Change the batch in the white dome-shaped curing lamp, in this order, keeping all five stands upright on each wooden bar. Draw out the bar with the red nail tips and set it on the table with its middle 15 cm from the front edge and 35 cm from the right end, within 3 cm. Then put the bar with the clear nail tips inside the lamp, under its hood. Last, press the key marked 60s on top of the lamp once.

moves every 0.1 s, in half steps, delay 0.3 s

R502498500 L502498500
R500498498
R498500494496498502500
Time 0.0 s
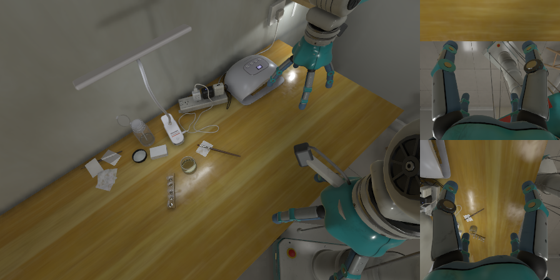C560 R553598349500600501488501401126t500427623i572500623m500572623r428500623e615553384 L540585262500600500511500599126t500573623i573500623m500427623r427500623e534522191

R495506488492492503500
R491512479486488507500
R486518469481484509500e506518500
R482520463477478513500e504520498
R477524454471474518500e506528496
R473524448467474522500e510534497
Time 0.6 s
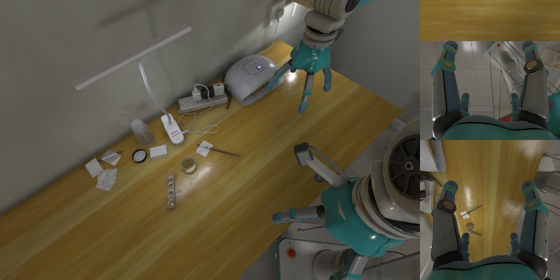C560 R552599347498600497492497400126t500427623i572500623m500572623r428500623e615555384 L540585262500600500511500599126t500573623i573500623m500427623r427500623e534522191

R471520446466474528500e512538495
R468516444464474534500e514542493
R462512443463478542500e519544491
R457508449465482548500e523548489
R457502459466486554500e527548488
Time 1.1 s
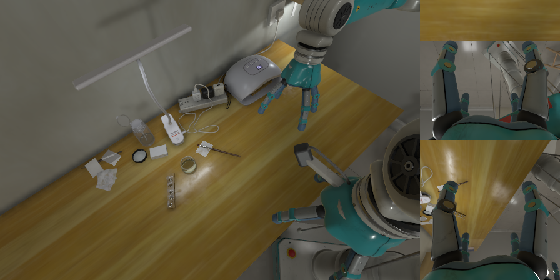C560 R544607333484593467520470407126t500427623i572500623m500572623r428500623e617563383 L540586262500600500511500599126t500573623i573500623m500427623r427500623e534522191

R454498469470494560500e531552484
R455494485476502563500e535554480
R456492503482512563500e538554476
R456494523490522563500e542552475
R463498542498532562500e546548473
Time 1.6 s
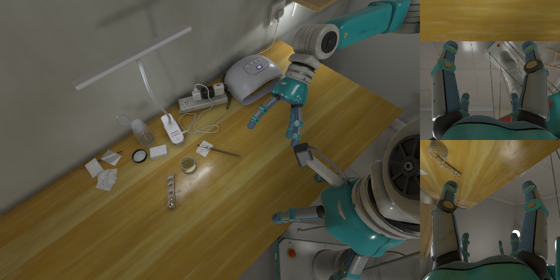C560 R531608320455563437551460424126t500427623i572500623m500572623r428500623e623576380 L540586262500600500511500599126t500573623i573500623m500427623r427500623e534522191

R472504562506542559500e548546469
R483512581515550551500e550544467
R498522596521558541500e552542465
R513530605526562532500e552536463
R531536610531564524500e552532463
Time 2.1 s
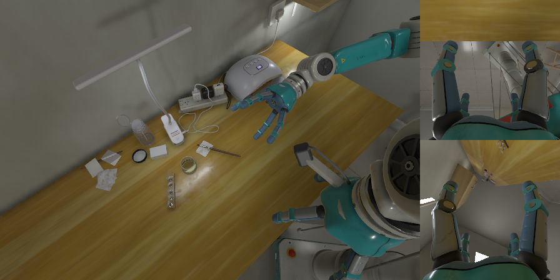C560 R520607328417522449549487414126t500427623i572500623m500572623r428500623e634589373 L540585262500600500511500599126t500573623i573500623m500427623r427500623e534522191

R548554625537572512500e555530459
R565556616538568500500e553526459
R576552603537564492500
R586554594535562486500
R591550580531556482500
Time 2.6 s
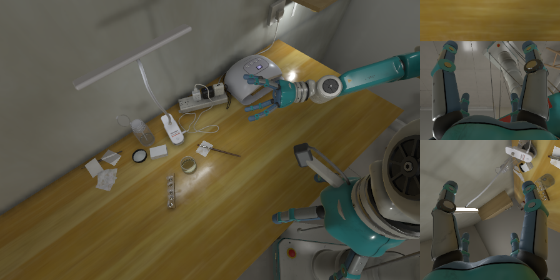C560 R525616358400504505496519402126t500427623i572500623m500572623r428500623e648599363 L540586262500600500511500599126t500573623i573500623m500427623r427500623e534522191

R590546568527550478500
R589542558524544475500
R581534545519538477500
R572528535515532479500
R558520526511524483500
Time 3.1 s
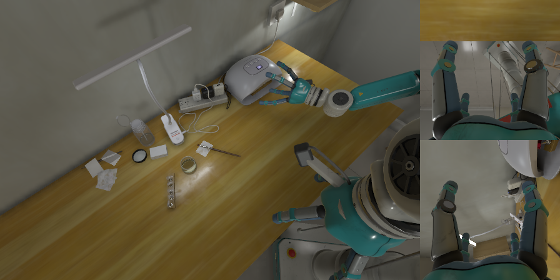C560 R548631383418506557453551428126t500427623i572500623m500572623r428500623e660602354 L540585262500600500511500599126t500573623i573500623m500427623r427500623e534522191

R545514517509518487500
R529508510507512490500
R514504505
R504500500
hold
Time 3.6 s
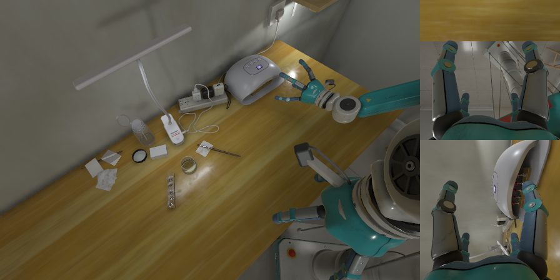C560 R566638392437510577448568448126t500427623i572500623m500572623r428500623e666603348 L540585262500600500511500599126t500573623i573500623m500427623r427500623e534522191

hold
hold
hold
hold
R500496500
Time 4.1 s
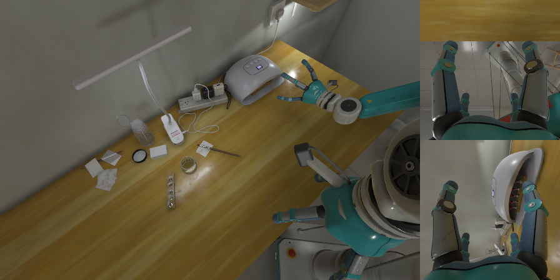C560 R569639393440510579448570452126t500427623i572500623m500572623r428500623e666603347 L540585262500600500511500599126t500573623i573500623m500427623r427500623e534522191

hold
hold
hold
Rt500497499i503500499m500503499r497500499
Rt500488494i513500494m500513494r487500494
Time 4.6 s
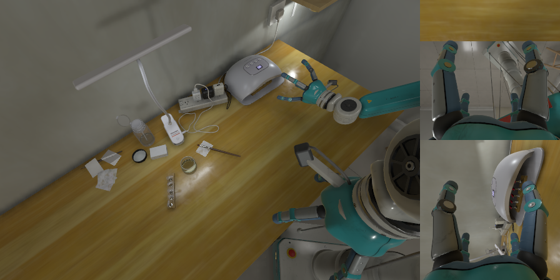C560 R569639393440510579448570452126t500427623i572500623m500572623r428500623e666603347 L540585262500600500511500599126t500573623i573500623m500427623r427500623e534522191

Rt500477485i524500485m500524485r476500485
Rt500473479i527500479m500527479r473500479
Rt500479482i521500481m500521481r479500481
hold
hold
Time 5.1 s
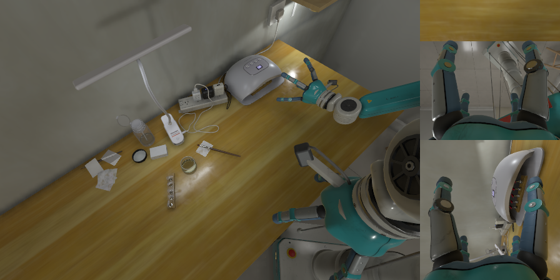C560 R569639393440510579448570452126t500416617i584500618m500584618r416500618e666603347 L540585262500600500511500599126t500573623i573500623m500427623r427500623e534522191

hold
R500498502t500499499i500500501m500500501r500500501
R489502509t500507507i490500509m500490509r510500509
R479508521t500512510i488500510m500488510r512500510
R474510526t500512509i492500506m500492506r508500506
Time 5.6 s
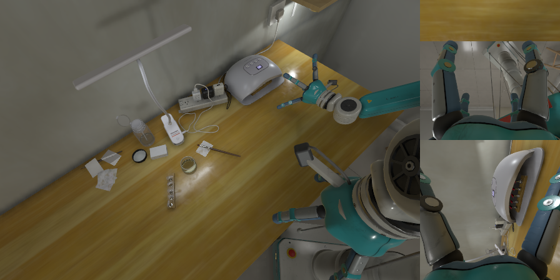C560 R569639393440510579448570452126t500396600i604500600m500604600r396500600e666603347 L540585262500600500511500599126t500573623i573500623m500427623r427500623e534522191

R474512526t500509506i499500500m500499500r501500500
R472512526t500506504i502500497m500502497r498500497
R472510526t500497499i509500492m500509492r491500492
R474510528t500499499i506500494m500506494r494500494
R474512528t500502501i511500489m500511489r489500489
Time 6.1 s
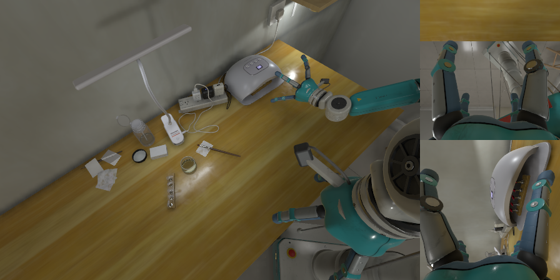C560 R563641398440510579448570452126t500409611i590500614m500590614r410500614e660605349 L540585262500600500511500599126t500573623i573500623m500427623r427500623e534522191

R474512526i499500499m500499499r501500499
R472512524498498500500i498500500m500498500r502500500
R472512526t500501501
R474512526i500500498m500500498r500500498
R474510526i502500497m500502497r498500497
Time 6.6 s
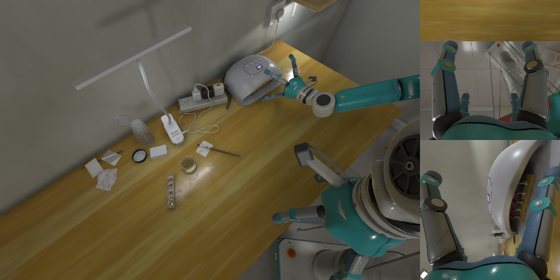C560 R557645405440510579448570452126t500411612i596500609m500596609r404500609e651607352 L540585262500600500511500599126t500573623i573500623m500427623r427500623e534522191

R476508527i499500499m500499499r501500499
R478504527t500502501i504500497m500504497r496500497
R478502527t500506504i497500503m500497503r503500503
R483502523t500501501i500500499m500500499r500500499
R487504517t500503502i494500504m500494504r506500504
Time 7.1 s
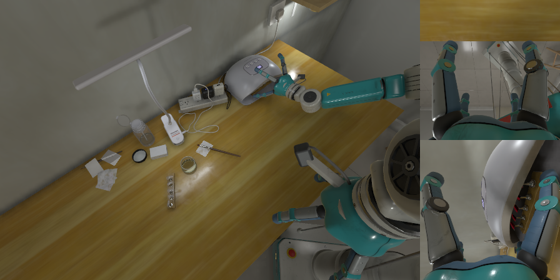C560 R549649413439511579448570451126t500412614i592500611m500592611r408500611e642608354 L540585262500600500511500599126t500573623i573500623m500427623r427500623e534522191

R491508511t500506503i489500506m500489506r511500506
R498510506t500509504i484500508m500484508r516500508
R500506500500500500500t500495497i500500499m500500499r500500499
hold
hold
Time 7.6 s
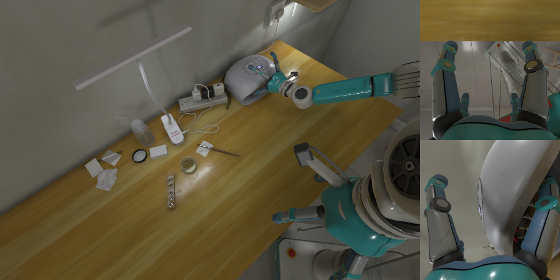C560 R544650419439511579448570451126t500417617i587500614m500588614r412500614e635609355 L540585262500600500511500599126t500573623i573500623m500427623r427500623e534522191

Ri504500498m500507496r496500498
Rm500507496
Rm500507496
R502496498504500502500m500508495
R504492496508500505500m500508495
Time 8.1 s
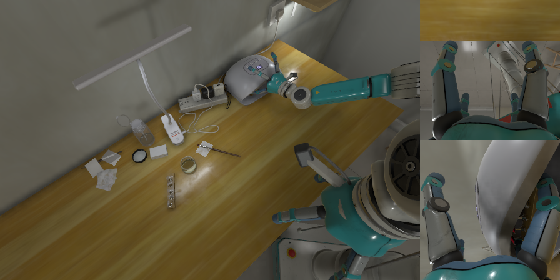C560 R544651419440511579448570451126t500413614i586500614m500583616r413500614e635609355 L540585262500600500511500599126t500573623i573500623m500427623r427500623e534522191

R506492492513496509500m500508495
R509494491519488513500
R505496492517480513500m500501500
R498498498511474509500m500498501
R496500504508476505500m500497502
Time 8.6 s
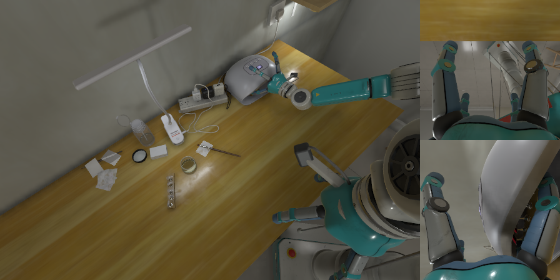C560 R545650418438504579446571454126t500412614i588500614m500590612r412500613e635609355 L540585262500600500511500599126t500573623i573500623m500427623r427500623e534522191

R498502504504484502500m500497502
R500504502m500498501
R500508500m500498501
R500506500500500500500
R502502500
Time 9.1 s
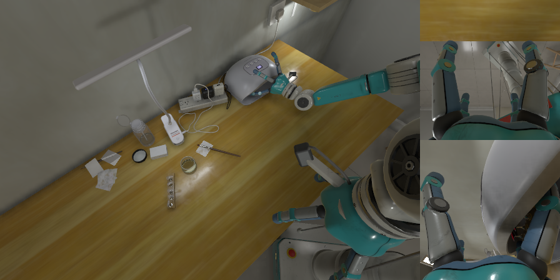C560 R544650418425492565450571451126t500412614i588500614m500589613r412500613e632606359 L540585262500600500511500599126t500573623i573500623m500427623r427500623e534522191

hold
hold
R500500500
R500502500
hold
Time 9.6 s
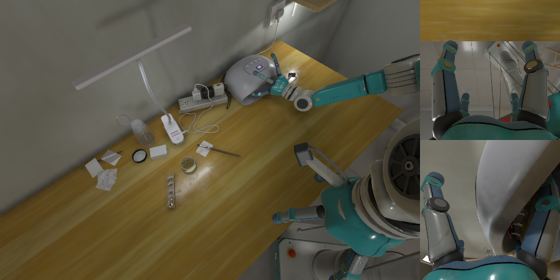C560 R544652418424492565450571451126t500412614i588500614m500587614r412500613e631607358 L540585262500600500511500599126t500573623i573500623m500427623r427500623e534522191

hold
R506494494500498500500
R511490491
R517486489500498498500
R519486489500496498500t500504503i496500503m500496503r504500503
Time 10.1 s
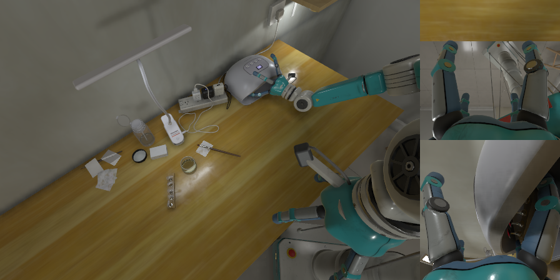C560 R544652418424492565450572451126t500412614i587500614m500587614r412500613e630607358 L540585262500600500511500599126t500573623i573500623m500427623r427500623e534522191

R513490489498496498500i495500503r505500503
R503492488496496496500t500504503i497500502m500498502r503500502
R505496488494496494500t500506503i495500503m500495503r505500503
R509496489494496494500t500506504i496500503m500495504r508500506
R511498489494498494500t500505503m500495504r504500503
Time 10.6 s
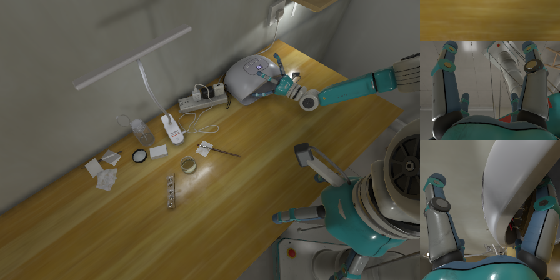C560 R547650415423493563453572449126t500415616i585500616m500585616r415500615e637605359 L540585262500600500511500599126t500573623i573500623m500427623r427500623e534522191

R511500491496498494500t500507504i493500504m500492505r507500504
R508502493496498494500t500503502i495500503m500492504r507500504
R506502494496498494500t500506502i492500504m500491503r510500503
R504502496496498496500t500508502i490500503m500493502r505500502
R504502498498500498500t500507501i496500502r505500501
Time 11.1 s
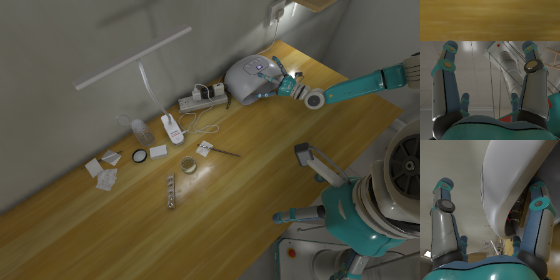C560 R549650412421501561459572445126t500423621i579500619m500579620r422500620e643603360 L540585262500600500511500599126t500573623i573500623m500427623r427500623e534522191

R502502498t500503500i495500500m500497500r503500500
Rt500496500i494500502m500494502r507500502
Rt500498500i498500500m500498500r502500500
Rt500503501i497500501m500497501r504500501
R500496502t500510502i490500502m500490502r510500502
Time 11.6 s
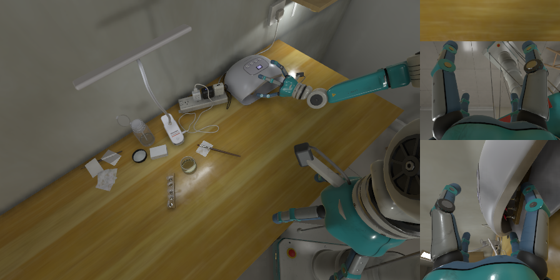C560 R550652411420505560461572443123t500432623i570500623m500569624r431500623e644602361 L540585262500600500511500599126t500573623i573500623m500427623r427500623e534522191

R491496509498498498500t500502499i501500499m500501499r498500499
R481498517498494498500t500502500i497500500m500497500r503500500
R477500519498494498500t500497499i506500498m500506498r494500498
R479498519498496498500
R481498515t500498499
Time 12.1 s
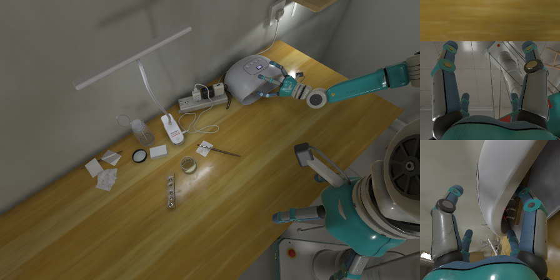C560 R549652411420506560462572442112t500436625i562500625m500561625r439500625e644602361 L540585262500600500511500599126t500573623i573500623m500427623r427500623e534522191

R483498513
R485500509498500498500
R488502507
R494504504
R498508500
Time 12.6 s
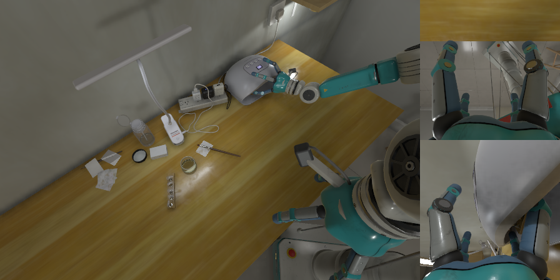C560 R543652416418508557465572440120t500433623i567500623m500567623r434500623e637601363 L540585262500600500511500599126t500573623i573500623m500427623r427500623e534522191

hold
hold
hold
hold
R506500492500496500500
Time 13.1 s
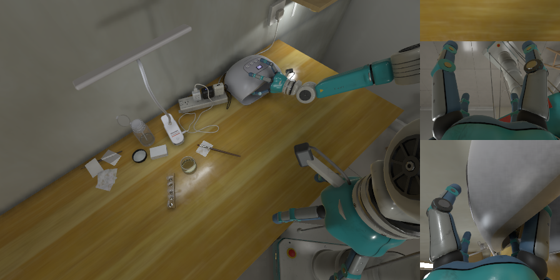C560 R541654417418509557466572440121t500433623i567500623m500567623r433500623e634602363 L540585262500600500511500599126t500573623i573500623m500427623r427500623e534522191

R513500485500494500500
R517498483500490500500
R519498483500488500500m500501499
R519496487500486500500
R517496485500484500500
R517496485500482500500
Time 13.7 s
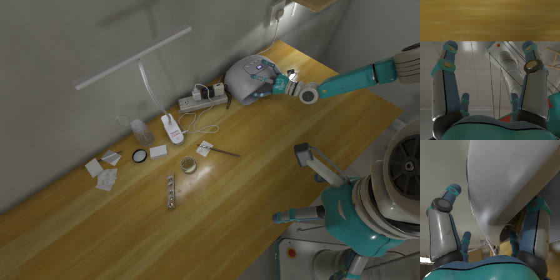C560 R543654414416509553469572438120t500433623i566500624m500567623r433500623e637600364 L540585262500600500511500599126t500573623i573500623m500427623r427500623e534522191

R519498485500482500500
R521498487500482500500
R521496487500482500500
R519496487500482500500
R519496487500484500500
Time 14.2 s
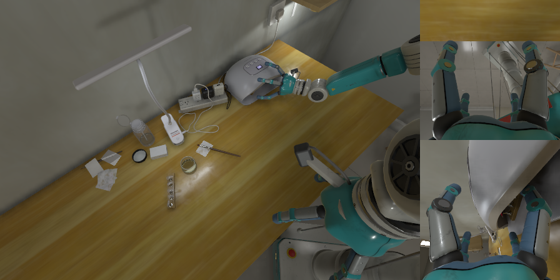C560 R548654410409509540479572434121t500433623i567500623m500567623r433500623e640595368 L540585262500600500511500599126t500573623i573500623m500427623r427500623e534522191

R517498487500486500500
R517498485500486498500
R515498483504490496500
R513500481508494497500
R509500479508498497500
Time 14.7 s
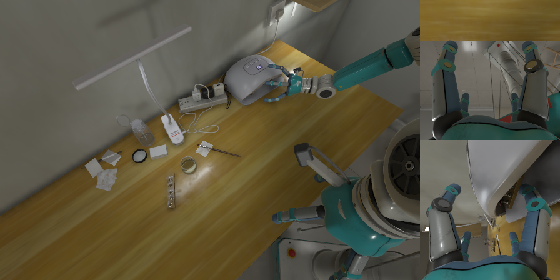C560 R553654406404510525489572432121t500433623i567500623m500567623r433500623e641591371 L540585262500600500511500599126t500573623i573500623m500427623r427500623e534522191

R509500479508500497500
R511502479
R513500481500500500500
R513498481498500500500
R511498483498500500500
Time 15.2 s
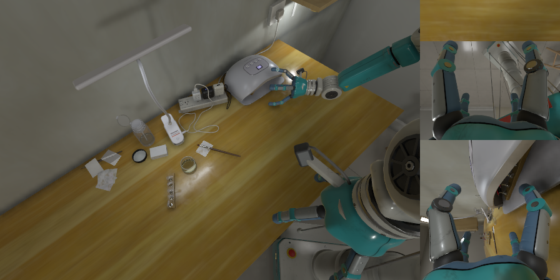C560 R556655401403512521496576436121t500433623i567500623m500567623r433500623e645589371 L540585262500600500511500599126t500573623i573500623m500427623r427500623e534522191

R507492488
R506488494
R518486497
R530482498500500498500t500505500i496500500m500494500r504500500
R532470498497502488500t500513500i488500500m500487500r512500500
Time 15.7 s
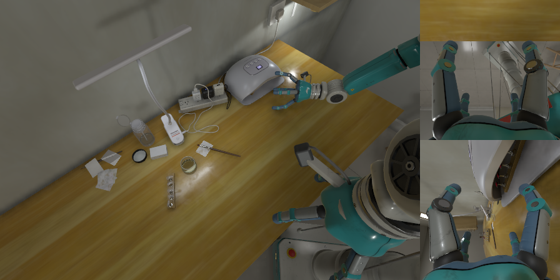C560 R558655396403513521496576435121t500433623i567500623m500567623r433500623e648588370 L540585262500600500511500599126t500573623i573500623m500427623r427500623e534522191

R522460497494502476500i488500500m500487500
R512464495492502469500t500509500i489500500m500487500r511500500
R505474492492502465500i488500500m500487500r511500500
R497488488492502465500t500504500i488500500m500487500r512500500
R489500485492502465500t500505500i489500500m500494500r511500500
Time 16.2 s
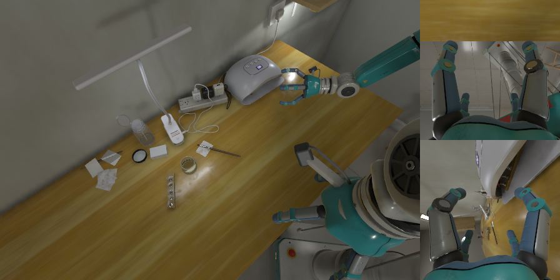C560 R564649395405522522502574433100t500443623i558500623m500557623r442500623e655578374 L540585262500600500511500599126t500573623i573500623m500427623r427500623e534522191

R485506483492502465500t500507500i495500500m500495500r505500500
R483508483492502465500t500508500i496500500r504500500
R485510485492502465500t500501500i499500500m500499500r501500500
R487508487492502463500t500502500i491500499m500492500r509500499
R491508489492504463500t500503500i499500500m500499500r502500500
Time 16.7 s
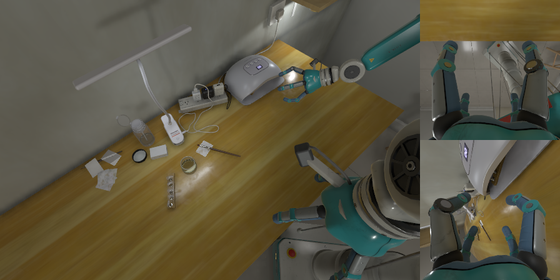C560 R563647392417552521523565428079t500451623i543500623m500543623r457500623e654564379 L540585262500600500511500599126t500573623i573500623m500427623r427500623e534522191

R491506491492504463500t500504500i496500500m500496500r504500500
R489508491492504463500t500509499i491500498m500491498r509500498
R488506493492502465500t500502500i502500500m500502500r498500500
R490506495492502465500
R490506497492502465500
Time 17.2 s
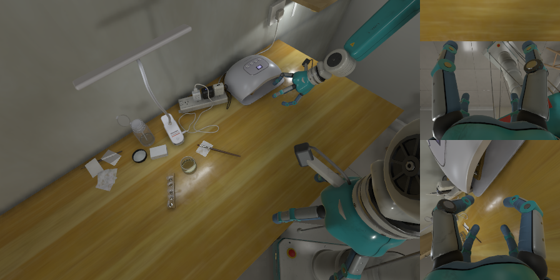C560 R560651389437575519539551423069t500456623i539500623m500539623r462500623e633550385 L540585262500600500511500599126t500573623i573500623m500427623r427500623e534522191

R488506497492504465500
R488508497492504465500
R490508499492502463500
R490506499490502463500
R488506497490502467500
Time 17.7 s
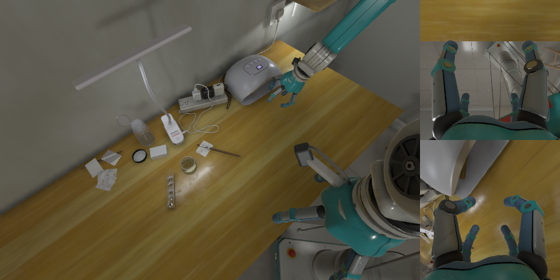C560 R557654388467593513550529418068t500459623i540500623m500540623r460500623e617545385 L540585262500600500511500599126t500573623i573500623m500427623r427500623e534522191

R490506497492502471500
R494504498495500480500
R498500498499500492500
hold
hold
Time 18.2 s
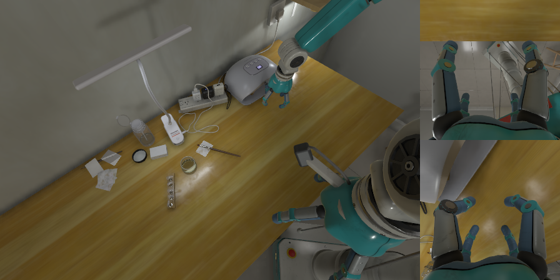C560 R555656388498600506553506416068t500459623i540500623m500540623r460500623e604549382 L540585262500600500511500599126t500573623i573500623m500427623r427500623e534522191

R502492500505502510500t500498500i503500500m500503500r497500500
R502484500509504521500t500489500i511500500m500511500r489500500
R504480498510506529500t500481500i519500500m500519500r481500500
R502478496512506533500t500475500i525500500m500525500r475500500
R502478496512506535500t500476498i527500497m500527497r473500497
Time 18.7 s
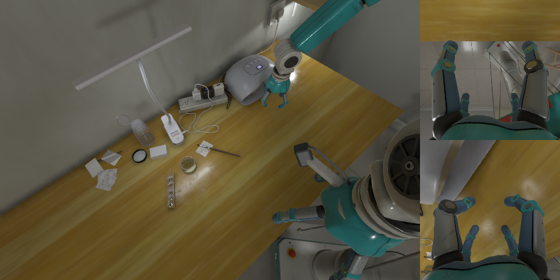C560 R554657387501600506553504416068t500459623i541500623m500541623r460500623e604549382 L540585262500600500511500599126t500573623i573500623m500427623r427500623e534522191

R500478496512506535500t500474492i527500492m500527492r472500492
R502480496512506533500t500480490i521500490m500521490r478500490
R500480498514506535500
R498480500514506535500t500494496
R498482502514506535500r498500498
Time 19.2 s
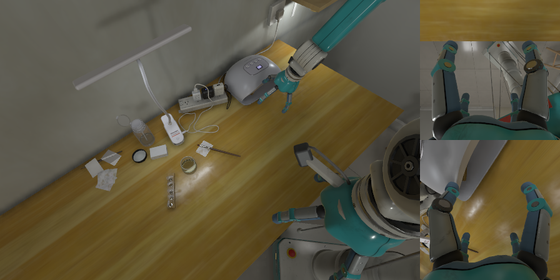C560 R554651387471594518543530415126t500425621i574500621m500574621r426500621e614544384 L540585262500600500511500599126t500573623i573500623m500427623r427500623e534522191

R496484504512506535500
R494488506512506535500
R491492509514506535500
R491496513514506535500
R489496515512506535500e506542496
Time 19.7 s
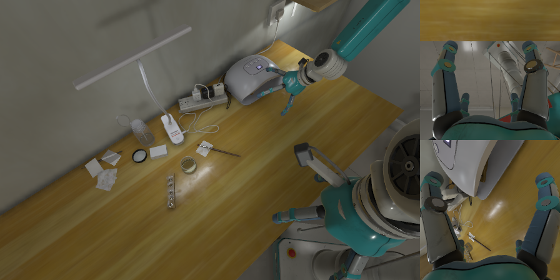C560 R553646387445577531526551418126t500412613i587500614m500587613r413500614e623547385 L540585262500600500511500599126t500573623i573500623m500427623r427500623e534522191

R489498517514506535500e502542496
R489498517514506535500
R491500515512506535500
R489498517514506535500
R489500517514506533500
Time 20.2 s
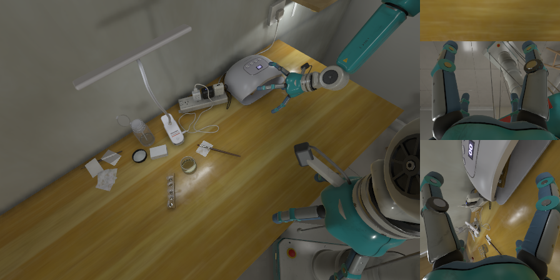C560 R549645391426552543503566425126t500412613i587500614m500587613r413500614e625557384 L540585262500600500511500599126t500573623i573500623m500427623r427500623e534522191

R483504519512506533500
R475508522512506533500
R468514524510504527500
R467518520509502519500
R479510511505502510500
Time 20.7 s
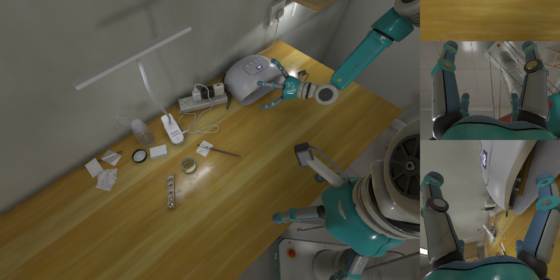C560 R546645396417524551480571433126t500412613i587500614m500587613r413500614e626572381 L540585262500600500511500599126t500573623i573500623m500427623r427500623e534522191

R494502504
hold
hold
R490498505
R477500511
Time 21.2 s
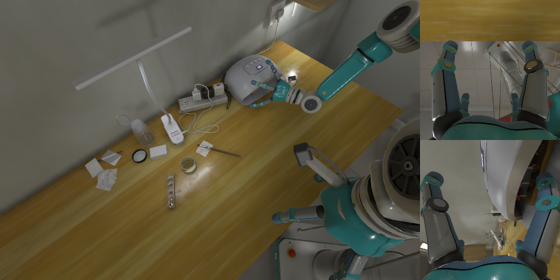C560 R539648401416505554465571439126t500412613i587500614m500587613r413500614e622584376 L540585262500600500511500599126t500573623i573500623m500427623r427500623e534522191

R473500512
R475500510
R479500511500500502500
R483500509
R490502507
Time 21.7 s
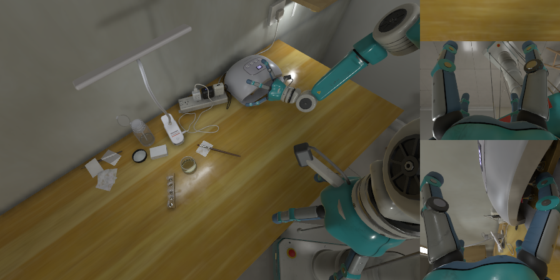C560 R535649403416505554465571439126t500412613i587500614m500587613r413500614e619585375 L540585262500600500511500599126t500573623i573500623m500427623r427500623e534522191

R494504504
R498506500
R500508500
hold
Ri503500499
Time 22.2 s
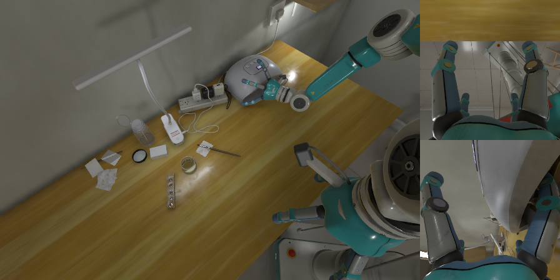C560 R531650405416505554464571439126t500412613i587500614m500587613r413500614e616587374 L540585262500600500511500599126t500573623i573500623m500427623r427500623e534522191

R500502498i504500498
Ri505500497
hold
R505502490i506500496
R509502483
R513502481i507500495
R515502479498500500500
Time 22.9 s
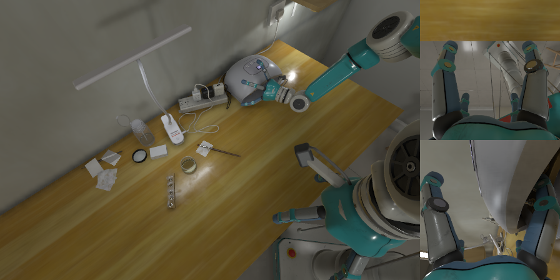C560 R531651405416504554464571439126t500412613i585500615m500587613r413500614e616588373 L540585262500600500511500599126t500573623i573500623m500427623r427500623e534522191

R515502479i508500495
R513502479i508500494
R513502481i509500494
R515502481
R515502481i509500494
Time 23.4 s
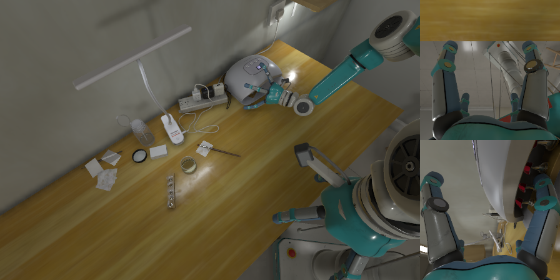C560 R534650400416504554465572440126t500412613i585500615m500587613r413500614e618588373 L540585262500600500511500599126t500573623i573500623m500427623r427500623e534522191

R513502481i509500494
R511504487
R506504494
hold
hold
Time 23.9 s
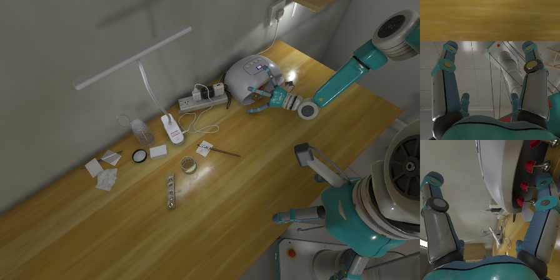C560 R536650395416504554465572440126t500412613i587500614m500587613r413500614e620588374 L540585262500600500511500599126t500573623i573500623m500427623r427500623e534522191

Ri509500493
R504502496
R508494495e500492504
R516488495t500502501i502500499m500499501r501500501e507486508
R530488504t500505503i492500505m500494504r506500504e515482511
R541490519t500509505i483500510m500488507r512500507
R543494541500502500500t500511506i480500510m500484508r516500508
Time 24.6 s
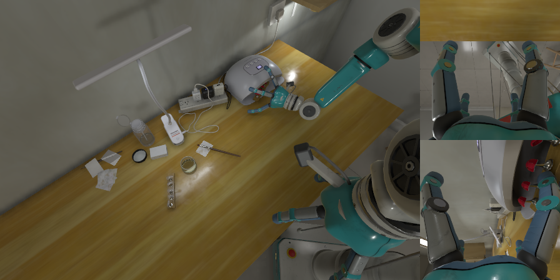C560 R537649394416504554465571439126t500412613i591500612m500587613r413500614e620587374 L540585262500600500511500599126t500573623i573500623m500427623r427500623e534522191

R538496557t500497499i502500498m500503498r497500498
R532498558
R525498548500500498500t500493496m500510495
R514498525r495500497
R506496506
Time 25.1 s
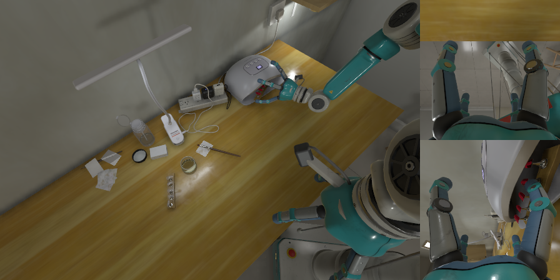C560 R547648404416505555464571439126t500418618i578500619m500579619r422500619e625582377 L540585262500600500511500599126t500573623i573500623m500427623r427500623e534522191

hold
Ri501500500
R500498502500500502500
R499498510502496506500
R497500514503490508500
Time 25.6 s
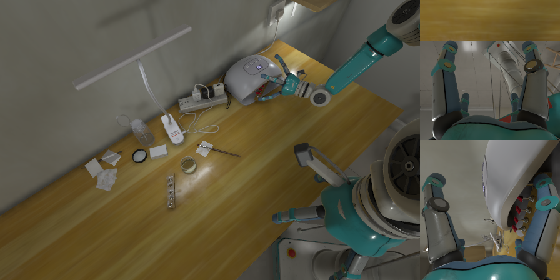C560 R550648408416506555465571439126t500414615i585500615m500586615r414500615e626580378 L540585262500600500511500599126t500573623i573500623m500427623r427500623e534522191

R491502513502490506500
R485500509
R488500505500498500500
R494502504500498500500
R500504502
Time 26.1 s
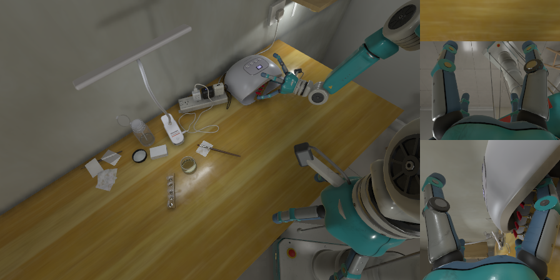C560 R548649411413501550465571438126t500414615i586500615m500586615r414500615e625583377 L540585262500600500511500599126t500573623i573500623m500427623r427500623e534522191

R500506500
R500508498
R500506500
hold
R502504498
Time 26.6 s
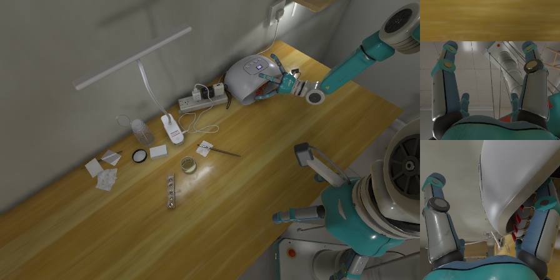C560 R547650412413501549466571438126t500414615i585500615m500586615r414500615e624585376 L540585262500600500511500599126t500573623i573500623m500427623r427500623e534522191

Ri503500498
Ri504500498
R502502498498498500500
R507504490500496498500i505500497
R511504485502492498500
R515504483500488500500i505500497m500502499
R517502483498484500500i506500496m500503498
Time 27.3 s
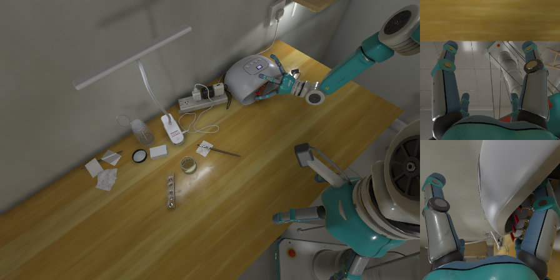C560 R547651412413501548467571438126t500414615i584500616m500585615r414500615e623585375 L540585262500600500511500599126t500573623i573500623m500427623r427500623e534522191

R519502483498482498500
R521502483498482498500m500504498
R519504483498480498500i506500496m500504497
R519504483500480496500i507500496
R519506483500482494500m500505497
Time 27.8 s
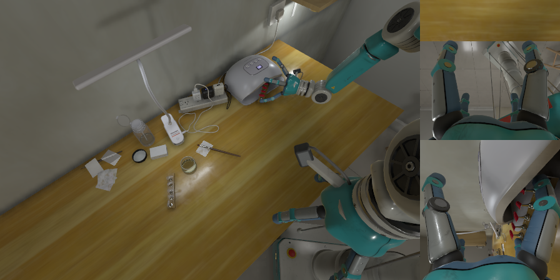C560 R549651408408501538474572436126t500414615i584500616m500584616r414500615e625584376 L540585262500600500511500599126t500573623i573500623m500427623r427500623e534522191

R519506483503484492500i507500496
R517508481503484492500m500506496
R515508479501488492500i507500495
R515508479501494492500i508500494
R513506479502498494500
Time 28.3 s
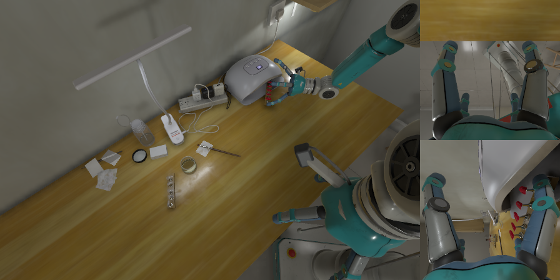C560 R554651403402504521489575435126t500414615i585500616m500585616r414500615e627582377 L540585262500600500511500599126t500573623i573500623m500427623r427500623e534522191

R509504487500500496500m500503498
Ri507500495m500501500
Rm500498502
Rm500497502
Rm500497502
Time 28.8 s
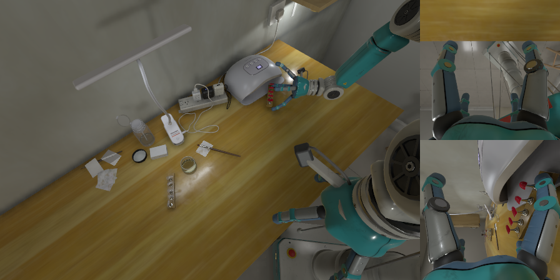C560 R556652399402507517495577437126t500414615i586500615m500589612r414500615e628579378 L540585262500600500511500599126t500573623i573500623m500427623r427500623e534522191

R504498498i506500495
R504494498
R506488500i505500496
R508482501498500498500t500505504i497500502m500495504r504500503
R510474499497502488500t500512508i489500508m500488508r511500507
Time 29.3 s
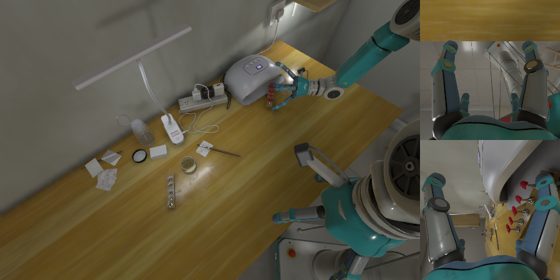C560 R556651399402508517495577436126t500414615i588500613m500587614r414500615e628579378 L540585262500600500511500599126t500573623i573500623m500427623r427500623e534522191

R514468497494502476500t500513508i488500508m500487508r511500507
R514470493492502467500t500512505i488500508m500486506r511500506
R511480491492504465500t500510502i488500506m500486503r511500504
R501492488492504463500i489500504m500488501r511500502
R493502486492502463500i489500502m500489500r513500501
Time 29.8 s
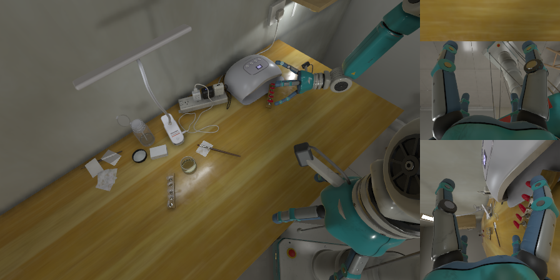C560 R558646398404521518504575434126t500425622i581500618m500576622r423500621e630568382 L540585262500600500511500599126t500573623i573500623m500427623r427500623e534522191

R491508485492502463500i487500501m500490500r511500500
R491508485492504461500t500502500i488500500m500489500r510500500
R491508485492504461500t500509500i489500500m500489500r510500500
R489510485492502463500t500510500i489500500m500489500r511500500
R489510485492502463500t500510500i489500500m500489500r510500500
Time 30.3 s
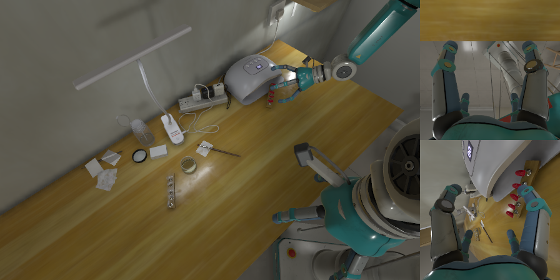C560 R558647395417553519525564428111t500434624i563500624m500558624r441500624e630553385 L540585262500600500511500599126t500573623i573500623m500427623r427500623e534522191

R489510487492504463500t500508500i489500500m500496500r511500500
R491508489492504463500t500508500i489500500m500495500r504500500
R493506492494502468500t500509500i495500500r505500500
R492506494494502470500t500509500i496500500
R492506494494504468500t500498499m500498499r503500499
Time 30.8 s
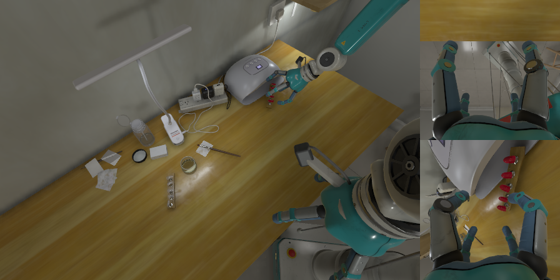C560 R555651391441579516542547422084t500447624i547500623m500544624r456500624e623546385 L540585262500600500511500599126t500573623i573500623m500427623r427500623e534522191

R492504497496504470500t500503499i490500498m500490498r510500498e417472481
R494502500497502478500t500504500i499500500m500499500r501500500e433480482
R498502500497502482500t500506499i495500499m500495499r505500499
R500500502497502484500t500503500i503500501m500504501r496500501e437482476
R496500502497502484500e451488479
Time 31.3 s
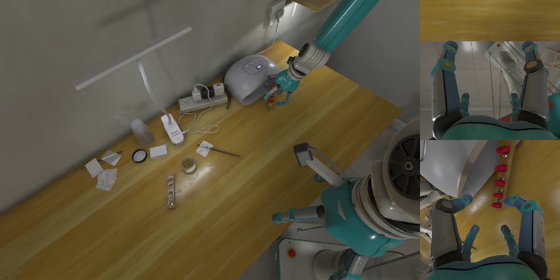C560 R554653389463592513550531419073t500453623i540500623m500539623r461500623e605539382 L540586262500600500511500599126t500573623i573500623m500427623r427500623e534522191

R496500500497502484500
R498500500497502486500i502500500
R498502500497502486500
R498504496497502484500
R496504496497502482500
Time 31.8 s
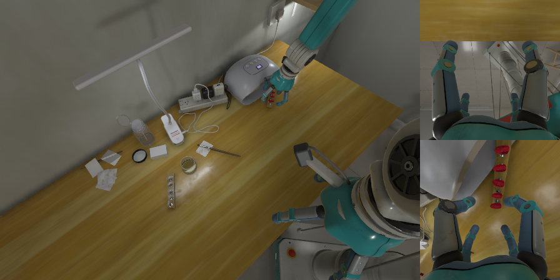C560 R552655389479597510553519418068t500459623i540500623m500540623r460500624e591535377 L540585262500600500511500599126t500573623i573500623m500427623r427500623e534522191

R496504496495502480500e504526504
R494504496493502478500
R498502498495502484500e498522500
hold
hold
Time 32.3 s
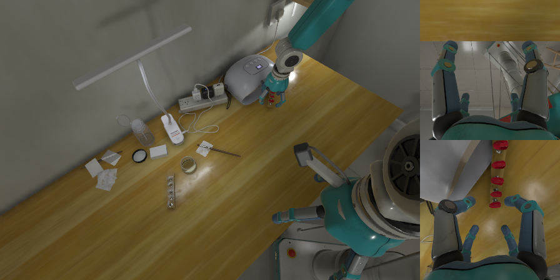C560 R552656389496600507554508416068t500459623i541500623m500540623r460500624e589539377 L540585262500600500511500599126t500573623i573500623m500427623r427500623e534522191

hold
hold
hold
hold
hold
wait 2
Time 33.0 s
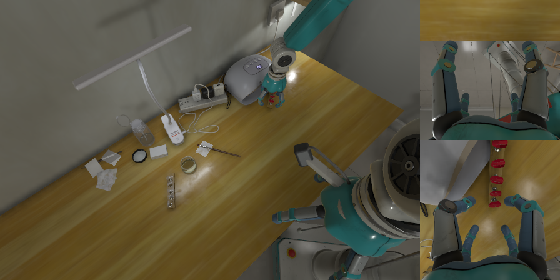C560 R551657389501600505554504416068t500459623i541500623m500540623r460500624e589542377 L540585262500600500511500599126t500573623i573500623m500427623r427500623e534523191

R512520503500504500500t500502500i498500500m500498500r502500500e504520502 Le500498500
R519540509500508500500t500504500i494500499m500494499r506500499e510540505
R519546521t500502500i498500500m500498500r502500500
R512544527t500504499i494500499m500494499r507500499
R507536520t500503500i497500500m500497500r503500500
R503526510t500504500i496500500m500496500r504500500
R502512504t500500501i499500500m500499500
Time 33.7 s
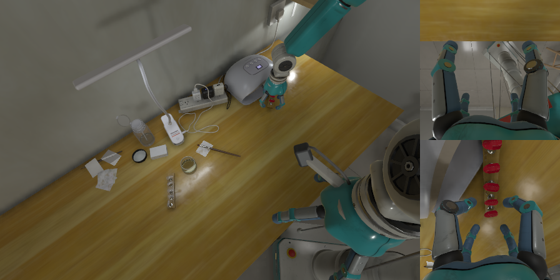C560 R554664391502600505551503414062t500462623i537500623m500537623r463500623e590549377 L540586262500600500511500599126t500573623i573500623m500427623r427500623e534522191

Rt500505499i492500499m500492499r508500499
Rt500509498i486500497m500485497r515500497
Rt500512497i483500495m500482495r518500495
Rt500498501i504500501m500503502r496500502
Ri510500503m500510503r489500503
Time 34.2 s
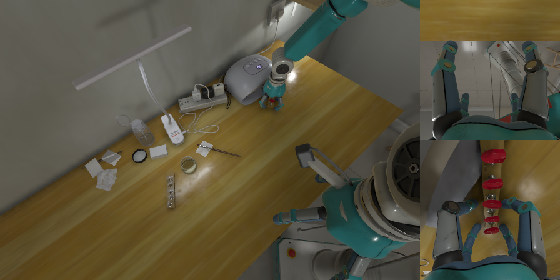C560 R555669394501600504551503414056t500465623i533500623m500534622r467500622e590555377 L540585262500600500511500599126t500573623i573500623m500427623r427500623e534522191

Rt500493502i512500503m500512504r488500504
Rt500497500i506500501m500512503r488500503
Rt500499500m500512503r488500503
Rt500501500i501500500m500512503r487500503
Ri499500500m500512503r487500503
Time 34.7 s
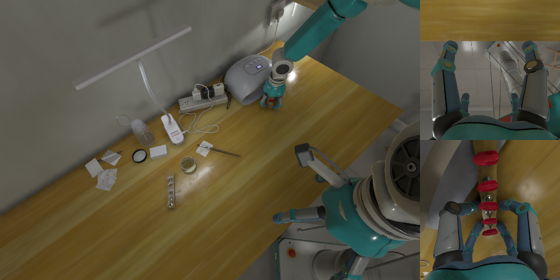C560 R555669394501600505551504414046t500467623i531500623m500527621r473500621e590555377 L540585262500600500511500599126t500573623i573500623m500427623r427500623e534522191

Rm500512503
Rm500512503r488500503
hold
Rm500512502r489500502
Rm500512502r489500502
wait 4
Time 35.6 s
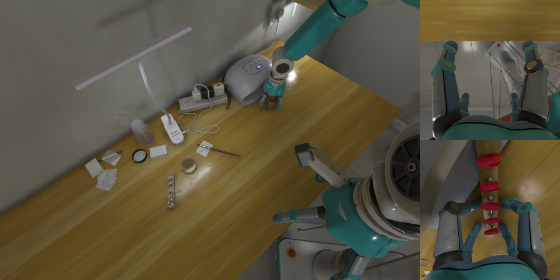C560 R555669395501600505550504414052t500467623i533500623m500533623r467500623e591554377 L540585262500600500511500599126t500573623i573500623m500427623r427500623e534522191

hold
hold
hold
Rr491500502
Rm500510502
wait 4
Rm500509502r492500502
hold
hold
R502504496t500504500i496500500m500501501r500500501
R502500496t500505500i495500500m500496500r504500500
R502500496t500505500i495500500m500495500r506500500
Rt500505500i495500500m500494500r506500500
Rt500505500i495500500m500494500r506500500
Rt500505500i495500500m500494500r506500500
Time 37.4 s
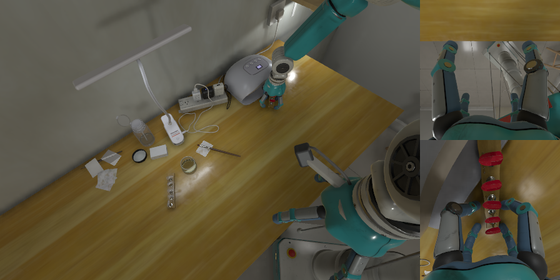C560 R555668394501600505551503414050t500470623i530500623m500533624r467500624e591554377 L540585262500600500511500599126t500573623i573500623m500427623r427500623e534522191

Rt500503500i494500500m500494500r506500500
Rt500499500i500500499m500494500r506500500
R504496498m500499499r506500499
R508480493t500505498i494500498m500495498r505500498
R517464481500502500500t500510497i486500496m500489496r510500496
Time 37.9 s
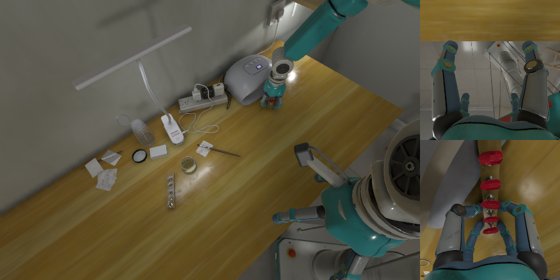C560 R555668394501600505551504414038t500476624i525500624m500527624r474500624e591554377 L540585262500600500511500599126t500573623i573500623m500427623r427500623e534522191

R535468452500504500500t500513495i481500493m500482493r517500492e525460514
R551482427498506500500t500512495i481500492m500482492r518500492e535472516
R555492417498506500500m500483493r517500492e533484512
R559494416498506500500e529488512
R560494414498508502500m500484493r516500493
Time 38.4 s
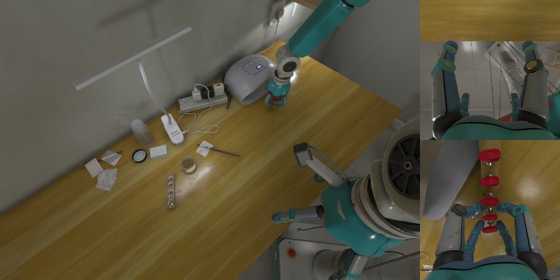C560 R559664389502600505549503413033t500477623i523500623m500524623r477500623e594547379 L540585262500600500511500599126t500573623i573500623m500427623r427500623e534522191

R560498414498508502500
R560496414498508500500
R559496416498508500500
R558496413496508502500
R555498419496506502500
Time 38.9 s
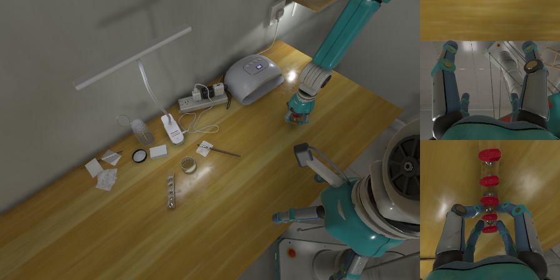C560 R574663365501600503544502410032t500477623i523500623m500523623r478500623e601545382 L540586262500600500511500599126t500573623i573500623m500427623r427500623e534522191

R542514439498504500500
R527528460498504500500
R513530479
R506524494
R502512500
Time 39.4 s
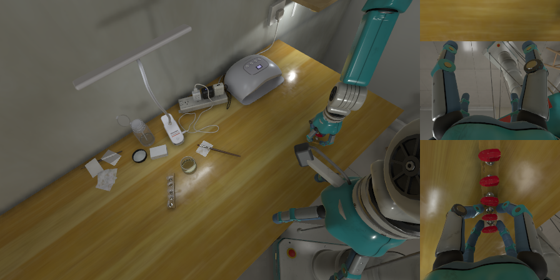C560 R588664344500600500539500408032t500478623i523500623m500523623r478500623e605551382 L540585262500600500511500599126t500573623i573500623m500427623r427500623e534522191

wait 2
R502500500500500500500t500509496i487500494m499488495r512500495
Rt500503499i495500499m500496499r504500499
Rt500499500i501500500m500501500r499500500
R500498502t500498500i502500500m500502500r498500500
Rt500497500i503500500m500503500r496500500
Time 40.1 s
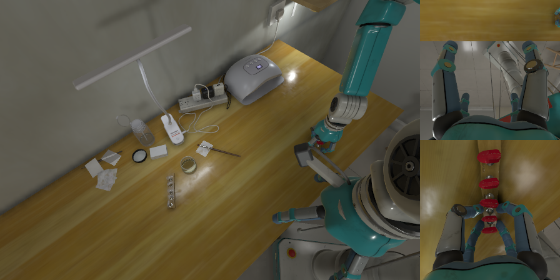C560 R590669341500600500538500407032t500478623i523500623m500523623r478500623e604557381 L540585262500600500511500599126t500573623i573500623m500427623r427500623e534522191

Rt500496500i503500500m500504500r496500500
Rt500487500i512500500m500512500r486500500
Rt500482500i517500500m500516500r482500500
Rt500483499i513500500m500511500r481500499
Rt500494500r486500499
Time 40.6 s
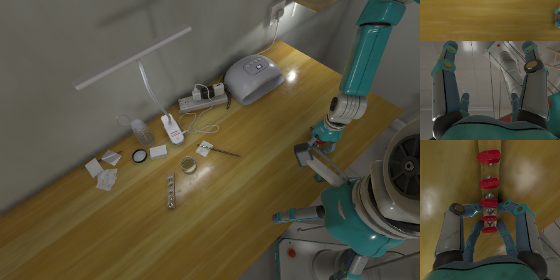C560 R589669342500600500538500407040t500474623i527500623m500527623r474500623e604557381 L540585262500600500511500599126t500573623i573500623m500427623r427500623e534522191

Rt500502500i502500500m500501500r493500499
Ri499500500r502500501
Ri499500500r506500501
Rr506500501
Rr505500500
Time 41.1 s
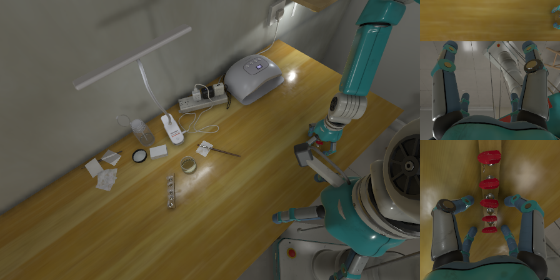C560 R589669342500600500538500407070t500457623i541500623m500540623r455500622e604557381 L540585262500600500511500599126t500573623i573500623m500427623r427500623e534522191

Rr504500500
hold
R504500500r503500500
hold
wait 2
R502474500
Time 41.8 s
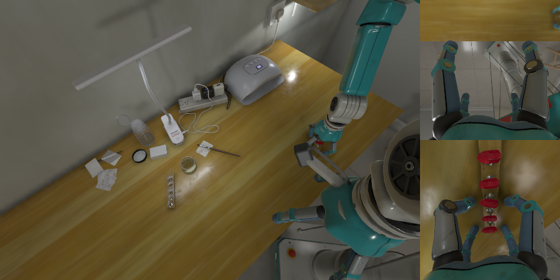C560 R589669342500600500538500407067t500460623i540500623m500540623r460500623e604557381 L540585262500600500511500599126t500573623i573500623m500427623r427500623e534522191

R502448500t500496500i505500500m500504500r498500500
R494428498500500502500t500487500i513500500m500513500r487500500
R483424491500500504500t500479500i521500500m500521500r478500500
R451444479499500512500t500475500i525500500m500526500r473500500
R422470469497502520500t500474497i527500497m500527497r472500497
R406484462494502526500t500480495i523500494m500522494r477500494
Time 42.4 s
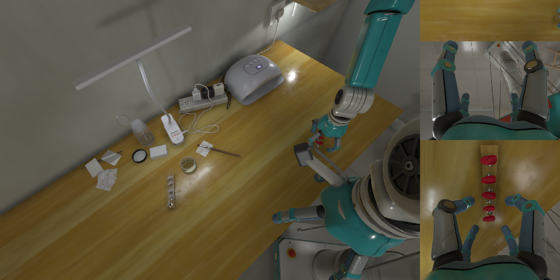C560 R590662342500600500538500407070t500458623i542500623m500542623r460500623e607550383 L540585262500600500511500599126t500573623i573500623m500427623r427500623e534522191

R402488460494502526500t500488495m500514494
R402490458496502526500t500493496e455526485
R402490460496502528500t500496498e453526481
R402492460496502528500t500499499r498500499
R404492460494502526500
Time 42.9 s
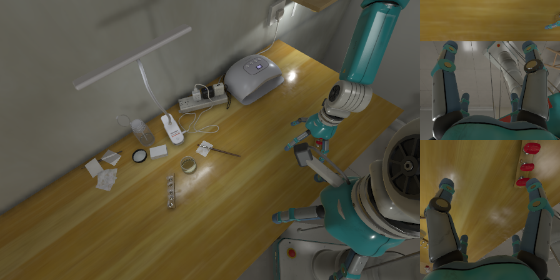C560 R568651333482598497536504407126t500421619i579500620m500579620r422500620e602549382 L540585262500600500511500599126t500573623i573500623m500427623r427500623e534522191

R406492460494502526500
R402490458496502528500
R404490460496504526500
R404490460494504526500
R402492460494502528500
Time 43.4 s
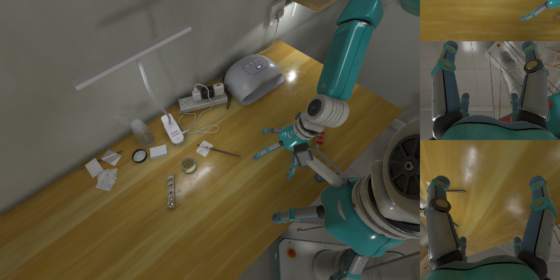C560 R541649322458591494533508406126t500418617i582500618m500582618r418500618e590557376 L540585262500600500511500599126t500573623i573500623m500427623r427500623e534522191

R402492458496502528500
R402492458496502526500e461538457
R402490460496502526500e461536453
R402490460496502528500e465540450
R404492458496502528500
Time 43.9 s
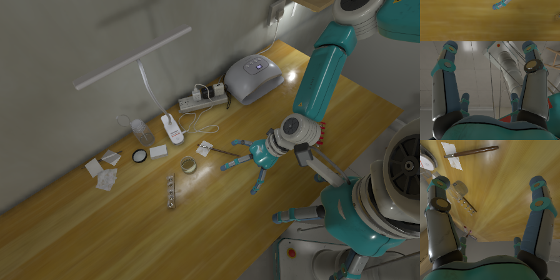C560 R513647312437578492528512405126t500418617i582500618m500582618r418500618e580568367 L540585262500600500511500599126t500573623i573500623m500427623r427500623e534522191

R404490460494502526500
R402490458494502526500
R404490460496502526500
R410492460496502526500
R426492467497502522500
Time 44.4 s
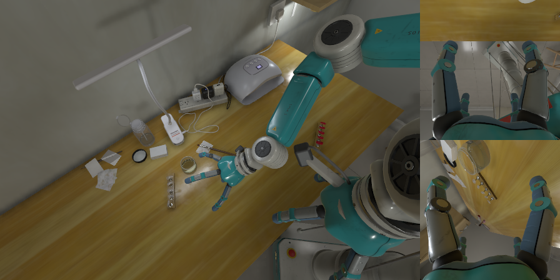C560 R486645301420560490523515404126t500418617i582500618m500582618r418500618e570578353 L540585262500600500511500599126t500573623i573500623m500427623r427500623e534522191

R445494476497502516500
R471494488
hold
R502494500500500502500
hold
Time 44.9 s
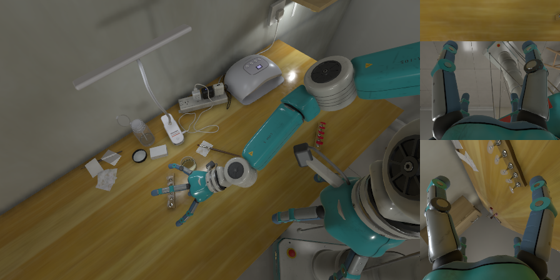C560 R463644292410542490518516403126t500418617i582500618m500582618r418500618e564588334 L540585262500600500511500599126t500573623i573500623m500427623r427500623e534522191

hold
hold
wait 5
R500496498e512520497
Re525538492
R502496500e529542488
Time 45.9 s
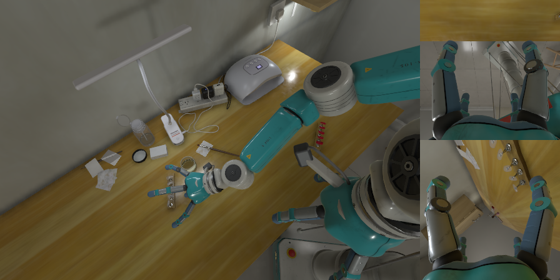C560 R462643291409541490518516403126t500418617i582500618m500582618r418500618e564589333 L540585262500600500511500599126t500573623i573500623m500427623r427500623e534522191

R502494500e529538484
Re527538480
Re526536476
Re524534473
Re522530471
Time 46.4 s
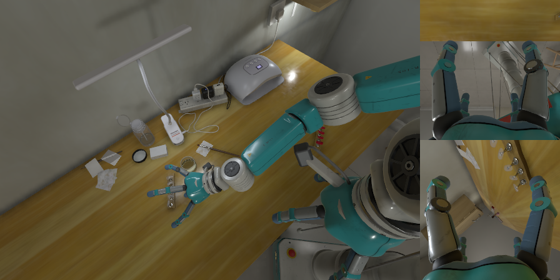C560 R462643291409541490518516403126t500418617i582500618m500582618r418500618e569597330 L540585262500600500511500599126t500573623i573500623m500427623r427500623e534522191

R502496498e522528469
R500494498e520526467
Re518524465
Re518520463
Re517518461
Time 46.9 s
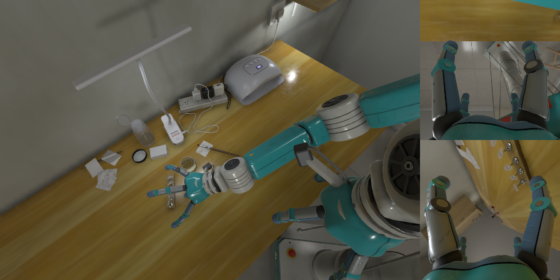C560 R462643291409541490517516403126t500418617i582500618m500582618r418500618e575605323 L540585262500600500511500599126t500573623i573500623m500427623r427500623e534522191

Re515516461
Re513512461
R502496500e511510461
R500496500500500502500t500498499i502500498m500502498r498500498e509506458
R486500493497500508500t500496498i504500497m500504497r496500497e494496462
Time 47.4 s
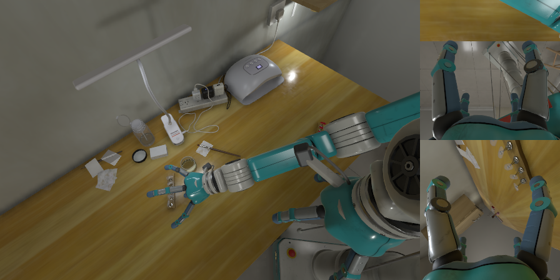C560 R462643291410541490518516403126t500418617i582500618m500582618r418500618e580610314 L540586262500600500511500599126t500573623i573500623m500427623r427500623e534522191

R471508486497502516500e472478466
R461510485497502516500e456464471
R461510487497502510500
R466506492
R474502492500500502500
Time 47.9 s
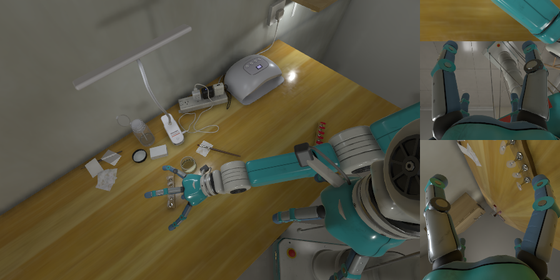C560 R460644291408538490517515403126t500416616i584500616m500584616r416500616e578610304 L540585262500600500511500599126t500573623i573500623m500427623r427500623e534522191

R484504499
R494506500
R500508504
R504508502
R504504498e478470499
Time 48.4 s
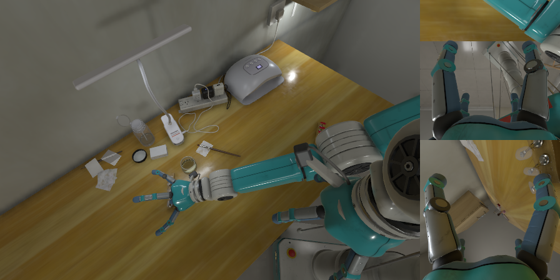C560 R450647288405531490515515402126t500415615i585500615m500586615r415500615e565597299 L540586262500600500511500599126t500573623i573500623m500427623r427500623e534522191

hold
hold
hold
R504500498e508512499
R506502496i502500499e516522495
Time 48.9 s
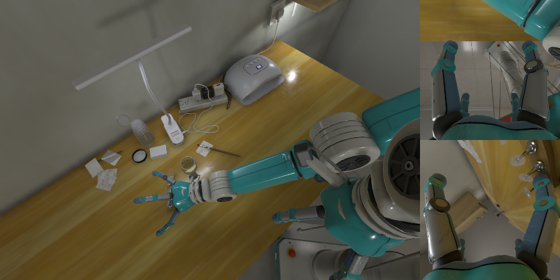C560 R450649288405531490515515402126t500415615i585500616m500586615r415500615e559590299 L540585262500600500511500599126t500573623i573500623m500427623r427500623e534522191

R508502493e518524493
R511502491i504500498e521526491
R515502487i505500497
R523500483i506500496
R529500478
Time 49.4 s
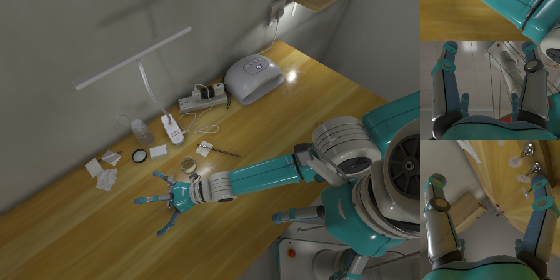C560 R451649287406531491515515402126t500414615i583500617m500586615r415500615e562593298 L540585262500600500511500599126t500573623i573500623m500427623r427500623e534522191

R536498476i508500495
R541496483i504500498
R547494485i499500501
R553494489e561546512
R554496495
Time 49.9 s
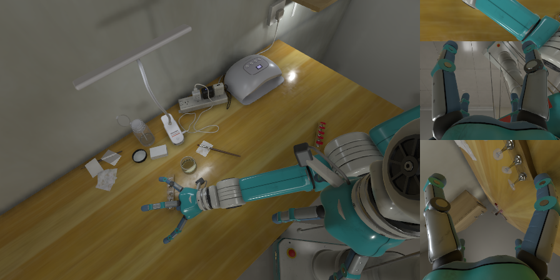C560 R456650283406532491515515402126t500414615i587500614m500586615r415500615e573604295 L540586262500600500511500599126t500573623i573500623m500427623r427500623e534522191

R556498502
R556496504
R554496503i499500500
R554498505
R554498507
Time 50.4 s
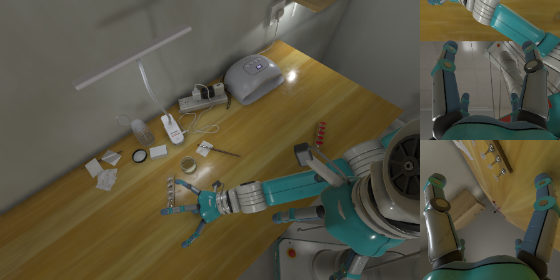C560 R470650281406532491515515402126t500414615i587500615m500586615r415500615e590616298 L540585262500600500511500599126t500573623i573500623m500427623r427500623e534522191

R554496509
R554496509
R553498511
R545498511
R535498510
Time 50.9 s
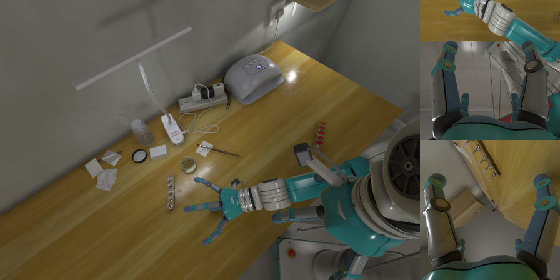C560 R485649282406531491515515402126t500414615i585500615m500586615r415500615e605623301 L540585262500600500511500599126t500573623i573500623m500427623r427500623e534522191

R520498505
hold
hold
hold
R502496500
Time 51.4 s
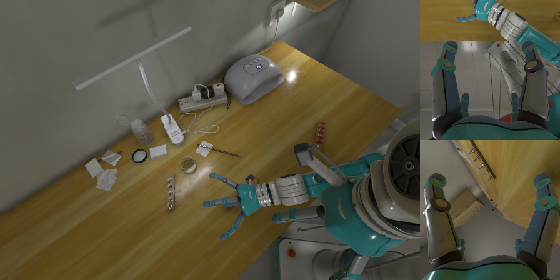C560 R495650285406532491515515402126t500414615i585500615m500586615r415500615e616625304 L540585262500600500511500599126t500573623i573500623m500427623r427500623e534522191

R494490508504498500500t500492493i509500494m500509494r491500494
R479478519514496499500t500488490i513500491m500513491r487500491
R462464530524492500500
R454458537532490500500
R451458539534490498500
R451460541534492498500
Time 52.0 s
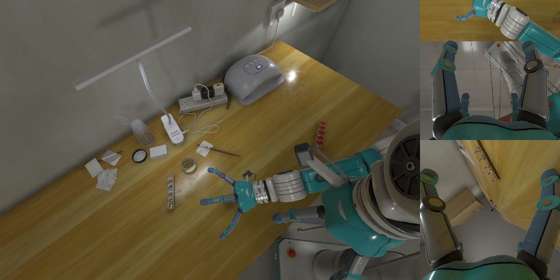C560 R493648286406532491516520403126t500408610i592500611m500593611r408500611e613625308 L540585262500600500511500599126t500573623i573500623m500427623r427500623e534522191

R451466541534490500500e443470550
R451472541534490500500
R449476541534490498500
R449482539534490498500
R451488539532490498500
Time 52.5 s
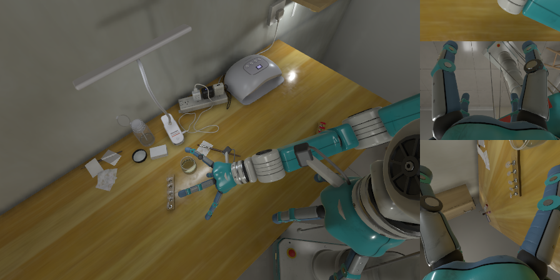C560 R478637298407536493526550418126t500403606i598500607m500598606r403500607e598618324 L540586262500600500511500599126t500573623i573500623m500427623r427500623e534522191

R451488541534490500500
R451490541534490500500
R451490541532492498500
R451490539532492498500
R451490539534490500500
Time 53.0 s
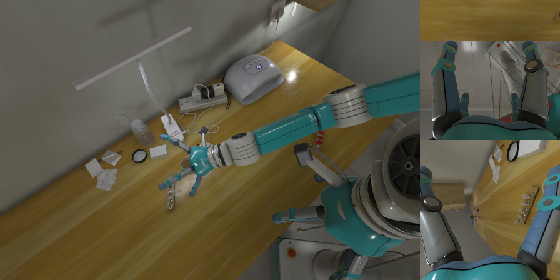C560 R464634310408539496533573441126t500403606i598500607m500598606r403500607e583607334 L540585262500600500511500599126t500573623i573500623m500427623r427500623e534522191

R456490537532490500500
R462490532526492500500
R475490522518496499500
R489494509
hold
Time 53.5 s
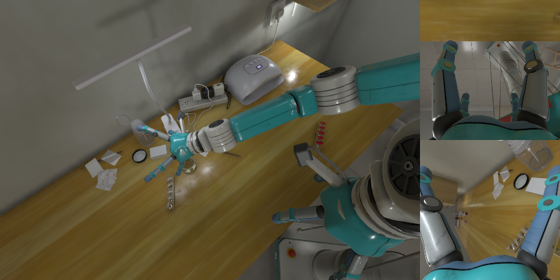C560 R452632320408540500538586466126t500403606i598500607m500598606r403500607e569594336 L540585262500600500511500599126t500573623i573500623m500427623r427500623e534522191

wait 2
R502496498
L502496500
Re502510506 Le500506498
Re503516512 Le502510498
R502496500e503518514 Le502512498
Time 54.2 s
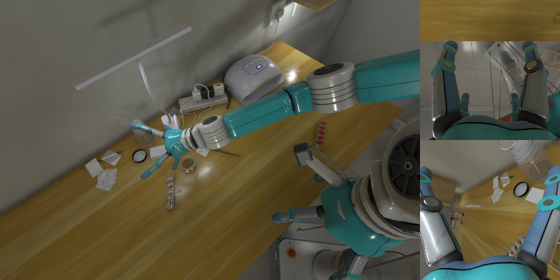C560 R449631323409541502539588473126t500403606i598500607m500598606r403500607e566590335 L540585262500600500511500599126t500573623i573500623m500427623r427500623e534522191

R502492500e501516516 L502494500e502512498
Re501518518 Le502514498
Re499522518 Le504516498
Re499524520 Le504520498
Re497524520 Le504520498
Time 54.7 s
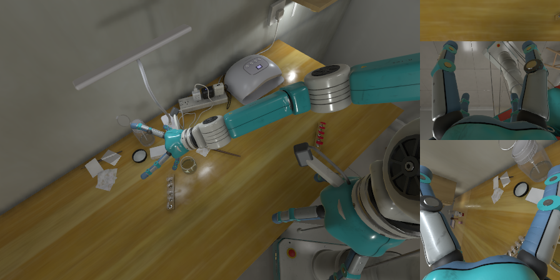C560 R449631323409541502539588473126t500403606i598500607m500598606r403500607e566593338 L540585262500600500511500599126t500573623i573500623m500427623r427500623e534525191

Re497524520 Le504520498
Re497524518 Le504522498
Re497524518 Le504522500
Re497524516 Le506522500
R502496500e497524516 Le506522500
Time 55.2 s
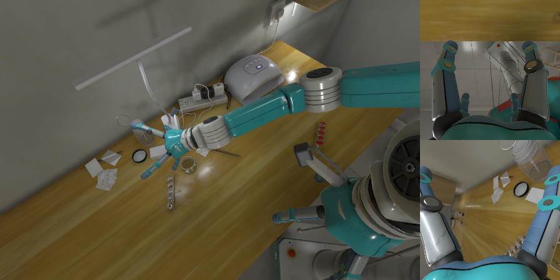C560 R449631323409541502539588473126t500403606i598500607m500598606r403500607e566600343 L540585262500600500511500599126t500573623i573500623m500427623r427500623e535530190

Re495524514 Le504524500
Re495524514 Le504524500
Re495520512 L500498500e506520502
R502498500e495518510 Le504518502
Re497516508 Le504516502
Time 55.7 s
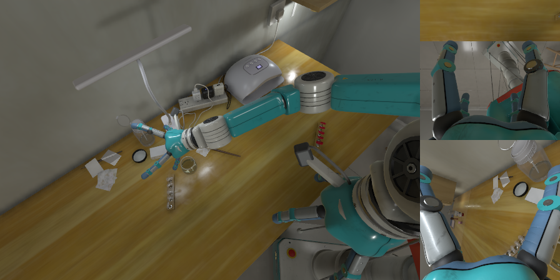C560 R449631323409541502539588473126t500403606i598500607m500598606r403500607e565606348 L540585262500600500511500599126t500573623i573500623m500427623r427500623e537536190

Re498512506 Le502512500
R502498500e498510504 Le502510500
Re498506502 L502500500
R502500500
hold
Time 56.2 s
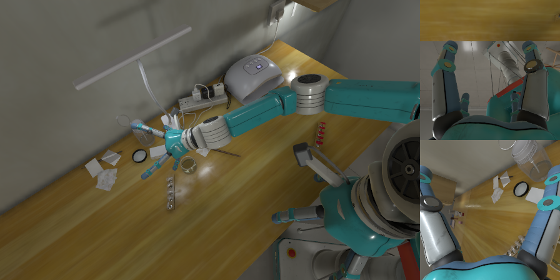C560 R449631323409540502538588473126t500403606i598500607m500598606r403500607e564611350 L540585262500600500511500599126t500573623i573500623m500427623r427500623e538541191

hold
R476510498502498500500
R450522497
R438534498500498500500
R442544500 L502498498
R460548499
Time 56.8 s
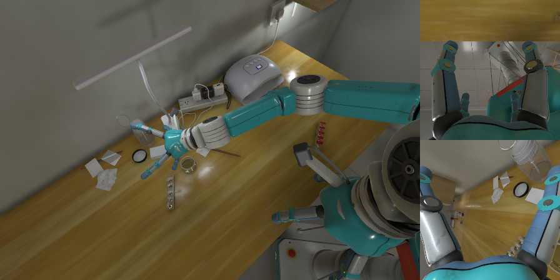C560 R447632323409541502539588474126t500403606i598500607m500598606r403500607e562611349 L540585262500600500511500599126t500573623i573500623m500427623r427500623e538541191

R478548499
R492542499
R500532500
R506520500
R508508501
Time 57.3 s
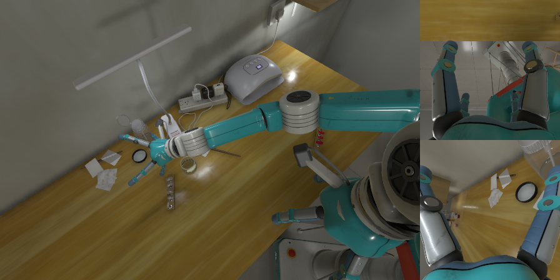C560 R434645322409541501539588474126t500403606i598500607m500598606r403500607e553610333 L540585262500600500511500599126t500573623i573500623m500427623r427500623e538541191

R514500497
R522498495500500498500
R525500490500500494500
R523502485501500488500
R521506479501500480500
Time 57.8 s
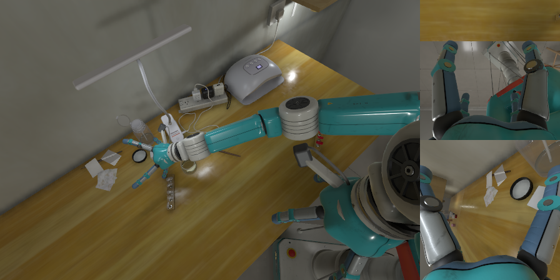C560 R435650322409541501539588474126t500403606i598500607m500598606r403500607e554613332 L540585262500600500511500599126t500573623i573500623m500427623r427500623e538541191

R521508477500500474500
R529508478500500474500
R539508482497502478500
R547504491e520516529
R550500497496502496500
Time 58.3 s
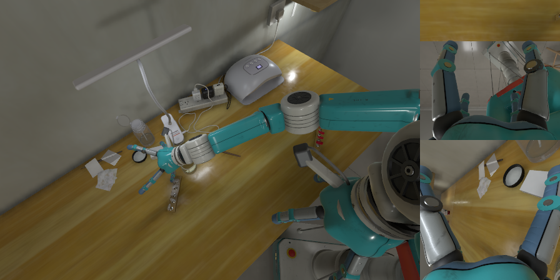C560 R441652318415553501551582474126t500403606i598500607m500597607r403500607e555612336 L540585262500600500511500599126t500573623i573500623m500427623r427500623e538541191

R554498495496504500500
R555496493496504500500
R553496489
R551496483
R548498477
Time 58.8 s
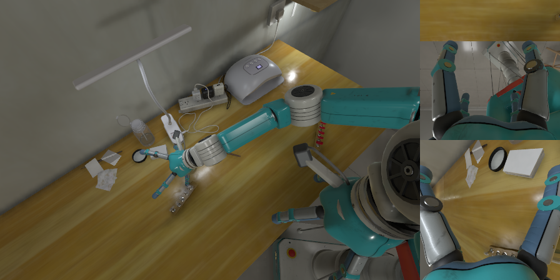C560 R453654315421562501559575470126t500403606i598500607m500598606r403500607e561615344 L540585262500600500511500599126t500573623i573500623m500427623r427500623e538541191

R546498477
R540498474
R531496478
R519496487
R506498496
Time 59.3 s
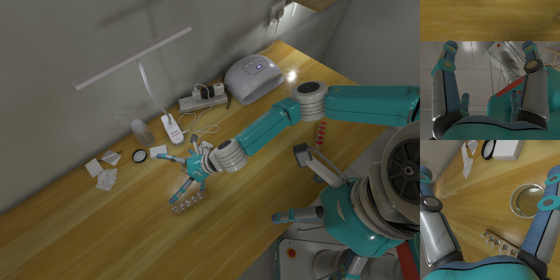C560 R465654311421562501559575469126t500403606i598500607m500598606r403500607e567619350 L540585262500600500511500599126t500573623i573500623m500427623r427500623e538541191

hold
hold
hold
hold
R500478504498500498500t500508506i491500506m500491506r509500506
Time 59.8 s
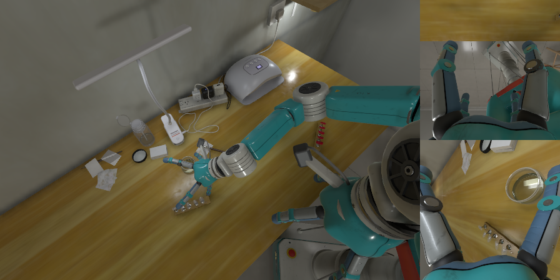C560 R470654307422562501559575469126t500403606i598500607m500598606r403500607e569620351 L540585262500600500511500599126t500573623i573500623m500427623r427500623e538541191

R497460510498500494500t500512509i487500509m500487509r513500509
R500452506499502482500i487500509m500488509r513500509
R506460494498504472500t500511508i489500507m500489507r511500507
R513480483498506466500t500510507i487500508m500487508r513500508
R517504477498504464500t500511507i488500507m500486507r512500507
R520514475498504464500t500510505i489500505m500488505r511500505
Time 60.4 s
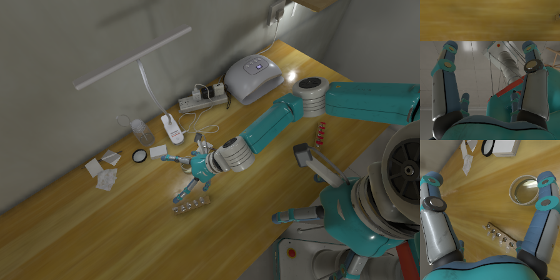C560 R470648308426567501563571468126t500413614i587500614m500588614r413500614e566615352 L540585262500600500511500599126t500573623i573500623m500427623r427500623e538541191

R520516475498506464500t500509503i489500503m500490503r511500503
R518516473498506466500t500507501i489500501m500489501r512500501
R518516475498504466500t500505500i487500500m500486500r512500500
R518516475498504464500t500504500i489500500m500488500r511500500
R518516475498504464500t500508500i489500500m500488500r511500500
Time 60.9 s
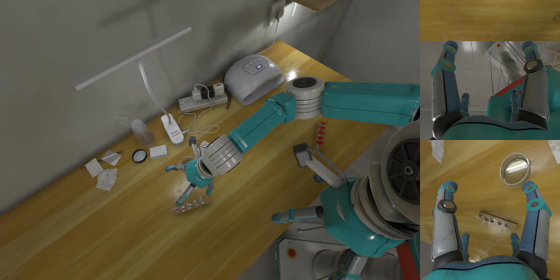C560 R474649303451587502581546463126t500429623i571500623m500571622r430500623e558609344 L540585262500600500511500599126t500573623i573500623m500427623r427500623e538541191

R518516475498504466500t500509500i488500500m500487500r511500500
R517516477498506468500t500509500i488500500m500487500r511500500
R517514481498506470500t500509500i488500500m500489500r511500500
R515510483498504476500t500509500i495500500m500495500r504500500
R509504491499502486500t500509500i495500500m500496500r505500500
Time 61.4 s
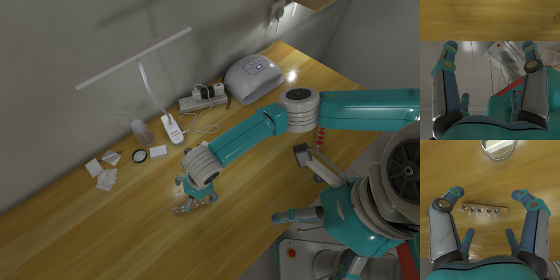C560 R479654296480598501589519459103t500438623i555500623m500554623r446500623e551606332 L540585262500600500511500599126t500573623i573500623m500427623r427500623e538541191

R504500498500500496500t500509500r504500500
Rt500498500i498500500r502500500
R500496500t500503500i491500499m500492499r509500499
Rt500503500i499500500m500499500r501500500
Rm500501500
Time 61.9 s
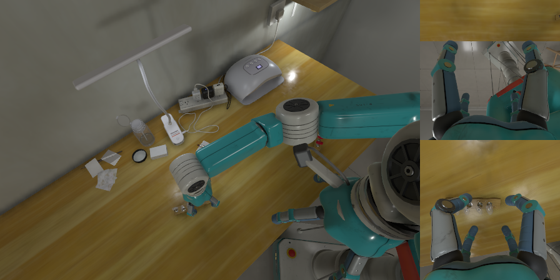C560 R483658292501600500590499455075t500454623i542500623m500542623r457500623e548604323 L540585262500600500511500599126t500573623i573500623m500427623r427500623e538541191

R502506500t500505500i501500500m500501501r499500500
R502524500t500501500i499500500m500499500r502500500
R502540498t500504499i492500499m500492499r508500499
R502546498t500503500i499500500m500499500r501500500
R502542498t500504499i496500499m500496499r504500499
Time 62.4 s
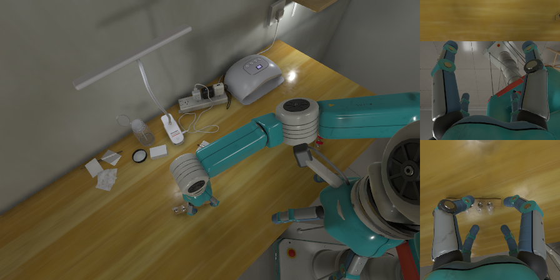C560 R483658292500600500590500456069t500457623i539500623m500539623r460500623e548604323 L540585262500600500511500599126t500573623i573500623m500427623r427500623e538541191

R500530500t500502500i498500500m500499500r502500500
R502518500t500505500m500497500r503500500
R502506500i498500501m500498501
Rt500504501
Rt500504499i493500499m500494499r507500499
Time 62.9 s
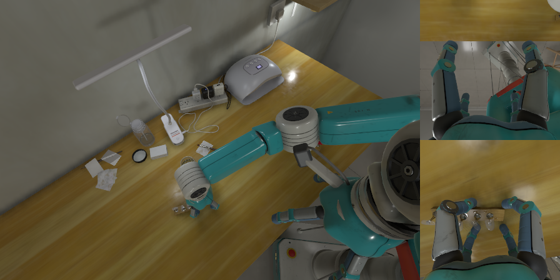C560 R483669292501600500590499456059t500462623i535500622m500535622r465500623e549609320 L540585262500600500511500599126t500573623i573500623m500427623r427500623e538541191

Rt500508498i486500497m500486497r514500497
Rt500512496i481500494m500482494r518500494
R504498500t500511497i485500495m500485495r515500495
R504494498t500509498i487500496m500488496r511500497
Ri487500496
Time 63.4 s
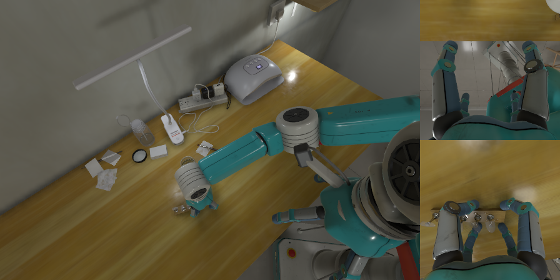C560 R482670292500600500590500456048t500468622i529500622m500529622r472500622e549609319 L540585262500600500511500599126t500573623i573500623m500427623r427500623e538542191

hold
Ri487500495m500488496r510500496
R502496500
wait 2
R502490500
R502484500
R506474500
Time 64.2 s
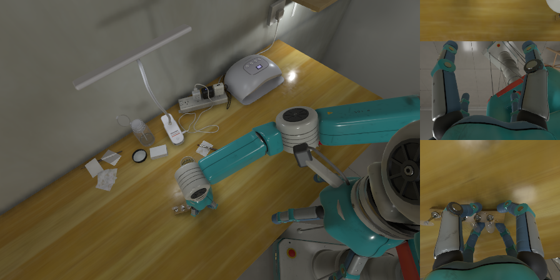C560 R483669292500600500590500456038t500473622i525500622m500524622r478500621e549609320 L540585262500600500511500599126t500573623i573500623m500427623r427500623e538541191

R508470501
R508478503
hold
hold
hold
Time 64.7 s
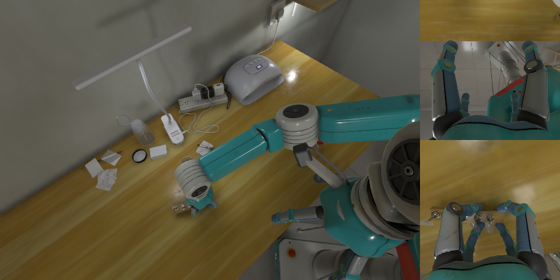C560 R483665292500600500590500456038t500473622i525500622m500524622r478500621e549608322 L540585262500600500511500599126t500573623i573500623m500427623r427500623e538541191

R522480501
R544464509500502500500
R560462530500508500500i487501495m501488495r510501496
R569470548500516500500i487501495m501488495r510501496
R572482567500526500500i487501495m501488495r510501496
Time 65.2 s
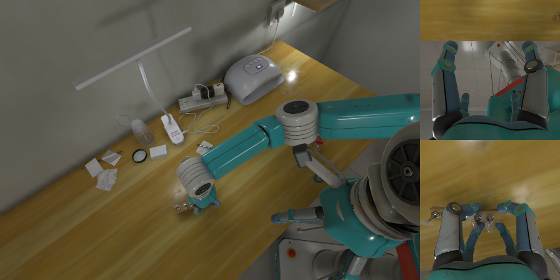C560 R487662292500600500589500455038t500473622i525500622m500524622r478500621e550608325 L539586262500600500511500599126t500573623i573500623m500427623r427500623e538541191

R569494579498532500500i487501495m501488495r510501496
R565500584498534498500i487502495m501488495r510502496
R565500584500534498500i487502495m501488496r510502496
R565500582500534500500i487502495m502488496r510502496
R567500584500534500500i487502495m502488496r510502496
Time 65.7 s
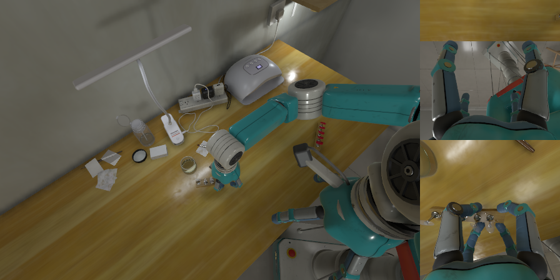C560 R503657306500600500580500440038t500473622i525500622m500524621r478500621e562613347 L540585262500600500511500599126t500573623i573500623m500427623r427500623e538541191

R567500586500534498500i487502495m502488495r510502496
R565500584500534498500i487502495m502488495r510502496
R565502584500534500500i487502495m502488495r510502496e585494552
R565502584500534500500i487502495m502488495r510502496
R567500584500536500500i487502495m502488495r510502496
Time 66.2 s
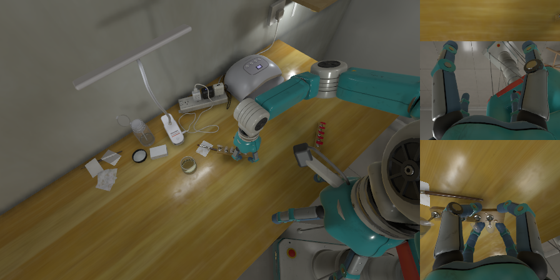C560 R522658332500600500554500416038t500473622i525500622m500524622r478500621e582614366 L540585262500600500511500599126t500573623i573500623m500427623r427500623e538541191

R565500582500536500500i487502495m502488495r510502496
R565502584500534498500i486502495m502488495r510502496
R565504584500534498500i486502495m502488495r510502496
R565506580500532500500i486502495m502488495r510502496
R565508576500532500500i486502495m502488495r510502496
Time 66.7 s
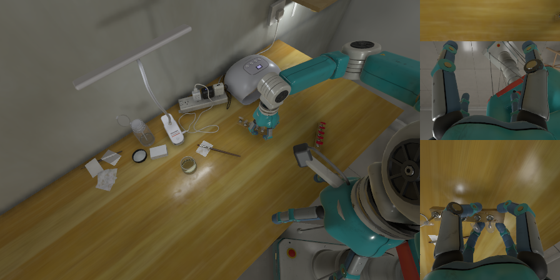C560 R540659354500600499524500403038t500473622i525500622m500524622r478500621e606609379 L540585262500600500511500599126t500573623i573500623m500427623r427500623e538542191

R565512574502530500500i486502495m502488495r510502496e572466509
R562516570502528500500i486502495m502488495r510502496
R550514557500522500500i486502495m502488495r510502496
R539510545500518500500i486502495m502488495r510502496
R523504523t500507498i486502494m502488495r510502496
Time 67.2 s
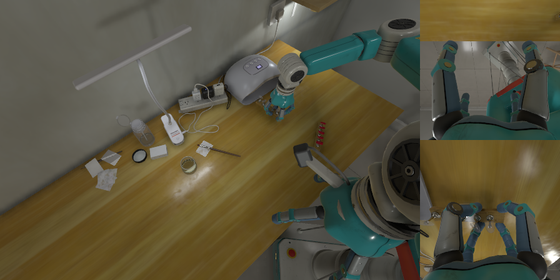C560 R558662375500600500494500400038t500473622i525500622m500524622r478500621e627598384 L540586262500600500511500599126t500573623i573500623m500427623r427500623e538542191

Ri486503494m502488495r510503496
Ri486503494m502488495r510503496
Ri487503495m502487495r510503496
Ri487503495m502487495r510503496
Ri487503495m502487495r510503496
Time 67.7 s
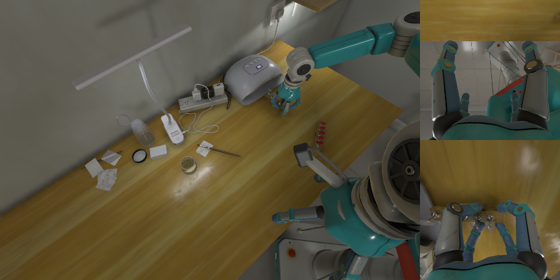C560 R565664383500600500484500401038t500473622i525500622m500524622r478500621e635594384 L540585262500600500511500599126t500573623i573500623m500427623r427500623e538542191

R493500510i486503495m502487495r510503497
R478504527502500502500i486503495m502487495r510503497
R466506538504500502500i486503495m502487495r510503496
R457504543504500502500i486503495m502487495r510503496
R457502541i486503495m502487495r510503496
R462502536502500502500t500506498i486503495m503487495r510503496
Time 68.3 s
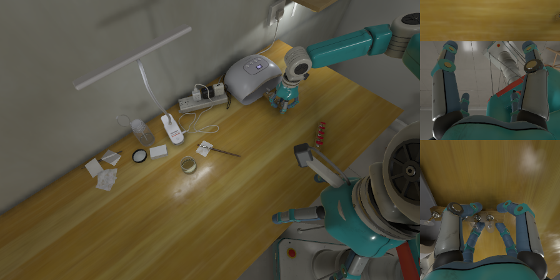C560 R563665386499600500484500401038t500473622i525500622m500524622r478500622e634595384 L540585262500600500511500599126t500573623i573500623m500427623r427500623e538542191

R470504526i486503494m503487495r510503496
R481508515i486503494m503487495r510503496
R492506507t500503499i493502498m501493498r505502498
Rt500500501i500500501m500499500r500500501
Rt500498500i501500500m500501500r499500500
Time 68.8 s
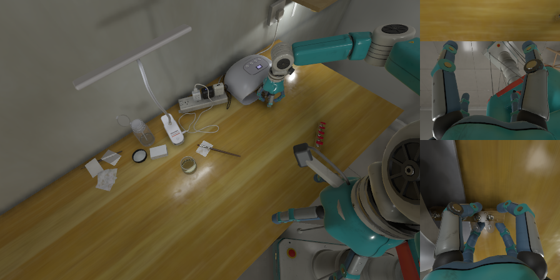C560 R552666396498600502484502401038t500473622i525500622m500524622r478500622e624602383 L540585262500600500511500599126t500573623i573500623m500427623r427500623e538542191

Rt500497500i502500500m500502500r497500500
Rt500497499i503500499m500503499r497500499
hold
Rt500499500r498500500
Rt500501500i502500500m500503500r496500500
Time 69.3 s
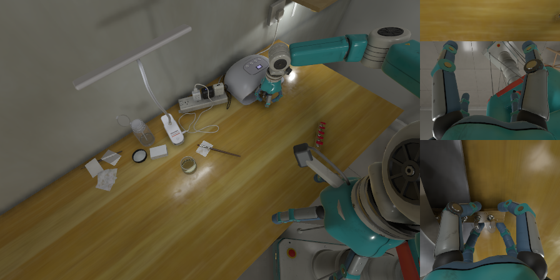C560 R551667397498600503484502401041t500471623i527500623m500526622r476500622e622603383 L540585262500600500511500599126t500573623i573500623m500427623r427500623e538542191

Rt500500501i503500501m500504501r495500501
Rt500499501r495500501
R502498498i502500501m500503501
Rr498500501
R504492496506500504500t500497500i503500500m500503500r497500500
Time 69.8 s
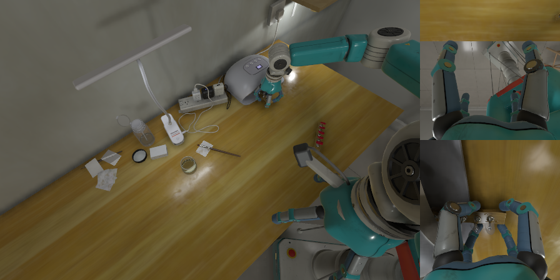C560 R551668397498600503484502401047t500469622i530500622m500530622r471500622e622603383 L540585262500600500511500599126t500573623i573500623m500427623r427500623e538542191

R509484491513500509500i503500500m500503500r497500500
R513480485521502515500t500494500i507500500m500506500r494500500
R513482485527502520500
R509484485529500520500t500492500i508500500m500508500r492500500
R505484486527500520500i506500500r493500500
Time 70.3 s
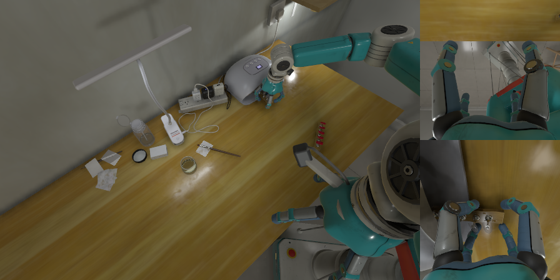C560 R551667396496600506484505401053t500467623i533500623m500533623r467500623e625601383 L540586262500600500511500599126t500573623i573500623m500427623r427500623e538542191

R503484486527500520500t500493500i507500500m500508500r492500500
R501484488529500520500t500494500i507500500m500507500r493500500
R497484488529500522500t500493500i507500500m500507500r493500500
R493486488529500522500t500492500i508500500m500508500r492500500
R489488483529500520500i507500500m500507500r493500500
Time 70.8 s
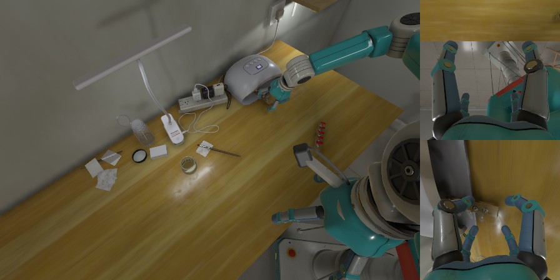C560 R553662392477592532480528406072t500457623i543500623m500542623r457500623e635595384 L540585262500600500511500599126t500573623i573500623m500427623r427500623e538542191

R485490479529500520500t500493500i508500500m500508500r492500500
R479490477529500522500t500495500i506500500m500506500r494500500
R476490474529500522500t500492500i508500500m500508500r492500500
R478492475529500520500t500495500i505500500m500505500r495500500
R479494477531500520500t500494500i506500500m500507500r494500500
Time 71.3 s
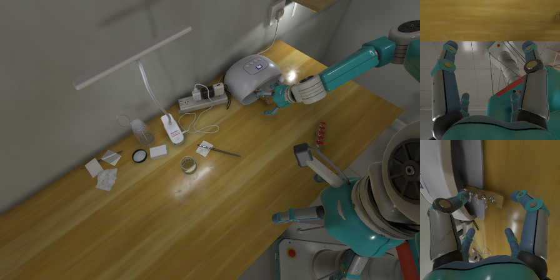C560 R550659389461574555473548416094t500446623i553500623m500553623r447500623e637601383 L540585262500600500511500599126t500573623i573500623m500427623r427500623e538542191

R481496479531500522500i504500500r496500500
R483498481529500522500t500496500i504500500m500504500r496500500
R485500483527500520500t500497500i504500500m500503500r496500500
R489500485523500517500
R493498490515500511500
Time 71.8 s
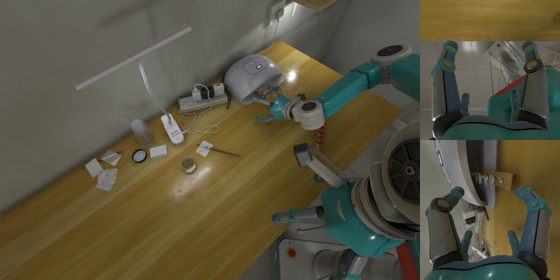C560 R544657383449547572462563432112t500437623i562500623m500563623r438500623e633616378 L540585262500600500511500599126t500573623i573500623m500427623r427500623e538542191

R496498496508500505500
hold
R502496500
hold
R496498504
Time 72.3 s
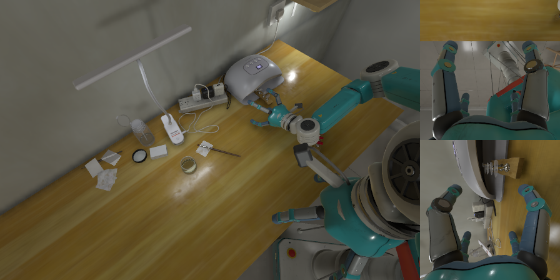C560 R541657380444528578454568443118t500434623i566500623m500566623r434500623e631625374 L540585262500600500511500599126t500573623i573500623m500427623r427500623e538542191

R487498513
R485498521
R490498525
R502498526
R517498521
R525498518
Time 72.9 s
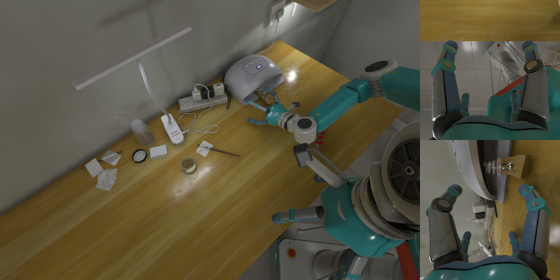C560 R539657381444528578454568443118t500434623i566500623m500566623r434500623e629624374 L540585262500600500511500599126t500573623i573500623m500427623r427500623e538542191

R527498518
R527498520
R527498522
R525496522
R523496523
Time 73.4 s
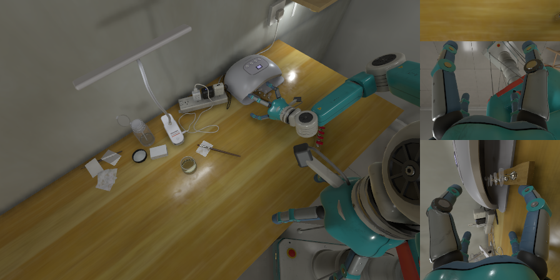C560 R542657387444528578454568443118t500434623i566500623m500566623r434500623e634620376 L540585262500600500511500599126t500573623i573500623m500427623r427500623e538542191

R518498527
R516498529
R516498529
R512494529
R510494529
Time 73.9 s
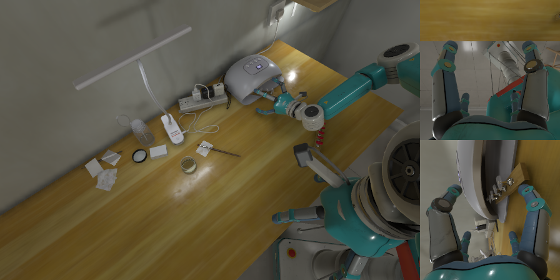C560 R548657394444528578454568443118t500434623i566500623m500566623r434500623e639614378 L540585262500600500511500599126t500573623i573500623m500427623r427500623e538542191

R506490530
R504490532
R500494530
R498496530502500502500
R494498530
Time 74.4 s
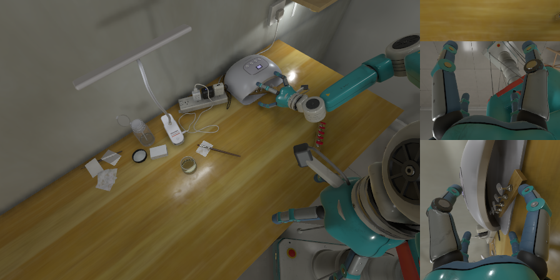C560 R551656402444528578455569443118t500434623i566500623m500566623r434500623e642608380 L540585262500600500511500599126t500573623i573500623m500427623r427500623e538542191

R492498530504500502500
R490498529
R490498527502500502500
R488496523
R494496504
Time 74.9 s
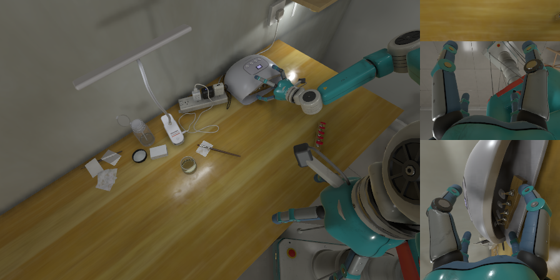C560 R550655411444526579454569444118t500434623i566500623m500566623r434500623e642606381 L540585262500600500511500599126t500573623i573500623m500427623r427500623e538542191

R504494474498500498500
R511482455494500496500
R509462448492500495500
R502438464490500493500
R491414485487500491500
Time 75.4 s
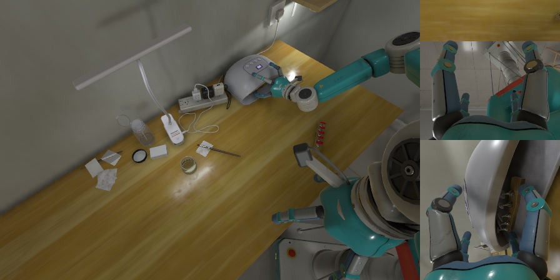C560 R548655413444525579454569444118t500434623i566500623m500566623r434500623e641606381 L540585262500600500511500599126t500573623i573500623m500427623r427500623e538542191

R477408511485500489500e473388516
R462416532485500489500e461394508
R453430549487500489500
R446444559487500491500
R446462565489500491500
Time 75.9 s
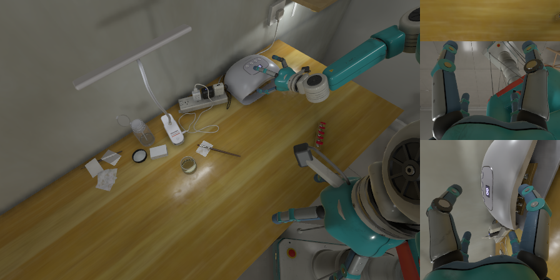C560 R547641405445536576458566438118t500434623i566500623m500566623r434500623e638587384 L540585262500600500511500599126t500573623i573500623m500427623r427500623e538542191

R448486565490500493500
R452500557492500495500
R461506548494500496500
R474504528
R489500511
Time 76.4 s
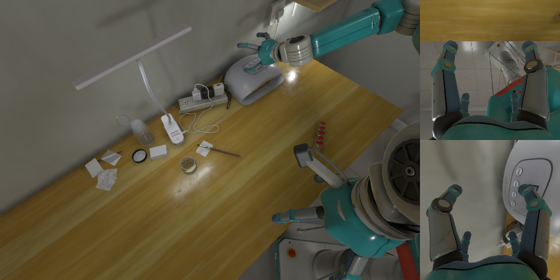C560 R533626422450550570464562430118t500434623i566500623m500566623r434500623e629579385 L540585262500600500511500599126t500573623i573500623m500427623r427500623e538542191

hold
hold
hold
R504510500
R504522498
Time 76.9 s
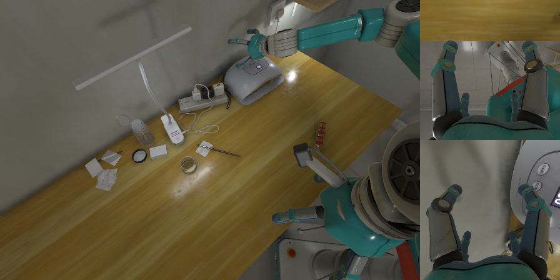C560 R527628429451553569465560429118t500434623i566500623m500566623r434500623e624586385 L540585262500600500511500599126t500573623i573500623m500427623r427500623e538542191

R504524498
R502516498
R502510498
R502508500
R500508500
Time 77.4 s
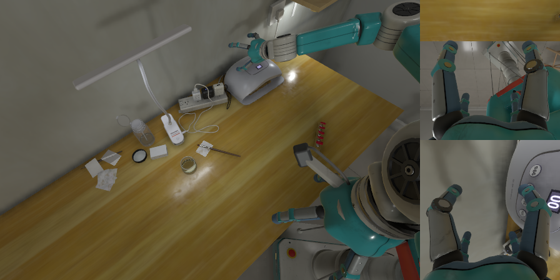C560 R527632429451553569465561429118t500434623i566500623m500566623r434500623e624588385 L540585262500600500511500599126t500573623i573500623m500427623r427500623e538542191

R500504500
R500486500i502500499
R500466498
R507450488
R519446477
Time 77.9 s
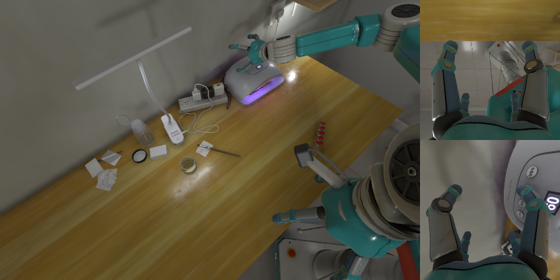C560 R527633429452553570465561429118t500434623i564500624m500566623r434500623e624589385 L540585262500600500511500599126t500573623i573500623m500427623r427500623e538542191

R537458460
R548472445
R544482439e492356467
R538486442e469356454
R537488448e477394456
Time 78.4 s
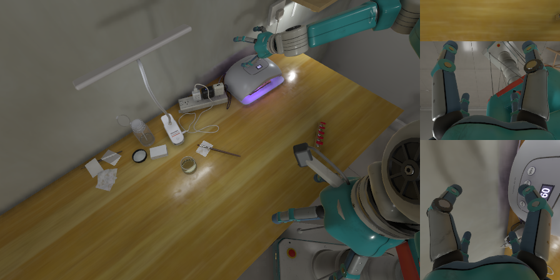C560 R532622422451553569465560429118t500434623i566500623m500566623r434500623e627576385 L540585262500600500511500599126t500573623i573500623m500427623r427500623e538542191

R535486460
R530488468
R517492481
hold
hold
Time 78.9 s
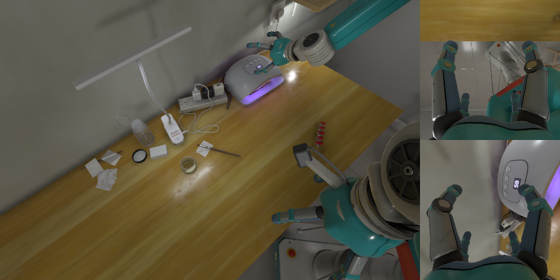C560 R541619409450553569465560428118t500434623i566500623m500566623r434500623e624546375 L540586262500600500511500599126t500573623i573500623m500427623r427500623e538542191

hold
hold
hold
hold
hold
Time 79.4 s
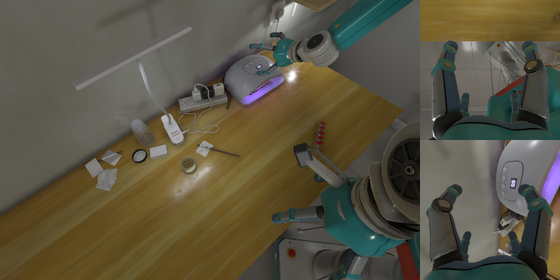C560 R543619406451553569465560428118t500434623i566500623m500566623r434500623e624543373 L540585262500600500511500599126t500573623i573500623m500427623r427500623e538542191

hold
hold
hold
hold
hold
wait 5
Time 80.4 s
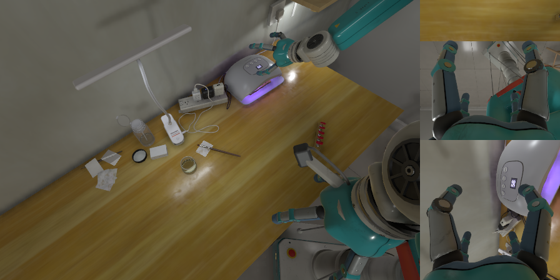C560 R543619406451553569465560428118t500434623i566500623m500566623r434500623e624543373 L540585262500600500511500599126t500573623i573500623m500427623r427500623e538541191

done
